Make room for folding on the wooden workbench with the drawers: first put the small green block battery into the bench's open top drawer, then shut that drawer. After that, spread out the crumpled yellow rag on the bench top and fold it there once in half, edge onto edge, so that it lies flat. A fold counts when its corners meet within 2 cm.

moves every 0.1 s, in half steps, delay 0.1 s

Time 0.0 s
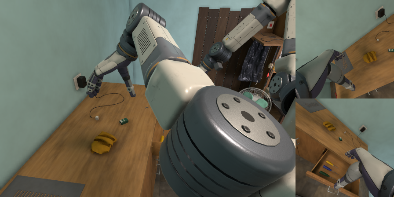C532 R552611438500600500402500517096t515488623i521606624m504606625r487607622l472604602e628501419 L475570366500600500599500483096t515512623i521394624m504394625r487393622l472396602e518539282

hold
B500495500
B500483500
B500467500
B500454500
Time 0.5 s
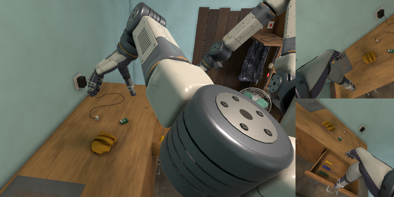C532 R553610441500600501402500517096t515488623i521606624m504606625r487607622l472604602e628501422 L475570369500600501599500483096t515512623i521394624m504394625r487393622l472396602e519539285

B500445500
B500442500
B500447500
B500457500
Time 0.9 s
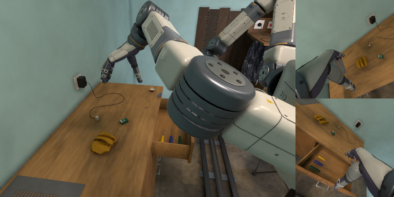C532 R557611465500600500402500517096t515488623i521606624m504606625r487607622l472604602e632501443 L479570393500600500598500483096t515512623i521394624m504394625r487393622l472396602e523539305

B500472500
B500488500
hold
hold
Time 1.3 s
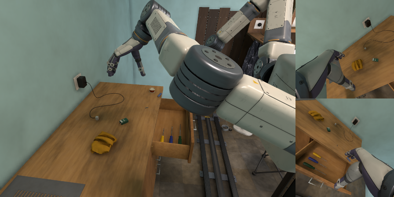C532 R559611475500600499402500517096t515488623i521606624m504606625r487607622l472604602e634501456 L481570404500600500598500483096t515512623i521394624m504394625r487393622l472396602e525539319

hold
hold
hold
hold
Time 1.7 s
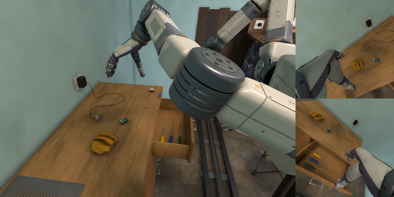C532 R559611474500600500402500517096t515488623i521606624m504606625r487607622l472604602e634501455 L481570402500600500599500483096t515512623i521394624m504394625r487393622l472396602e525539318

hold
hold
L500500500
L503502508504500497500
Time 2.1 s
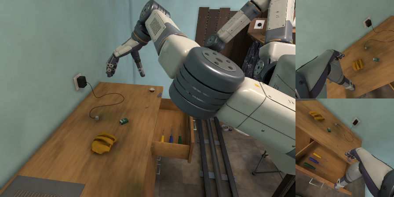C532 R559611474500600500402500517096t515488623i521606624m504606625r487607622l472604602e634501456 L481570402500600500598500483096t515512623i521394624m504394625r487393622l472396602e525539318

L507508515509500494500
L512512524518502489500e495508497
L518516533526502483500e493514493
L526516544533500478500e492514491
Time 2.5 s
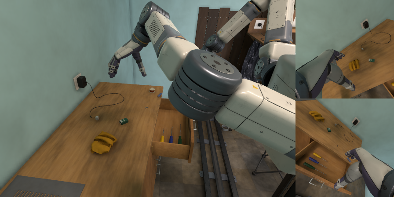C532 R559611474500600500402500517096t515488623i521606624m504606625r487607622l472604602e634501456 L483571406505600508598497482096t515512623i521394624m504394625r487393622l472396602e524540318

L534518555540498473500e490522492
L539514562549498465500e488524488
L544506567556496458500e485534486
L548494569560492449500e485534486
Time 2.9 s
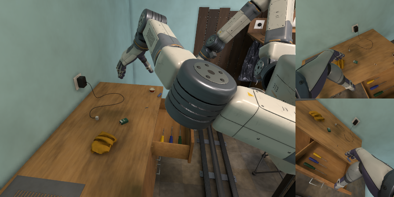C532 R559611474500600500402500517096t515488623i521606624m504606625r487607622l472604602e634501456 L490574418523591534596483480096t515512623i521394624m504394625r487393622l472396602e523543317

L553482570565488442500e485538484
L550466568570484433500e485540484
L543450562572480423500e486546478
L531432551576476412500e486552476
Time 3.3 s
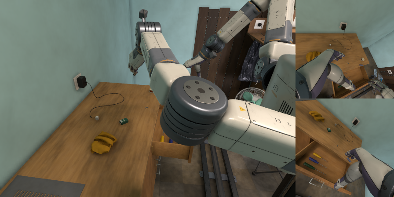C532 R559611474500600500402500517096t515488623i521606624m504606625r487607622l472604602e634501456 L501568432548554569586456474096t515512623i521394624m504394625r487393622l472396602e520550314

L514418536577474404500e486552478
L491412520575472396500e488556478
L465410500574470388500e490556475
L438416480575468380500e492562475
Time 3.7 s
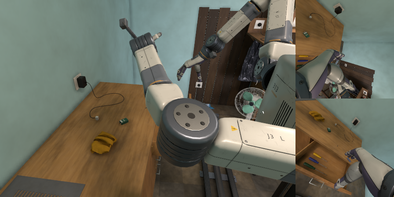C532 R559611474500600500402500517096t515488623i521606624m504606625r487607622l472604602e634501456 L501548439541471587546425454096t515512623i521394624m504394625r487393622l472396602e517562309

L410432459574468374500e493564473
L386456438573468370500
L369484421573466368500
L360524408571466368500
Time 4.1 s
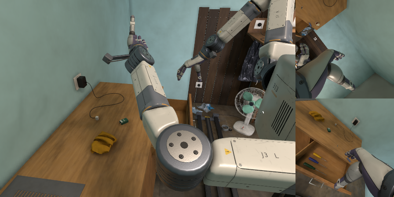C532 R559611474500600500402500517096t515488623i521606624m504606625r487607622l472604602e634501456 L482536430485427567502432427096t515512623i521394624m504394625r487393622l472396602e516571305

L359560399570464366500
L368596393569464368500
L383626388567460371500e508562476
L405652386566458375500e510558474
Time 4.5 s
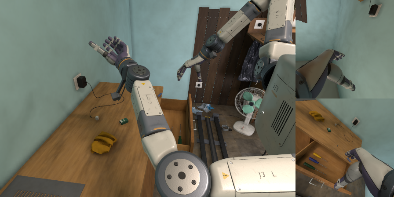C532 R559611474500600500402500517096t515488623i521606624m504606625r487607622l472604602e634501456 L453549409415452524483482403096t515512623i521394624m504394625r487393622l472396602e517582300

L428664387564454379500e511550472
L448668387564450379500e512546476
L469652392565448383500e510536478
L485624403563448392500e509526482
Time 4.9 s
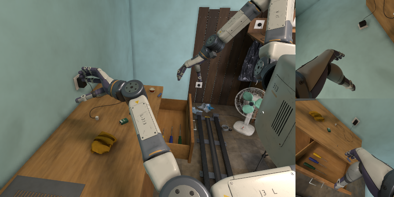C532 R559611474500600500402500517096t515488623i521606624m504606625r487607622l472604602e634501456 L440583386405528490518527405096t515512623i521394624m504394625r487393622l472396602e519593294

L498596417560450402500e506516487
L509568432556456413500e504508487
L517550446554460422500e502504487
L521534458549464429500e500500490
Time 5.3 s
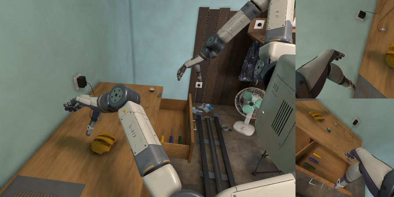C532 R559611474500600500402500517096t515488623i521606624m504606625r487607622l472604602e634501456 L441603371445583488565533432096t515512623i521394624m504394625r487393622l472396602e520597291

L525526467542468436500e501500492
L526518473535472443500e501500494
L527512479530476450500e501500494
L526506483525480457500e501500494
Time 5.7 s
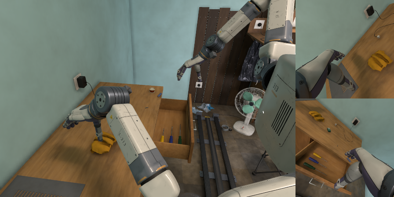C532 R559611474500600500402500517096t515488623i521606624m504606625r487607622l472604602e634501456 L448609366485599506588517455096t515512623i521394624m504394625r487393622l472396602e521597289

L522502488519486466500
L517502493514490475500
L511500496509492484500
L506500499505496491500
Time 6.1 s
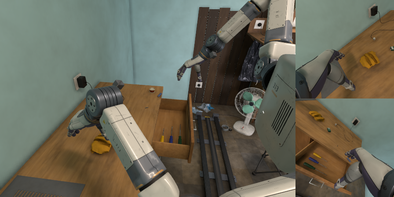C532 R559611474500600500402500517096t515488623i521606624m504606625r487607622l472604602e634501456 L452609364505598518594502465096t515512623i521394624m504394625r487393622l472396602e521597288

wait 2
L500500500500500500500
hold
R496500503500500502500
R491500508501502504500
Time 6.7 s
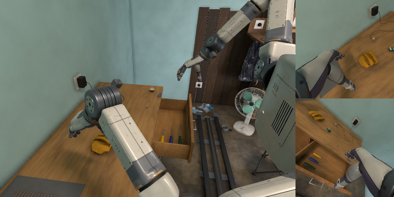C532 R559611474500600500402500517096t515488623i521606624m504606625r487607622l472604602e634501456 L453609364507598520594500466096t515512623i521394624m504394625r487393622l472396602e521598288

R484500513501504508500
R477498518502506512500
R472498523502506514500
R468498526503508516500
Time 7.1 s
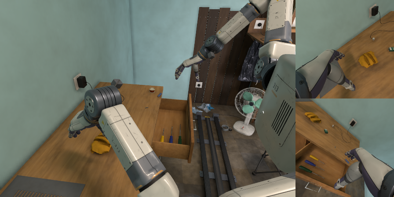C532 R555611477494600501402494520096t515488623i521606624m504606625r487607622l472604602e636504459 L453609364507598520594500466096t515512623i521394624m504394625r487393622l472396602e521598288

R462498529503510518500
R457498532502512522500
R452496537502512524500
R448498539502514524500
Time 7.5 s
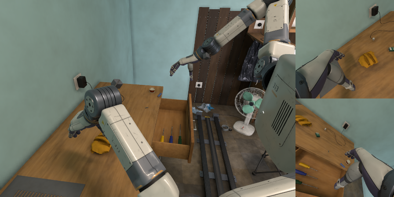C532 R547610482482598503405482526096t515488623i521606624m504606625r487607622l472604602e640512466 L453609364507598520594500466096t515512623i521394624m504394625r487393622l472396602e521598288

R444498540502518524500e515578554
R442500538500520524500e512590557
R440500539498522525500e506598556
R438500539496522523500e501606555
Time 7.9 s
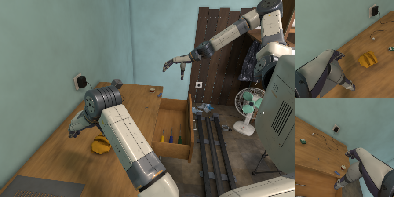C532 R536610490467594507413467537096t515488623i521606624m504606625r487607622l472604602e643526477 L453609364507598519594500466096t515512623i521394624m504394625r487393622l472396602e521598288

R435504534496524523500
R432506528494526521500e478616546
R431508524491526520500e468618540
R428510517489526516500e457620534
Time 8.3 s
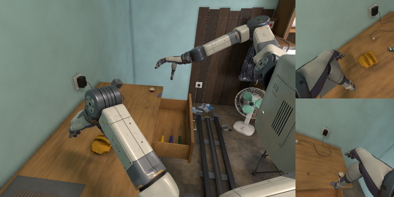C532 R523610497455589509426457551096t515488623i521606624m504606625r487607622l472604602e641546487 L453609364507598519594500466096t515512623i521394624m504394625r487393622l472396602e521598288

R426514507488526514500e444620526
R424516497486526513500e434618517
R425516487483524509500e422614507
R422514473483522505500e415608498
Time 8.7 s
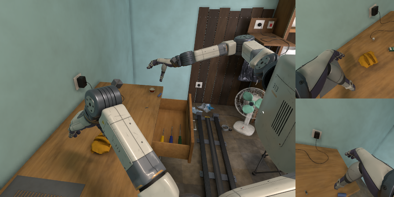C532 R509613498449586510440457567096t515488623i521606624m504606625r487607622l472604602e632569492 L453609364507598519594500466096t515512623i521394624m504394625r487393622l472396602e521598288

R422516459482518501500e407598490
R420514447480516499500
R422512436479514496500
R425508428480512491500
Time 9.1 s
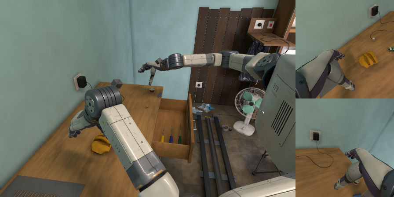C532 R494616490449586504449466579096t515488623i521606624m504606625r487607622l472604602e614588491 L453609364507598519594500466096t515512623i521394624m504394625r487393622l472396602e521598288

R430504425486508488500e389560454
R437500428491506485500e392552448
R444496435499506480500e394542441
R453492439502504477500e400530438
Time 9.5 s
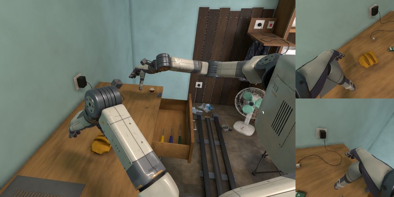C532 R480616474459591499451478584096t515488623i521606624m504606625r487607622l472604602e588602480 L453609364507598519594500466096t515512623i521394624m504394625r487393622l472396602e521598288

R459492438502502475500e406522435
R466492435502500475500e414514436
R472490432502498475500e420508435
R478488429502498475500e426504434
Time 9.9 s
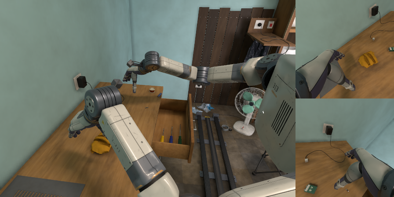C532 R474615464472596500449485585096t515488623i521606624m504606625r487607622l472604602e575605470 L453609364507598519594500466096t515512623i521394624m504394625r487393622l472396602e521598288

R484488430502496475500e434500436
R488488431500496478500e441496441
R493486438501494480500e452494447
R494486444499494482500e459492452
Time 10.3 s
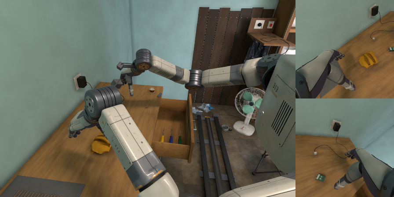C532 R472613450488599500445493583096t515488623i521606624m504606625r487607622l472604602e562605458 L453609364507598519594500466096t515512623i521394624m504394625r487393622l472396602e521598288

R498488452499496484500e466492457
R499490460500496488500e472492466 L500500500
R500492467500496490500e479494473
R500494478e484496480
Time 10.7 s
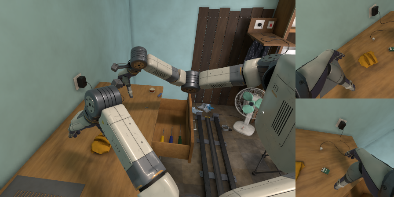C532 R472611442497600500442498581096t515488623i521606624m504606625r487607622l472604602e555604450 L453609364507598519594500466096t515512623i521394624m504394625r487393622l472396602e521598288

R500496488499498496500
R501500494500500498500
hold
R500500500
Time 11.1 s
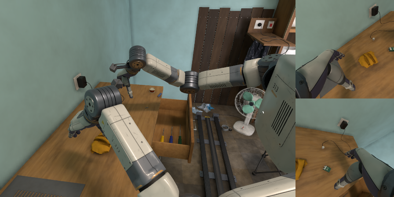C532 R472610439500600500441500581096t515488623i521606624m504606625r487607622l472604602e553603448 L453609364507598519594500466096t515512623i521394624m504394625r487393622l472396602e521598288

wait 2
R500506500 L500506500
R500520500e500518500 L500520500e499516496
R500538500e500538500 L500538500e499534496
R500554500e500552500 L500552500e500550498
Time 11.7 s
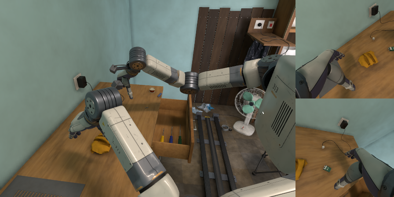C532 R472612439500600500441500581096t515488623i521606624m504606625r487607622l472604602e553604447 L453612364507598519594500466096t515512623i521394624m504394625r487393622l472396602e521599288

R498558500e502554500 L498558500e502554500
R500554500e502550500 L500554500e502552500
R500546500e500546500 L500548500e500548500
R500534500e496540501 L500534500e498542500
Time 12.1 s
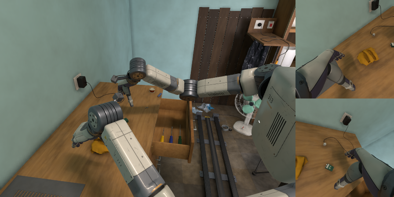C532 R472623439500600500441500581096t515488623i521606624m504606625r487607622l472604602e553614447 L453622364507598519594500466096t515512623i521394624m504394625r487393622l472396602e521608288

R500520500e496526501 L500520500
hold
hold
hold
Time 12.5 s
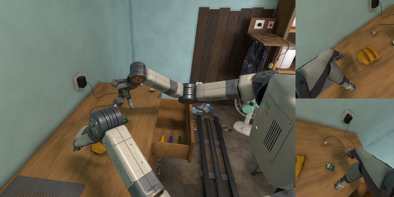C532 R472626439500600500441500581096t515488623i521606624m504606625r487607622l472604602e553620448 L453626364507598520594500466096t515512623i521394624m504394625r487393622l472396602e521614288

hold
hold
R498510500t500505501i500495501m500495500r500495500l500497502
R496516501
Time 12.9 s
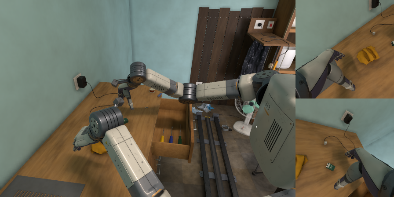C532 R472626439500600500441500581096t515488623i521605624m504606625r487606622l472604602e553620448 L453626364507598519594500466096t515512623i521394624m504394625r487393622l472396602e521614288

R494524501t500505501i500493501m500495500r500495500l500497502
R492528501500498500500t500506500i500495500m500495500r500495500l500496502
R490532502t500506500i500495500m500495500r500495500
R490536502500498500500t500505500i500496500m500495500r500495500l500497501
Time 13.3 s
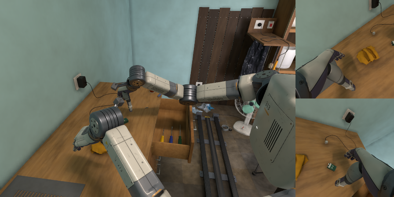C532 R470631439500600500441500580087t515496624i521596626m504599625r488599622l472599605e553621447 L453626364507598519594500466096t515512623i521394624m504394625r487393622l472396602e521614288

R490538502500498500500t500505500i500495500m500495500r500495500
R490538502t500506500i500495500m500495500r500495500
R488538502t500506500i500496500m500495500r500495500l501491503
R490538502500498500500t500505500i500495500m500495500r500495500l501485504
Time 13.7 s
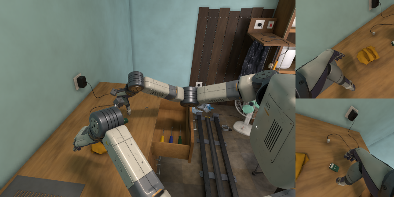C532 R468639440500600500440500580072t515504624i521590625m504592625r488592622l472595606e555625446 L453626364507598519594500466096t515512623i521394624m504394625r487393622l472396602e521614288

R490540502t500505500i500496500m500495500r500495500
R490538502t500505500i500496500m500495500r500495500l500493501
R490538502500498500500t500505500i500495500m500495500r500495500l500496500
R492536501t500504500m500495500r500495500l500497500
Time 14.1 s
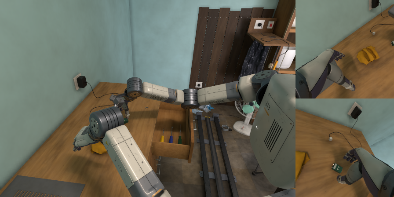C532 R467646440500600500439500579062t515509624i521585625m504586625r488586622l473582610e555627446 L453626364507598519594500466096t515512623i521394624m504394625r487393622l472396602e521614288

R496534501t500504500i500495500m500495500r500495500l500496500
R496530501t500504500i500495500m500495500r500495500l500496500
R498528500t500504500i500495500m500495500r500495500
R498526500t500504500i500495500m500495500r500495500l500497500
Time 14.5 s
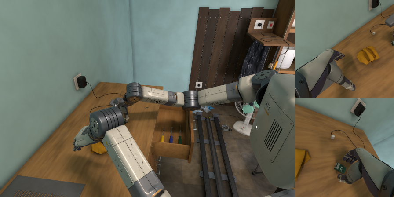C532 R466652440501600500438500579051t515514624i521579625m504580625r488580622l473577609e557629445 L453626364507598519594500466096t515512623i521394624m504394625r487393622l472396602e521614288

R500524500t500504500i500495500m500495500r500495500l500496500
R500522500t500504500i500495500m500495500r500495500
R500518500t500504500i500495500m500495500r500495500l500496500
R500516500t500504500i500495500m500495500r500495500l500496500
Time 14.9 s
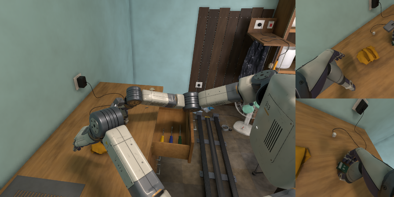C532 R465656440500600500438500579040t515519624i521573626m504574625r488573622l473573609e557631444 L453626364507598519594500466096t515512623i521394624m504394625r487393622l472396602e521614288

Rt500504500i500494500m500495500r500495500l500495500
Rt500504500i500494500m500495500r500495500l500495500
Rt500504500i500494500m500495500r500495500l500495500
Rt500504500i500494500m500495500r500495500l500495500
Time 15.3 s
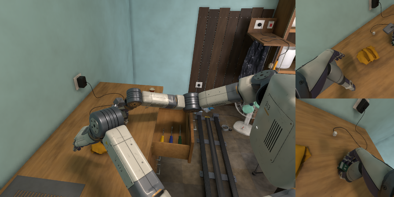C532 R465658440500600500438500579028t515523624i521566626m504567625r488567622l473567610e558632444 L453626364507598519594500466096t515512623i521394624m504394625r487393622l472396602e521614288

Rt500505500i500494500m500495500r500495500l500494500
Rt499500500i500499500m500495500r500495500l500494500
Rt500503499i500497499m500499499r500499500
Rt500509498i500495498r500499500
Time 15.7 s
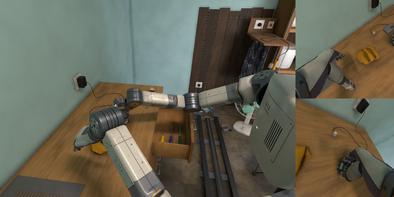C532 R465658440500600500438500579024t515523625i521563626m504562626r488562622l472560610e558632444 L453626364507598519594500466096t515512623i521394624m504394625r487393622l472396602e521614288

Rt501515497i500492498m500499499r500499499
Rt501518496i500491497m500497499r500498499
Rt501516496r500497499
Ri499490497m500496499r500498499
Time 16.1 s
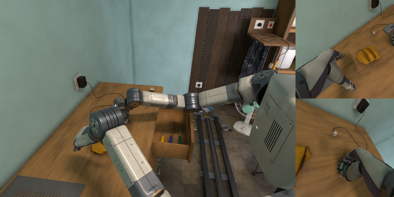C532 R465658440500600500438500579022t516526625i521562626m504563625r487563622l472558609e558632444 L453626364507598519594500466096t515512623i521394624m504394625r487393622l472396602e521614288

hold
R500484500t500516496
R500454500
R507424505e489468516
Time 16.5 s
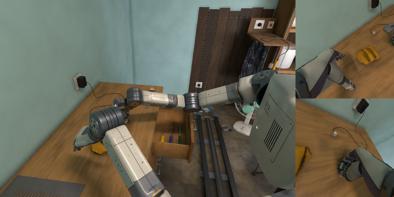C532 R466656440500600500438500579022t516526624i521562626m504563625r487562621l472558609e558631444 L453626364507598519594500466096t515512623i521394624m504394625r487393622l472396602e521614288

R519406517
R540418534500494500500
R560450553500482500500
R579484568500474500500
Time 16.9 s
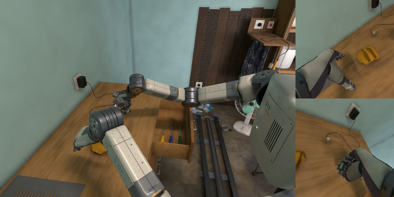C532 R470641444500600500437500577022t516526625i521562626m504563625r487562621l472558609e557626449 L453626364507598520594500466096t515512623i521394624m504394625r487393622l472396602e521614288

R586498576500472500500
R591502578500474500500
R591504578500474500500
R591504578500476498500e613496576
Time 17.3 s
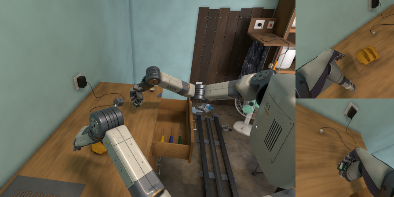C532 R487640458500600500424500565022t516526625i521562626m504563625r487562621l472558609e573630464 L453626364507598520594500466096t515512623i521394624m504394625r487393622l472396602e521614288

R591504578500476498500e616484573
R591504578500476498500
R591504578500474500500
R591502580500474500500
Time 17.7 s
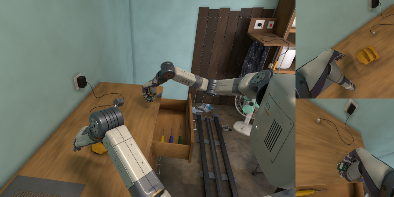C532 R504641473500600500414500552022t516526625i521562626m504563625r487562621l472558609e595628478 L453626364507598520594500466096t515512623i521394624m504394625r487393622l472396602e521614288

R591504580500476500500
R591504578498476500500e622458526
R588502576500476500500e607486506
R590506576500474498500e591514488
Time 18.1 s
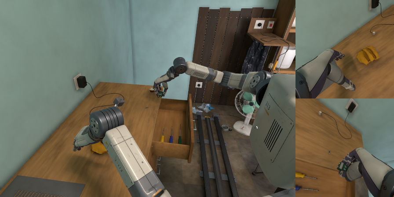C532 R521641488500600500407500536022t516526625i521562626m504563625r487562621l472558609e620619486 L453626364507598520594500466096t515512623i521394624m504394625r487393622l472396602e521614288

R591514578500472498500 L500502500
R583534571500474500500
R569560561500482500500
R550588540
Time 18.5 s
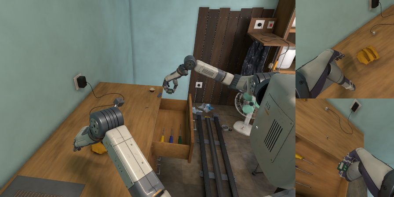C532 R538645501499600500402499520022t516526625i521562626m504563625r487562621l472558609e636624483 L453626364507598520594500466096t515512623i521394624m504394625r487393622l472396602e521614288

R528606522
R513616506t499516496
R506618501
R506620497
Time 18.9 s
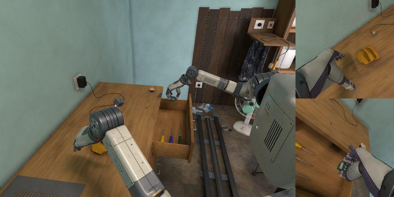C532 R543666505500600500402500518022t515526624i521562626m504563625r487563621l472558609e641633476 L453626364507598519594500466096t515512623i521394624m504394625r487393622l472396602e521614288

R504618499
R504612497
R504602499
R504584497
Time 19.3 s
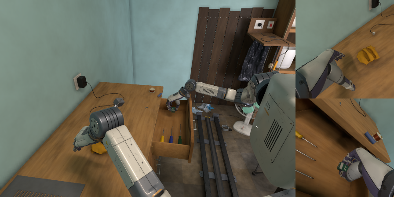C532 R544688505500600500402500518022t515526624i521562626m504563625r487563621l472558609e642641470 L453626364507598519594500466096t515512623i521394624m504394625r487393622l472396602e521614288

R500562500
R500544500
R500538500
R500530500500498500500
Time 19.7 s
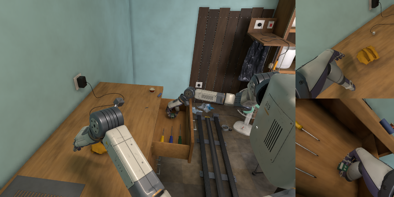C532 R544700505500600500402500518022t515526624i521562626m504563625r487563621l472558609e641645466 L453626364507598519594500466096t515512623i521394624m504394625r487393622l472396602e521614288

hold
hold
hold
hold
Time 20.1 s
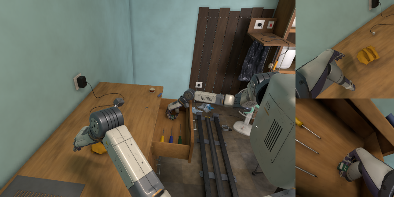C532 R544703505500600500401500517022t515526624i521562626m504563625r487563621l472558609e640646466 L453626364507598519594500466096t515512623i521394624m504394625r487393622l472396602e521614288

R500500500
Rt500508498i500495498m500498499r500499500
Rt500500499i500499500m500499500r500499500
Rt500498500i500502500m500502500r500502500l500502500
Rt500497500i500504500m500505500r500505500l500505500
Rt500493500i500513500m500511500r500511500l500513500
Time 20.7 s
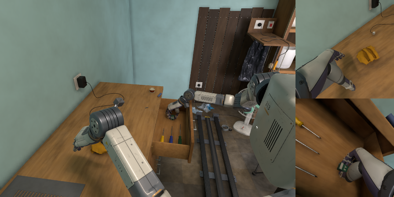C532 R544703505500600500401500517025t515523624i521563626m504563625r487563622l472559609e640646466 L453626364507598519594500466096t515512623i521394624m504394625r487393622l472396602e521614288

Rt500494500i500510500m500509500r500509500
Rt500498500m500505500l501510500
Rt500502500i500500499l500506500
hold
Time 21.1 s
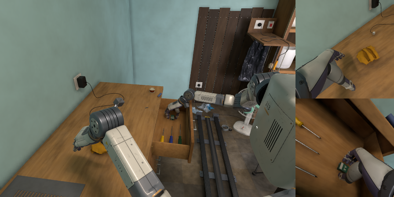C532 R544703505500600500401500517041t515518624i521574626m504573625r487574622l473572610e640646466 L453626364507598519594500466096t515512623i521394624m504394625r487393622l472396602e521614288

hold
R502482500
R502448500
R502410500
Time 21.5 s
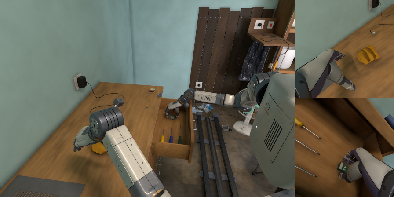C532 R544701505500600500401500517038t515520624i521573625m504573625r487574622l472575610e640646466 L453626364507598519594500466096t515512623i521394624m504394625r487393622l472396602e521614288

R504388499
R504378499
R504374499
R514380498500500502500
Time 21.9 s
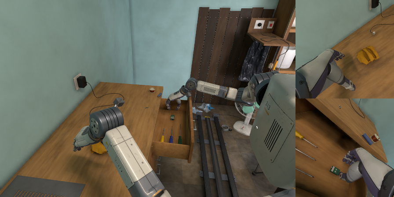C532 R545676505500600500401500517038t515520624i521573625m504573625r487574622l472575610e644637472 L453626364507598520594500466096t515512623i521394624m504394625r487393622l472396602e521614288

R534388494501500504500
R563414489502500510500
R595446484503500516500
R618480480502500522500
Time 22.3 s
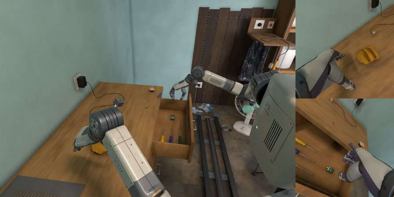C532 R552660504495600501402495517038t515520624i521573625m504573625r487574622l472575610e649634472 L453626364507598520594500466096t515512623i521394624m504394625r487393622l472396602e521614288

R628496478504500524500
R628502478504500524500
R628506480504500524500
R617524482503500520500
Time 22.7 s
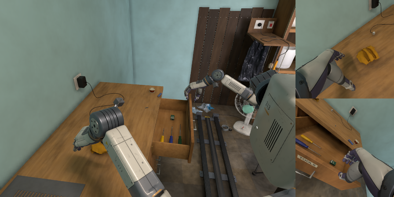C532 R576658499480598504404479517038t515520624i521573625m504573625r487574622l472575610e667643451 L453626364507598520594500466096t515512623i521394624m504394625r487393622l472396602e521614288

R599556483503500516500
R565588489500500510500
R532612495499500506500
R508614499e474534458
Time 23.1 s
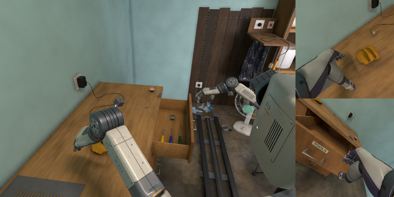C532 R592669497470595505406469517038t515520624i521573625m504573625r487574622l472575610e675648430 L453626364507598520594500466096t515512623i521394624m504394625r487393622l472396602e521614288

R500604500
R498572500
R500536500
hold
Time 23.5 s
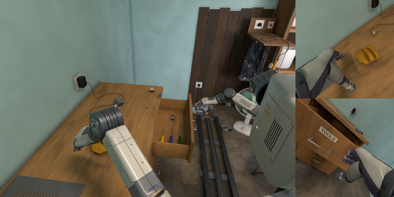C532 R592687497469595505406469516038t515520624i521573625m504573625r487574622l472575610e671653423 L453626364507598519594500466096t515512623i521394624m504394625r487393622l472396602e521614288

hold
hold
hold
R468500505
R439500511
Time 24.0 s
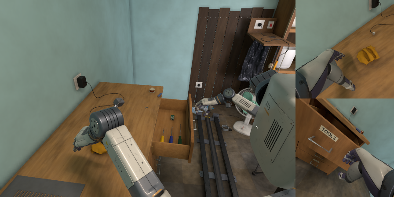C532 R592687497470595505406469517038t515520624i521573625m504573625r487574622l472575610e671654423 L453626364507598519594500466096t515512623i521394624m504394625r487393622l472396602e521614288

R413500515
R409500516
R398502518
R392504519m499509501
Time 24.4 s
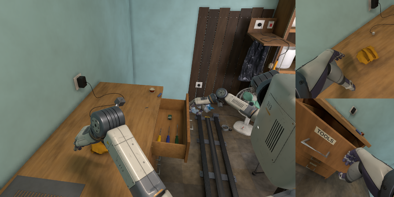C532 R578687499468595506407467517034t515520624i521573625m504566624r487574622l472575610e665656429 L454625364507598520594500466096t515512623i521394624m504394625r487393622l472396602e521614288

R390504519m499511501
R392502519m499512501
R394502518m499513501e424512552
R394502518m499514501e421510548
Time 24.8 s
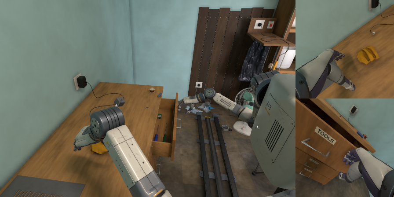C532 R558687503468595506407467517035t515520624i521573625m504568625r487574622l472575610e650660440 L453625364507598519594500466096t515512623i521394624m504394625r487393622l472396602e521614288

R394502518m499514500e419506546
R396500518m499513500e420500544
R407498516m500513500
R421498514
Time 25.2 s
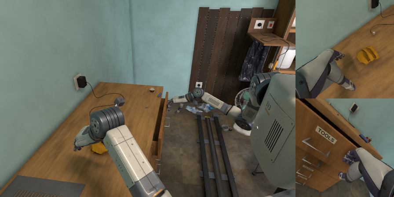C532 R542687505468595506407468517037t515520624i521573625m504572625r487574622l472575610e640661445 L453625364507598519594500466096t515512623i521394624m504394625r487393622l472396602e521614288

R437498511
R449496509m499512501
R465496506
hold
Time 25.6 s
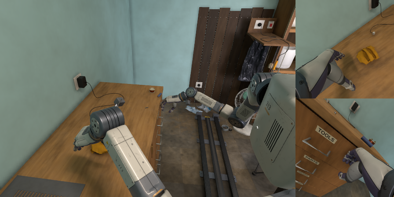C532 R532688507468595506407468517039t515520624i521573625m504574625r487574622l472575610e631660449 L453626364507598519594500466096t515512623i521394624m504394625r487393622l472396602e521614288

hold
hold
R515484493t500494500i500506500m499517499r500506500l500506500 L492506503t500495501i500505501m500506500r500506500l500504502
R542468483i500507500m499519498l500507500 L491506508t500489501i500512501m500512500r500512500l500509505
R568450470m500516498r500505500 L492506512t500488501i500514501m500512500r500512500
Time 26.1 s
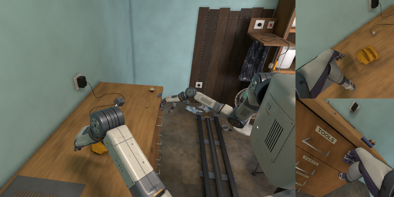C532 R532687507468594506407467517042t515519624i521574625m504578626r487575622l472577610e631660449 L453626364507598519594500466096t515511623i521396625m504395625r487395622l472397603e521614288

R573436463m500499500 L494504511t500487500i500511500m500512500r500512500l501506503
R549416457t500499500m501490501e545494490 L492506514t500488500i500511500m500512500r500512500l501509503
R517402455m501489501e517492505 L489508516t500488500i500511500m500512500r500512500l501510502
R492394453e495490519 L485512519t500494500i500503500m500501500r500506500l500508501
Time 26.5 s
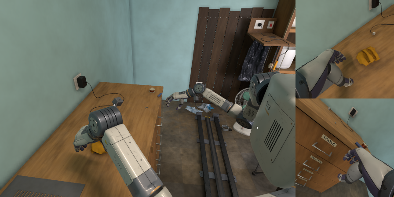C532 R544673499469595506407468516053t515514624i521580625m504584625r487580622l472582610e642659447 L451627366507598520594500466063t515493624i521415626m504414625r488414622l473410609e520613291

R482392454m500497500e485486531 L485512519t501479498i500509499m500505499r500504500l500506500
R475394451e472484539 L487510520t500497500i500503500m500502500
R467400447e463484543 L486510523t501482497i500512499m500509499
R451414441498500498500e447482548 L485512521t499508500i500498500m500501500
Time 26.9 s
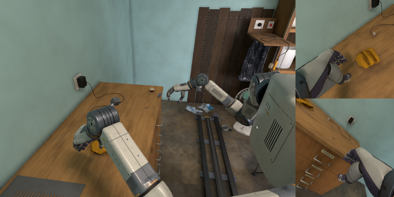C532 R542655492469595506406469517051t515514624i521580625m504580625r487580622l472582610e640657451 L449629370507598520594500466043t516478624i521422625m504419625r488419622l473417609e520613294

R436430436495500497500e431478548 L485512519
R419452433491498493500e417476547 L487512518t499511501
R409470432488498490500e407476538 L487514518
R403486433488498490500e401480525 L487516518
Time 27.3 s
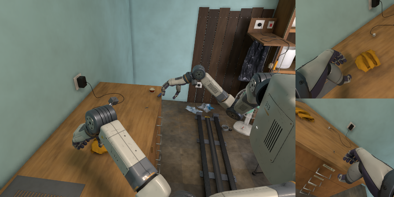C532 R530641480472596503406472517051t515514624i521580625m504580625r487580622l472582610e628653460 L446631373507598519594500466049t515485624i521421625m504420625r488419622l473418609e519612299

R403494431488498492500 L487516518
R401496432488498492500 L489516516
R401496432490498492500 L489514516
R401496434490498492500 L488514514
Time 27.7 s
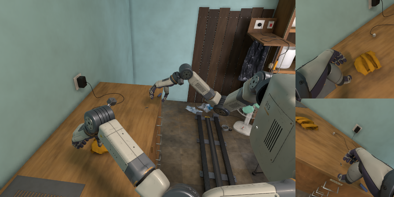C532 R512639466478597495404479518051t515514624i521580625m504580625r487580622l472582610e609650464 L444634377507598519594500466050t515486624i521421625m504420625r488419622l473418609e519611303

R401496432489498494500 L491516516
R401496432489498494500 L491516516
R401496432490500492500 L490516514
R403496431490500492500 L490516514
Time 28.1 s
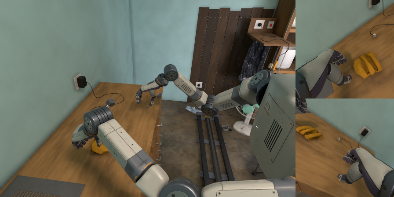C532 R493638454484598488403486518051t515514624i521580625m504580625r487580622l472582610e589646460 L442637380507598519594500466050t515486624i521421625m504420625r488419622l473418609e520610307

R403496431490498492500 L490516514
R401496434489498494500 L490516514
R401496434489498494500 L490516514
R401498434488500492500 L492516512
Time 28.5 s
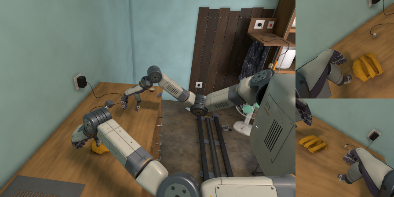C532 R475637440490598482402493518051t515514624i521580625m504580625r487580622l472582610e570640451 L440640383507598519594500466050t515486624i521421625m504420625r488419622l473418609e520610311

R405502433490500492500 L492514510
R412514434493500495500 L493512509
R422528436 L495510509
R436536444e468472467 L495508509
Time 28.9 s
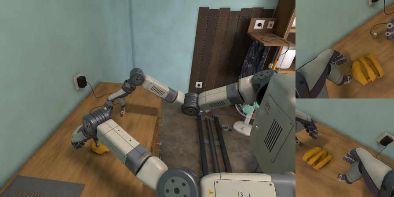C532 R457638427496597475402500518051t515514624i521580625m504580625r487580622l472582610e555631440 L438643385507598519594500466050t515486624i521421625m504420625r488419622l473418609e520609314

R450534456 L495506507
R472524476
L500502502
hold
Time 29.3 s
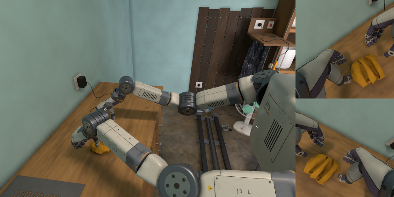C532 R446644419496597475402500517051t515514624i521580625m504580625r487580622l472582610e550626434 L438644386507598519594500466050t515486624i521421625m504420625r488419622l473418609e521608316

R500500500500500500500
hold
hold
hold
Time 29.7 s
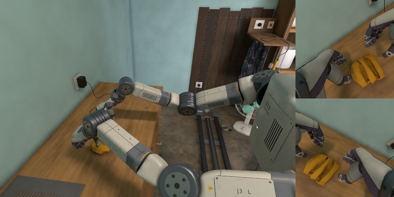C532 R446644418496597475402500518051t515514624i521580625m504580625r487580622l472582610e550626434 L438644386507598519594500466050t515486624i521421625m504420625r488419622l473418609e521608316

R499518494t500505500i500495500m500495500r500495500l500497500 L499518506t500494500i500505500m500504500r500505500l500505500
R496538489 L500536512e502504514
R493558485i500495500m500495500r500495500l500497500 L501556516i500505500m500504500r500505500l500505500e503502516
R494560489t500504500i500496500m500495500r500495500l500497500 L498560513t500496500i500504500m500504500r500505500l500505500e502500512
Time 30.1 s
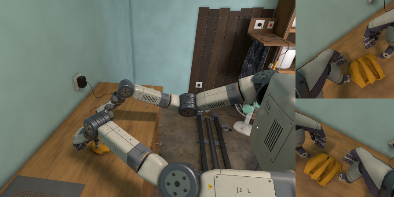C532 R446648417496597475402500517043t515518624i521576625m504575625r487576622l472580610e550627433 L438649387507598519594500466042t515481624i521425625m504423625r488424622l473422609e521609317

R497556492t500504500i500496500m500495500r500495500l500497500 L499556508t500497500i500504500m500504500r500505500l500505500e500498510
R499544496t500504500i500496500m500495500r500495500l500497500 L498544502t500497500i500504500m500504500r500505500l500505500e501500506
R500526500t500504500i500496500m500495500r500495500l500497500 L500524500t500497500i500504500m500504500r500505500l500505500
Rt500504500i500496500m500495500r500495500l500497500 Lt500496500i500504500m500504500r500505500l500505500
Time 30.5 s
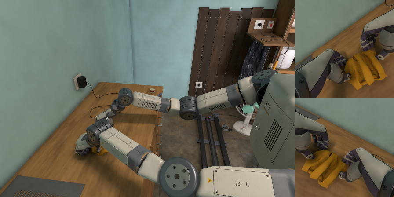C532 R445657416495597475402499517033t515522624i521571625m504569625r487570621l472576610e551631431 L437658389507598520594501466033t515478624i521430625m504429625r488430621l473428609e522608319

Rt500504500i500496500m500495500l500496500 Lt500496500i500504500l500505500
Rt500505500i500496500m500495500r500495500l500496500 Lt500496500i500504500m500504500r500505500l500505500
Rt500505500i500496500m500495500r500495500l500496500 Lt500496500i500504500m500504501r500505500l500505500
Rt500505500i500496500m500495500l500495500 Lt500496500i500504500l500505500
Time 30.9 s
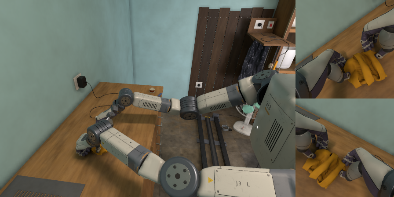C532 R445657416494597475402499517022t515528624i521566625m504563625r488567621l472571610e551631431 L437658389506598520594501465025t515474624i521435625m504433625r488433621l472435609e522608319

Rt500504500i500496500m500495500r500495500l500495500 Lt500496500i500505500m500504500r500505500l500505500
Rt500505500i500496500m500495500l500494500 Lt500496500i500505500m500505500r500505500l500505500
Rt500505500i500496500m500495500r500495500l500494500 Lt500496500i500505500r500505500l500505500
Rt500505500i500496500m500495500r500496500l500494500 Lt499495500i500505500m500504501r500505500l500505500
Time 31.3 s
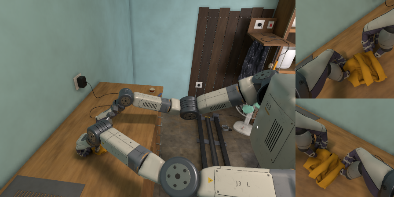C532 R445657416494597476401499517011t515533625i521561625m504557625r488564621l472564610e551631431 L437658389506598520594501466015t516469624i521441625m504437625r488439621l472441609e522608319

Rt500505500i500496500m500495500r500496500l500494500 Lt499495500i500505500m500504501r500504500l500505500
Rt500505500i500496500m500495500r500496500l501493500 Lt499495500i500505500m500504500r500505500l500505500
Rt500505500i500495500m500495500r500496500l501493499 Lt500495500i500506500m500505500r500505500l500505500
Rt500505500i500495500m500495500r500496500l500493499 Lt500495500i500506500r500505500l501504500
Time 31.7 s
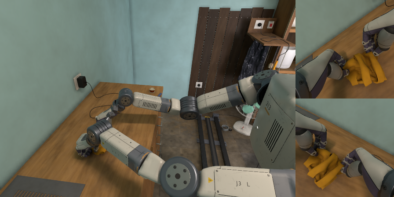C532 R445657416494597475402499517000t515539625i521556625m504551625r488559621l472556610e551631431 L437658389506598520594501466005t515464625i521446626m504441625r488445621l472448609e522608319

Rt500507499i500494500r500496500l500494500 Lt500494500i500506499m500504501r500504500
R502508502i500494499r500496500 L502508498t500493500m500504501r500505500
R510490508t499503499i500493498r500496500 L506490487t500498499m500504500
R518468519t500512496m500497499r500492500 L510468476i500503499m500505500
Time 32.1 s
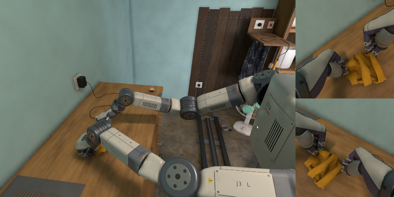C532 R445657416495597475402499517000t516539626i521553626m504549626r488554621l472549610e551631431 L438657389506598520594501466000t515462626i522448626m504447626r488451622l473451609e522608319

R522448525t501521492i499489496m500495497 L513448467m500505500
R524442524i499490496 L515442469m500505500
R517460515t500514495i499492497m501497498 L511460480t501487497i499506498m500500499
Lt502479493i498510496m500501497
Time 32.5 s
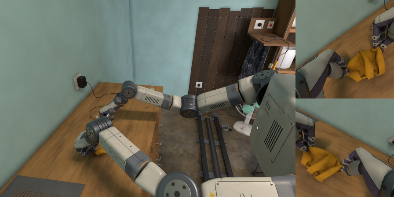C532 R450648420495597475402500518000t516540625i522553626m503547625r488547621l472549610e553631435 L440649383507598520594500466000t515464625i522451625m504452626r488453621l473451609e520609309

Lt503473489i498514494m500503497
hold
hold
R502500500 Lt504475490
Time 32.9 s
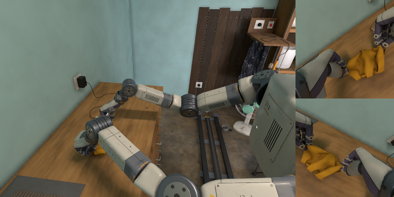C532 R450648420496597475402500518000t516540625i522553626m505548625r488547621l472549610e553630436 L440648383507598519594500466000t513461625i519449626m504452624r488453621l473451609e519608307

R510488500502498502500 L509488494500498500500
R524464500505498503500 L522464488498494502500
R540436499507496505500 L541438477499490506500
R552416497509494505500 L552418471499488508500e494486430
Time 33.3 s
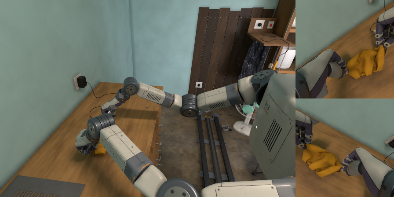C532 R452644421494597477401498517000t516540625i522553626m505548625r488547621l472549610e554631437 L443644381506598519595501468000t513461625i519449626m504452624r488453621l473451609e519609304

R562412495511494506500t500514495 L561412467499486508500e496480428
R570412494511494506500t501517494i499490496m500496498 L568412468497488509500
R578422495509496507500t501519493i499489496m500495498 L578422468497490509500
R586430493507498507500t501521492i498488495m500495497 L586430467497494509500
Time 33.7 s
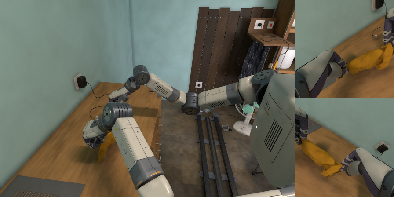C532 R464627420491598483401493513000t516540625i522553626m504548625r488547621l472549610e556631442 L454628375498598519597507476000t513461625i519449626m504452624r488453621l473451609e518606291

R586452493508500511500t501523491i498487495m500494497 L590448466498498511500
R576478493511502514500t502525490i498485494 L586468467494500515500
R540518497513502518500m501494497 L553506479493498519500
R492556501513502518500 L503550493494498521500e509524484
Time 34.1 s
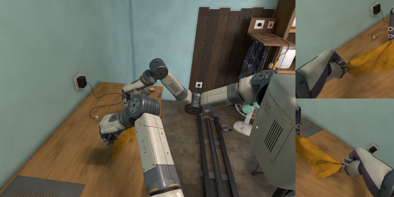C532 R479619419482598490402483513000t516542625i522554627m503547625r488547621l472549610e562634447 L470618369488598517596516478000t513461625i519449626m504452624r488453621l473451609e519605281

R447574509512502520500t501520492i498486495m501496498 L453576508494498523500e508532501
R419570512512502524500t500514495i498489496m501497499 L421576514495498527500e506532513
R405552514513502528500t501516494i498488496m501496498 L408558518497498529500e502526526
R399536515511504529500t501519493i498487495 L400540519499496531500e500520535
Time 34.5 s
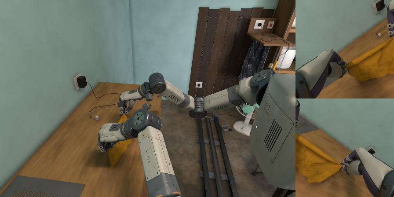C532 R469631421468595498406469512000t516542625i522554627m504547625r488547621l472549610e568642447 L461631370472595513593530479000t513461625i519449626m504452624r488453621l473451609e521610280

R399530517511504529500t501521491i498486494m500495497 L398532520500496533500e499518541
R401534517509502531500t502523490i498485494 L398536520500496533500e501522542
R411548515510502533500t502524490i499484494m500494497 L407546516502498534500e505532542
R423558513506502534500 L421558514506498534500e511542541
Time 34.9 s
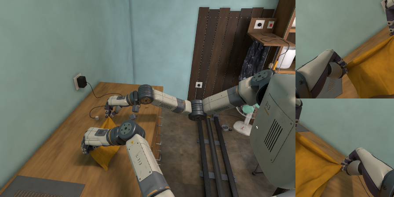C532 R449637424451587505413451510000t515542625i520555627m504547625r488547621l472549610e566642442 L441637374453588511585548480000t513461625i519449626m504452624r488453621l473451609e521614287

R439564511505502532500 L437564511507500531500
R451560508503500528500 L449562509507500527500
R466546506501500520500 L466546506505500519500
L484526503502500512500
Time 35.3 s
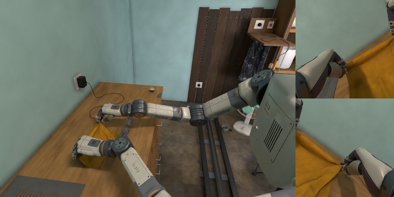C532 R437648426436576508424435509000t516543625i522554627m503546625r488547621l472549610e566646436 L429648376437577514575564483000t513461625i519449626m504452624r488453621l473451609e523621294

R496506501t501520492i498485495m501496498
R500498500500500502500t501514495i498489496m501497499
Rt500512496i498490497m501498499 L500498500
R500500500
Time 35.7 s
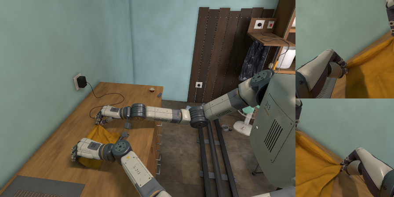C532 R436650427434574508426433509000t516542625i522553626m504546625r488547621l472549610e566647433 L428650376435574515572567483000t513461625i519449626m504452624r488453621l473451609e524624296

hold
hold
Li500515494
Rt500505498i499495498m500503500r499505501l499505500 Lt503484494i501508497m500497500r499495501l498495501
Rt500492500i499507500m500513501r499515501l498512501 Lt503501498i502494500m500487501r499485501l498489501
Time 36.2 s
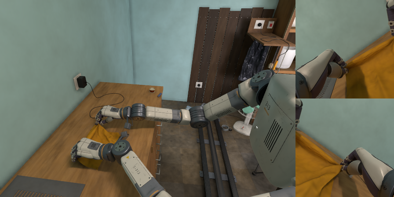C532 R436650426433574508426433509000t516543625i522554627m504547625r488547621l472549609e566647433 L427650376435574515572567483000t512461625i517448626m504452624r488453621l473451609e524624296

Rt499484500i499513500m500520501r500518500l499517500 Lt503513499i503487500m500486500r500482500l499483500
Rt499482499i499514498m500518500r501513500 Lt502516500i501485499m500484501r501488500l501486500
Rt500489499i500509498r501509500l501507499 Li501487500r501491499l501492499
Ri500503499r500505500l501506499 Lt500505501i500494500l501494499
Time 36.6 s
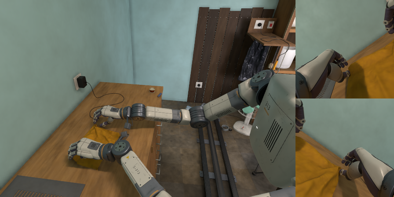C532 R436650426434574508426433509024t515528624i521567626m504566626r488565622l471566610e566647433 L427650376435574515572567483022t515472624i521435625m504435625r488435622l472433610e524624296

Rt500499500
Rl501503500
hold
R500496500 L500496500
R505474503 L503476495
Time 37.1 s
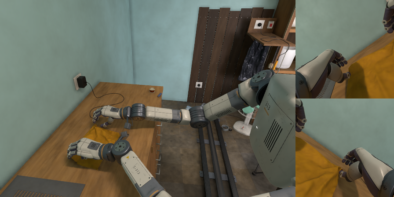C532 R436650427434574508426433509028t515525624i521568625m504568625r487569622l473571609e566647433 L427650376435574515572567483029t515475625i521431626m504431625r488431621l472429609e524624296

R512452508500500498500 L506452489500500498500
R521448506498500490500 L514448485498500490500
R531462501499500480500 L522464486496500478500e485462472
R537486494497500468500e496476533 L529486489495500468500
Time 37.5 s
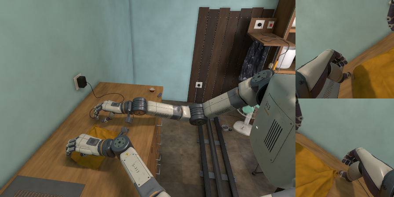C532 R439642428436577508424436510028t515525624i521568625m504568625r487569622l473571609e566646437 L429642374438577514575564483029t515475625i521431626m504431625r488431621l472429609e523621293

R541500489496500462500 L529500491492500463500
R544508486495500460500 L529508493491500461500
R546512484495500458500 L532510495491500459500
R546512484495500458500 L531512493491500459500
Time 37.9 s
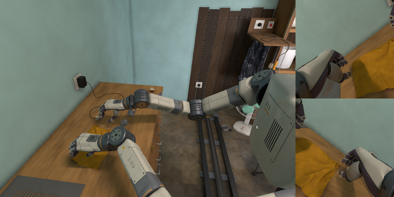C532 R448643425456590506411456511028t515525624i521568625m504568625r487569622l473571609e565641441 L436643372457590510588544480029t515475625i521431626m504431625r488431621l472429609e521615290

R544514484495500458500 L532510495491500459500
R544512484495500458500 L531514493491500459500
R544512486495500458500 L532512495491502461500
R540510487496498462500 L530512495492502465500
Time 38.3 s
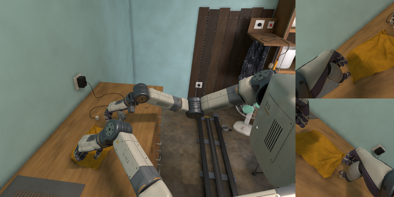C532 R457646422482598502402482513028t515525624i521568625m504568625r487569622l473571609e562638442 L443646371483598504596517478029t515475625i521431626m504431625r488431621l472429609e519610292

R535510490497498468500 L523510494493500471500
R521506494 L514506498495500481500
R508504499499500492500 L506502499
hold
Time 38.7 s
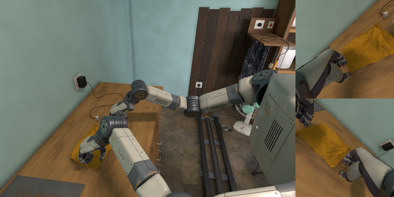C532 R464647420500600500401500512028t515525624i521568625m504568625r487569622l473571609e559635441 L447647370500600500597500477029t515475625i521431626m504431625r488431621l472429609e518608296

R500500500
hold
hold
R496516490500510498500 L497514496500508498500e499498494
R493530483499518496500 L495530493499516496500
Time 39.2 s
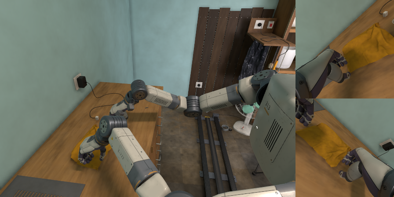C532 R464647420500600500401500512028t515525624i521568625m504568625r487569622l473571609e559635440 L447647370500600500597500477029t515475625i521431626m504431625r488431621l472429609e518608295

R492546475499522494500 L492544489499522496500
R490548479501522496500 L492550491499522496500
R492546487 L493546495
R493538497500506498500 L494538501500506498500
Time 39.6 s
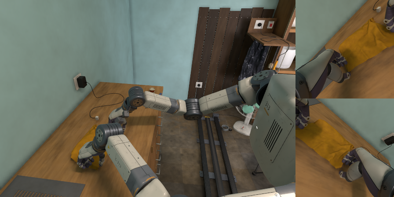C532 R463655417503600499403503524028t515525624i521568625m504568625r487569622l473571609e558637436 L446654368503600499594497466029t515475625i521431626m504431625r488431621l472429609e519610294

R498522500 L498522502
R504512499 L504514501i501499500
R512512498 L516514497498498498500
R526512498500496498500 L532514497
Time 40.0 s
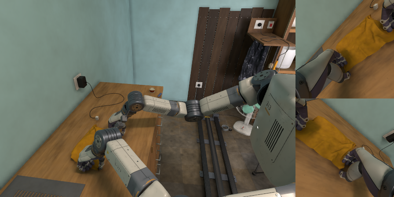C532 R462658416503600499404503527029t515525624i521569625m504568625r487569622l473571609e558639435 L446658368503600499593497463028t515475625i521432625m504432625r488431621l472429609e520612294

R544512498500494498500 L554514493498496498500
R559512498500494498500 L570514492500494498500
R564512497501494496500e544526531 L575514489499492496500e510516454
R566512497501492496500 L577514489499492496500i500501501e511512458
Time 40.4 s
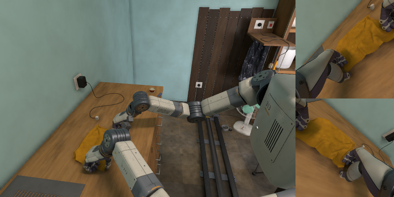C532 R469658415502600499403502525029t515525624i521569625m504568625r487569622l473571609e563642437 L454658367502600499594498465029t515475625i521431625m504431625r488431621l472429609e521614289

R566512497501492496500i499498500 L579514488497492496500
R568512496500492498500 L581514490498492498500m500501501
R568512496500492498500 L581514490498492498500
R567512499500492498500i500497500 L580516490500492498500i500503500
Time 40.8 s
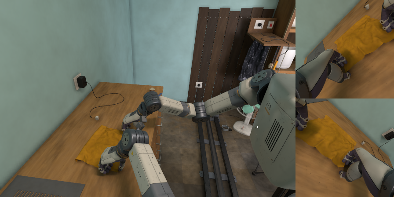C532 R481658414501600500402501520029t515525624i521570625m504568625r487569622l473571609e571646443 L468658365501600500595499470030t515475625i521429626m504431625r488431621l472429609e523616281

R568512496500492498500 L580516490500494498500i500504499m500500499
R568514496502492500500i501496500 L581516490498494498500
R568514496502492500500 L581516490498494500500i500504499e511514482
R566514497501494504500i500496500 L580516490499492504500e511514482
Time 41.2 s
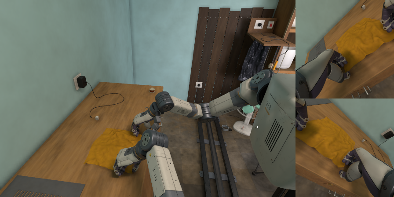C532 R495658414498600500401498515026t515528624i521569626m504568625r487569622l473571609e583651448 L485658364499600501597501475024t515471624i521432625m504432625r488431621l472429609e526621275

R562518495503496516500i500497500 L569518488503494516500t500505501
R554520495505498530500t499494502 L559522490505498530500t500509502
R546524494506498537500t499490503 L547524490506500537500t499513502i500499500
R538524496505498540500i500499500 L537524494509500541500t499509501
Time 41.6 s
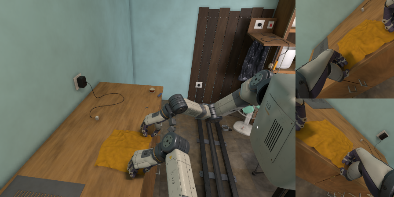C532 R504659413487599502402487513022t515531623i521567626m504568625r487569622l473571609e593655451 L495659362488599503597512478022t516469623i521433625m504432625r488431621l472429609e528623272

R530524495505498540500t500499500i500496499 L528524495509500541500t500501500m500501501
R522522496505500540500 L522522496509500539500t500498500e524532486
R516516497505500540500t500502500m500497500 L516516497509500539500e521526490
R510510498505500542500t500501500 L512510498509500541500t500498500m500506499e519524493
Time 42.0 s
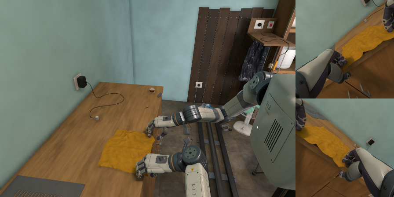C532 R508661412460591505409459512031t515524625i521569626m504571626r487569622l473571609e612659453 L499660361460591509589541479033t515476625i521431625m504427626r488431621l472429609e533630268

R508506499505500542500i499496499m500496499 L508506499509500541500i500503500e519524495
R506504499505500544500 L508504497511500541500m500505499e520524497
R508502499505500542500m500500499 L508504497511500541500i500499500m500503499e518524499
R508502499507500539500i500502500m500501500 L508504499510500537500i500499500m500499500e517522503
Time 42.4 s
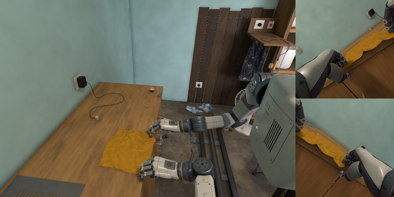C532 R509661412436577508424436510026t515525625i521566625m504567625r487569622l473571609e627662448 L500661361438577514575564482027t515475625i521433625m504433625r488431621l472429609e537634267

R506504499506500534500 L504504501508500533500e513518506
R502504500505500528500 L502502500507500527500
R500504500i500501500 L500502500503500518500
R500502500501500508500 L500500500
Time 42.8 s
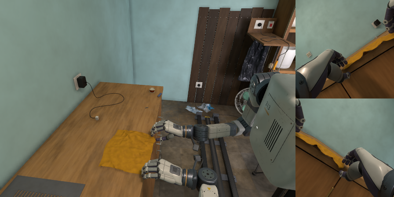C532 R509661412421560510441420507028t515525625i521567625m504568625r487569622l473571609e639665435 L501661361422560518559580486027t515475625i521432625m504432625r488431621l472429609e539638268

R500500500500500502500
hold
hold
R501502496500496500500t500496499i500504500m500504500r500504500l500504500 L498500500t500494500i500505500m500505500r500504500l500505500
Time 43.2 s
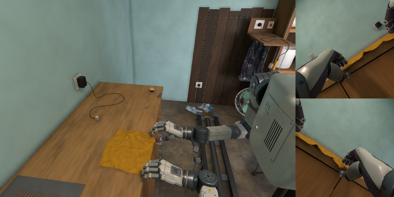C532 R509661412419557510443418507028t515525625i521568625m504568625r487569622l473571609e640666432 L501661361420557518556582487027t515475625i521432625m504432625r488431621l472429609e540638268

R501504492500494500500 L496500499
R499506484500490500500t500497500 L494500499t500495500i500505500m500505500r500504500l500505500
R498504476500488500500 Lt500495500i500505500m500505500r500504500l500505500
R494502475500490500500 Lt500495500i500505500m500505500r500504500l500505500
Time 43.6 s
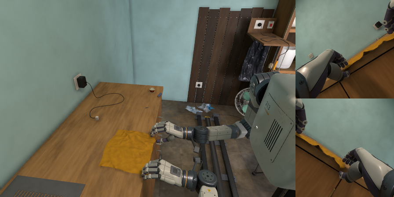C532 R509662410418557508443418505035t515522624i521571625m504572625r487573622l473574609e640666433 L500661361420557518556582487017t515469625i521437625m504437625r488435621l472434609e540638268

R488500478500494500500 Lt500495500i500505500m500505500r500504500l500505500
R481498485500496500500 Lt500495500i500506500m500506500r500504500l500505500
R480496491 Lt500495500i500506500m500506500r500504500l500505500
R484494499e476500516 Lt500495500i500507500m500506500r500504500l501505500
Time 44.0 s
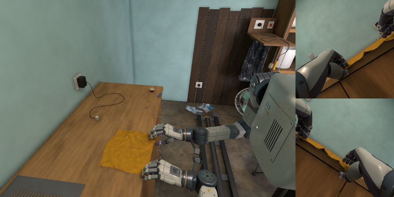C532 R507662406418557503443418502036t515522625i521572625m504572625r487573622l473575609e637666434 L500661361420557518556582487006t515463625i521442626m504443626r488440621l472440609e539638268

R488490502 Lt500495500i500508499m500507499r500504500l501505500
R494490501 Lt500494500i500509498m500508499r500504500l500505500
R498488500 Lt500493499i500504498m501504498r500504500l500505500
R500492500 Li499505499m501505498r500506500l500505500
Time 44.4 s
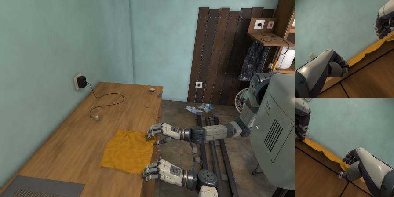C532 R505660406418557503443418502036t515522625i521572625m504572625r487573622l473575609e634666437 L500660361420557519555582487000t515460626i522447626m503446628r488445621l472447609e539638268

Lt501490497i499507498m501507497r500507500
Lt501489496i499508497
hold
hold
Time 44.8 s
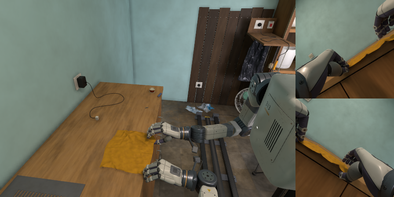C532 R505659406418557503443418502036t515522625i521572625m504572625r487573622l473575609e633666437 L500660361420557518555582487000t515459625i522447626m504446628r488452621l472451609e539638268

R500500502t500506500i500496500m500495500r500495500l500495500
R503498504
R506498509500502500500t500506500i500496500m500495500r500495500l500495500
R506500513500504500500t500505500i500496500m500495500r500495500l500495500
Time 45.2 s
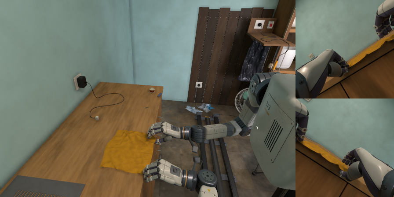C532 R506659406418557503443418502027t515527625i521568625m504568625r487569622l473570609e633665438 L500660361420557518555582487000t515459625i522448626m504446628r488453621l472452609e539638268

R507504517500506500500t500505500i500496500m500495500r500495500l500495500
R509504519500508500500t500505500i500496500m500495500r500495500l500495500
R511506518500508500500t500505500i500496500m500495500r500494500l500495500
R511506516500508500500t500505500i500496500m500495500r500494500l500495500
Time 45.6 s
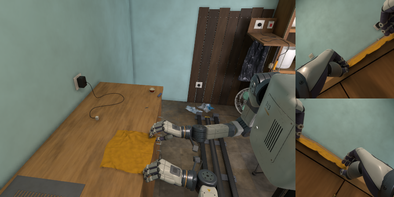C532 R507659409418557507443418504015t515532625i521564625m504562625r487563622l472564609e636665437 L500660361420557518555582487000t515459625i522448626m504446627r488453621l472452609e539638268

R508506511500506500500t500505500i500496500m500495500r500494500l500495500
R507504507500506500500t500505500i500496500m500495500r500494500l500495500
R507506503t500505500i500496500m500495500r500494500l500495500
R504506501t500505500i500496500m500495500r500494500l500495500
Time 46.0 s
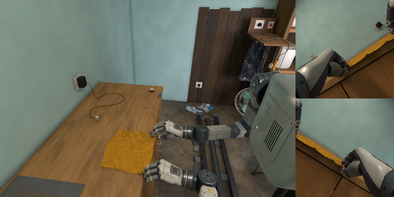C532 R509660412419557510443418507002t515539625i521558625m504555625r487554622l472557609e640666433 L500660361420557518555582487000t515459625i522448626m504446628r488453621l472452609e539638268

R502506500t500506500i500495500m500495500r500494500l500495500
Rt500506500i500495500m500495500r500495500l500495500
Rt500506499i500494500m500495500l500495500
Ri500493499
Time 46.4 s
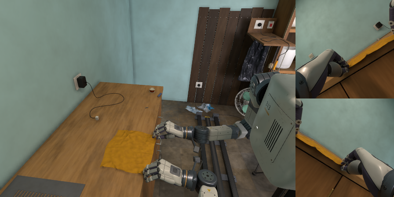C532 R510661412419557510443418507000t515542626i521556626m504550626r487548622l472551609e640666432 L500660361420557518555582487000t515459625i522448626m504446628r488453621l472452609e539638268

Ri500491498
Rt500512497i500493498m501496498
Rt501518495i499491497m501495498
Rt502522493i499490496m501494497
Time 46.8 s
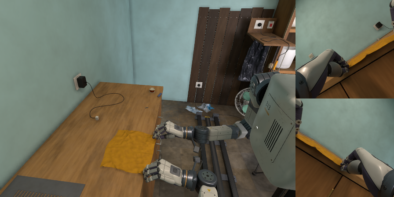C532 R510661412419557510443418507000t515541626i522553626m504549626r487547622l472549609e640666432 L500660361420557518555582487000t515459625i522448626m504446628r488453621l472452609e539638268

hold
hold
Rt501520493
hold
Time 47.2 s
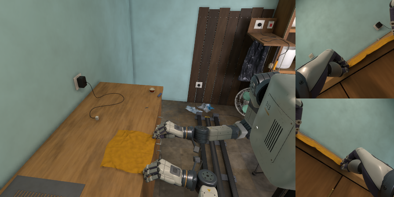C532 R510661412419557510443418507000t515543626i522554627m504548626r487547622l472549609e640666432 L500660361420557518555582487000t515459625i522448626m504446628r488453621l472452609e539638268

hold
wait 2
R488476502498500490500 L490486502498500488500
R479452506496500478500 L478462504496500476500e477470498
R463430508497500468500 L463436508495498468500e465454500
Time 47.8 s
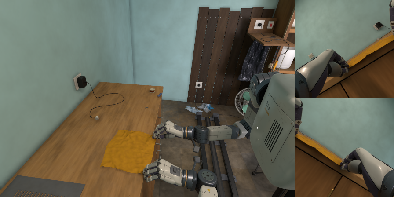C532 R509660412419558510442419507000t515543626i522554627m504548626r487547622l472549609e639666434 L500660361421559518557581486000t515459625i522448626m504448627r488453621l472452609e539637268

R455430510496500462500 L455428512492500465500t501488496i499509497e460444505
R447434509495500460500 L449434513491500461500t501487495i498510496m500505497e461444511
R441446510495500458500 L444444514491500461500t501486495e462446515
R437456513495500458500 L438456515491500461500t502484494i498511496m501505497e463446521
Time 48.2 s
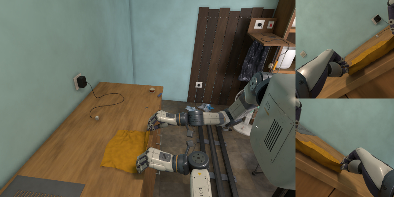C532 R502647414434575509426434510000t516544625i522554627m504549626r487547622l472549609e615660451 L492648363436575515573566483000t515459625i522448626m504449626r488453621l472452609e532628268

R434460515495498458500 L434460515491500461500t502483494m501505497
R432472516495498458500 L434472515491500461500i499512495m501506497
R427484515495500460500 L432484516491500461500
R423506515495500460500 L428506518491502461500
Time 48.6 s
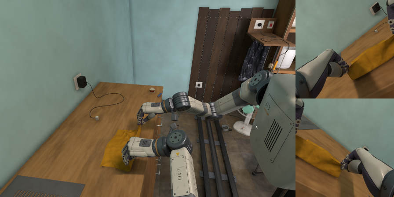C532 R490640416457590506410457511000t516544625i522555627m504549626r487547622l472549609e589652453 L481641366457590509588544480000t514459625i521448626m504450626r488453621l472452609e525618273

R422522516495500460500 L424520519491502461500
R424536517495500460500 L426536519491500461500e481476552
R429544514496500462500 L432542518492500463500
R441550512495500472500 L442550514495500470500
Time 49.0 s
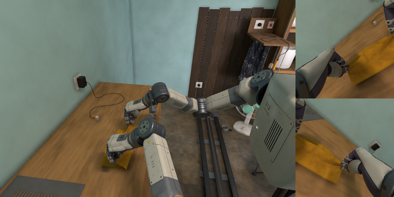C532 R477644419483598503402483512000t516544625i522555627m504549626r487547622l472549609e572643449 L468644369482598504596518478000t514459625i520447626m504449626r488453621l472452609e521613281

R451554510497500482500 L451554510497500480500
R463554510498500490500 L463552506498500488500
R471546507501500492500 L473546507499500492500
R482530503 L485530505
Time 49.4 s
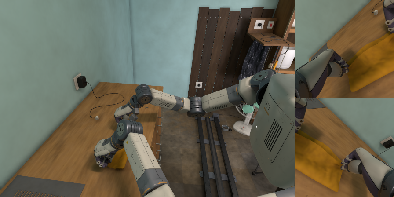C532 R467654421498600500401498512000t516544625i522555627m504549626r487547622l472549609e564639444 L458654371498600501597502477000t514459625i520447626m504449626r488453621l472452609e520613290

hold
hold
L500500498
hold
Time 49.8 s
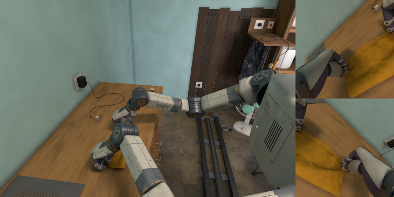C532 R465657422500600501401500512000t516544625i522555627m504549626r487547622l472549609e563638443 L456657372500600500597500477000t514459625i520447626m504449626r488453621l472452609e520614293

hold
hold
hold
hold
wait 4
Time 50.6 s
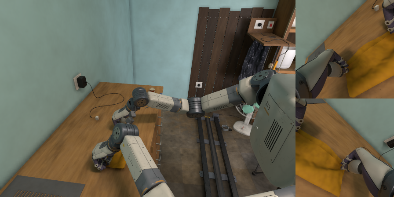C532 R465657422500600501401500512000t516544625i522555627m504549626r487547622l472549609e563639443 L456658372500600500597500477000t514459625i520447626m504449626r488453621l472452609e520614292

hold
hold
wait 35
Rt501515494i498490496m500497497r500502500l500502500 Lt502486495i500510497m500504498r499498501l500498500
Rt500502498i498498498m500505499r500508500l499508501 Lt502497498i500501499m500496499r499491501l499492501
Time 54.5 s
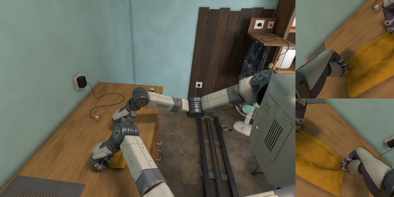C532 R465657422500600501401500512000t516544625i522555627m504549626r487547622l472549609e563639443 L456658372500600500597500477000t514459625i520447626m504449626r488453621l472451609e520614292

Rt500489499i499510500m500512499r500514500l499514501 Lt501509500i500488501m500488500r500488500l499486501
Rt500485500i499508499m500513500l500512500 Lt501512499i500487500m501487499r500486500l500486500
Rt500485500i500508499m500512500r500509500l501508499 Lt501512500i500489499r500491499
Rt500492500i500503499m500506500r500506500l501506499 Lt500506500r500494500l501494499
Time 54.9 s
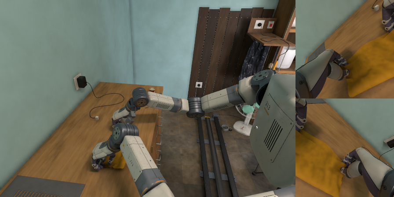C532 R465657422500600501401500512013t515534625i521563626m504561625r487560622l472562610e563639443 L456658372500600500597500477015t515467624i521438626m504438625r487439622l472437610e520614292

Ri500501500m500502500 Li500499499
hold
Li500501500
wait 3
R500488502 L498488498
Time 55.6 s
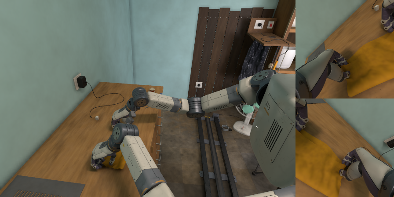C532 R465657422500600501401500512021t515529624i521565626m504565625r487565622l472567609e563639443 L456658372500600500597500477020t515471624i521436625m504436625r487435622l472433609e520614292

R499468506 L495466495
R498446513 L496446489
R503436516 L499436484
R518432521 L512434474e491466473
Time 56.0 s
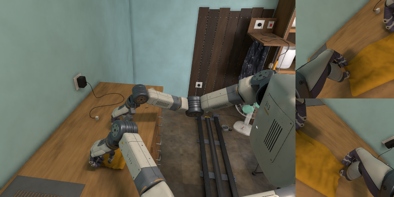C532 R465652423500600501401500512021t515529624i521565626m504565625r487565622l472567609e562637444 L456652371500600500597500477020t515471624i521436625m504436625r487435622l472433609e520612292

R539432528 L526432463
R558434531 L544436452
R569438533e526490546 L554436446
R564446530 L550444451
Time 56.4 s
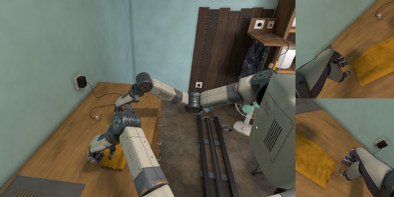C532 R473638428499600501401499512021t515529624i521564626m504565625r487565622l472567609e564633451 L461638363500600501597501477020t515471624i521436625m504436625r487435622l472433609e519606280

R555456525 L542454458
R535472516 L528472473498500498500
R518486509 L514486485
hold
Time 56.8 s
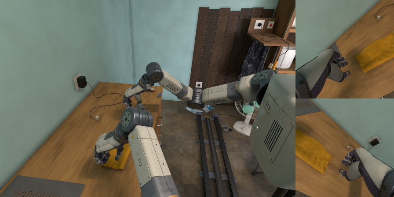C532 R482630433499600501401499512021t515529624i521564626m504565625r487565622l472567609e567632456 L469630356499600500597501477020t515471624i521436625m504436625r487435622l472433609e521603274

hold
hold
hold
hold
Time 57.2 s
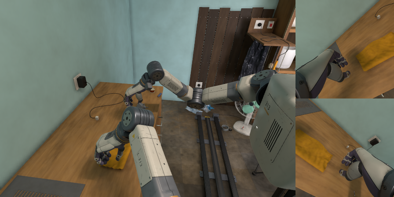C532 R482630433500600501401500512021t515529624i521564626m504565625r487565622l472567609e567632456 L469630356500600500597500477020t515471624i521436625m504436625r487435622l472433609e521603274

hold
hold
hold
hold
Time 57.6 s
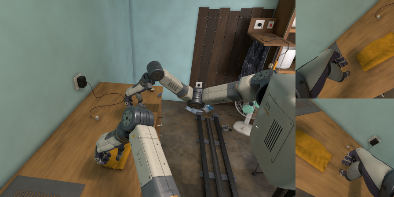C532 R482630433500600501401500512021t515529624i521564626m504565625r487565622l472567609e567632456 L469630356500600500597500477020t515471624i521436625m504436625r487435622l472433609e521603274

hold
hold
hold
hold
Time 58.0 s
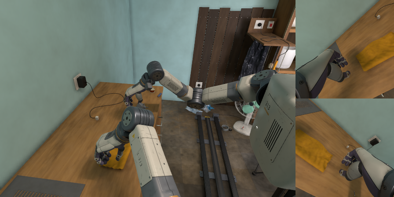C532 R482630433500600501401500512021t515529624i521564626m504565625r487565622l472567609e567632456 L469630356500600500597500477020t515471624i521436625m504436625r487435622l472433609e521603274

done
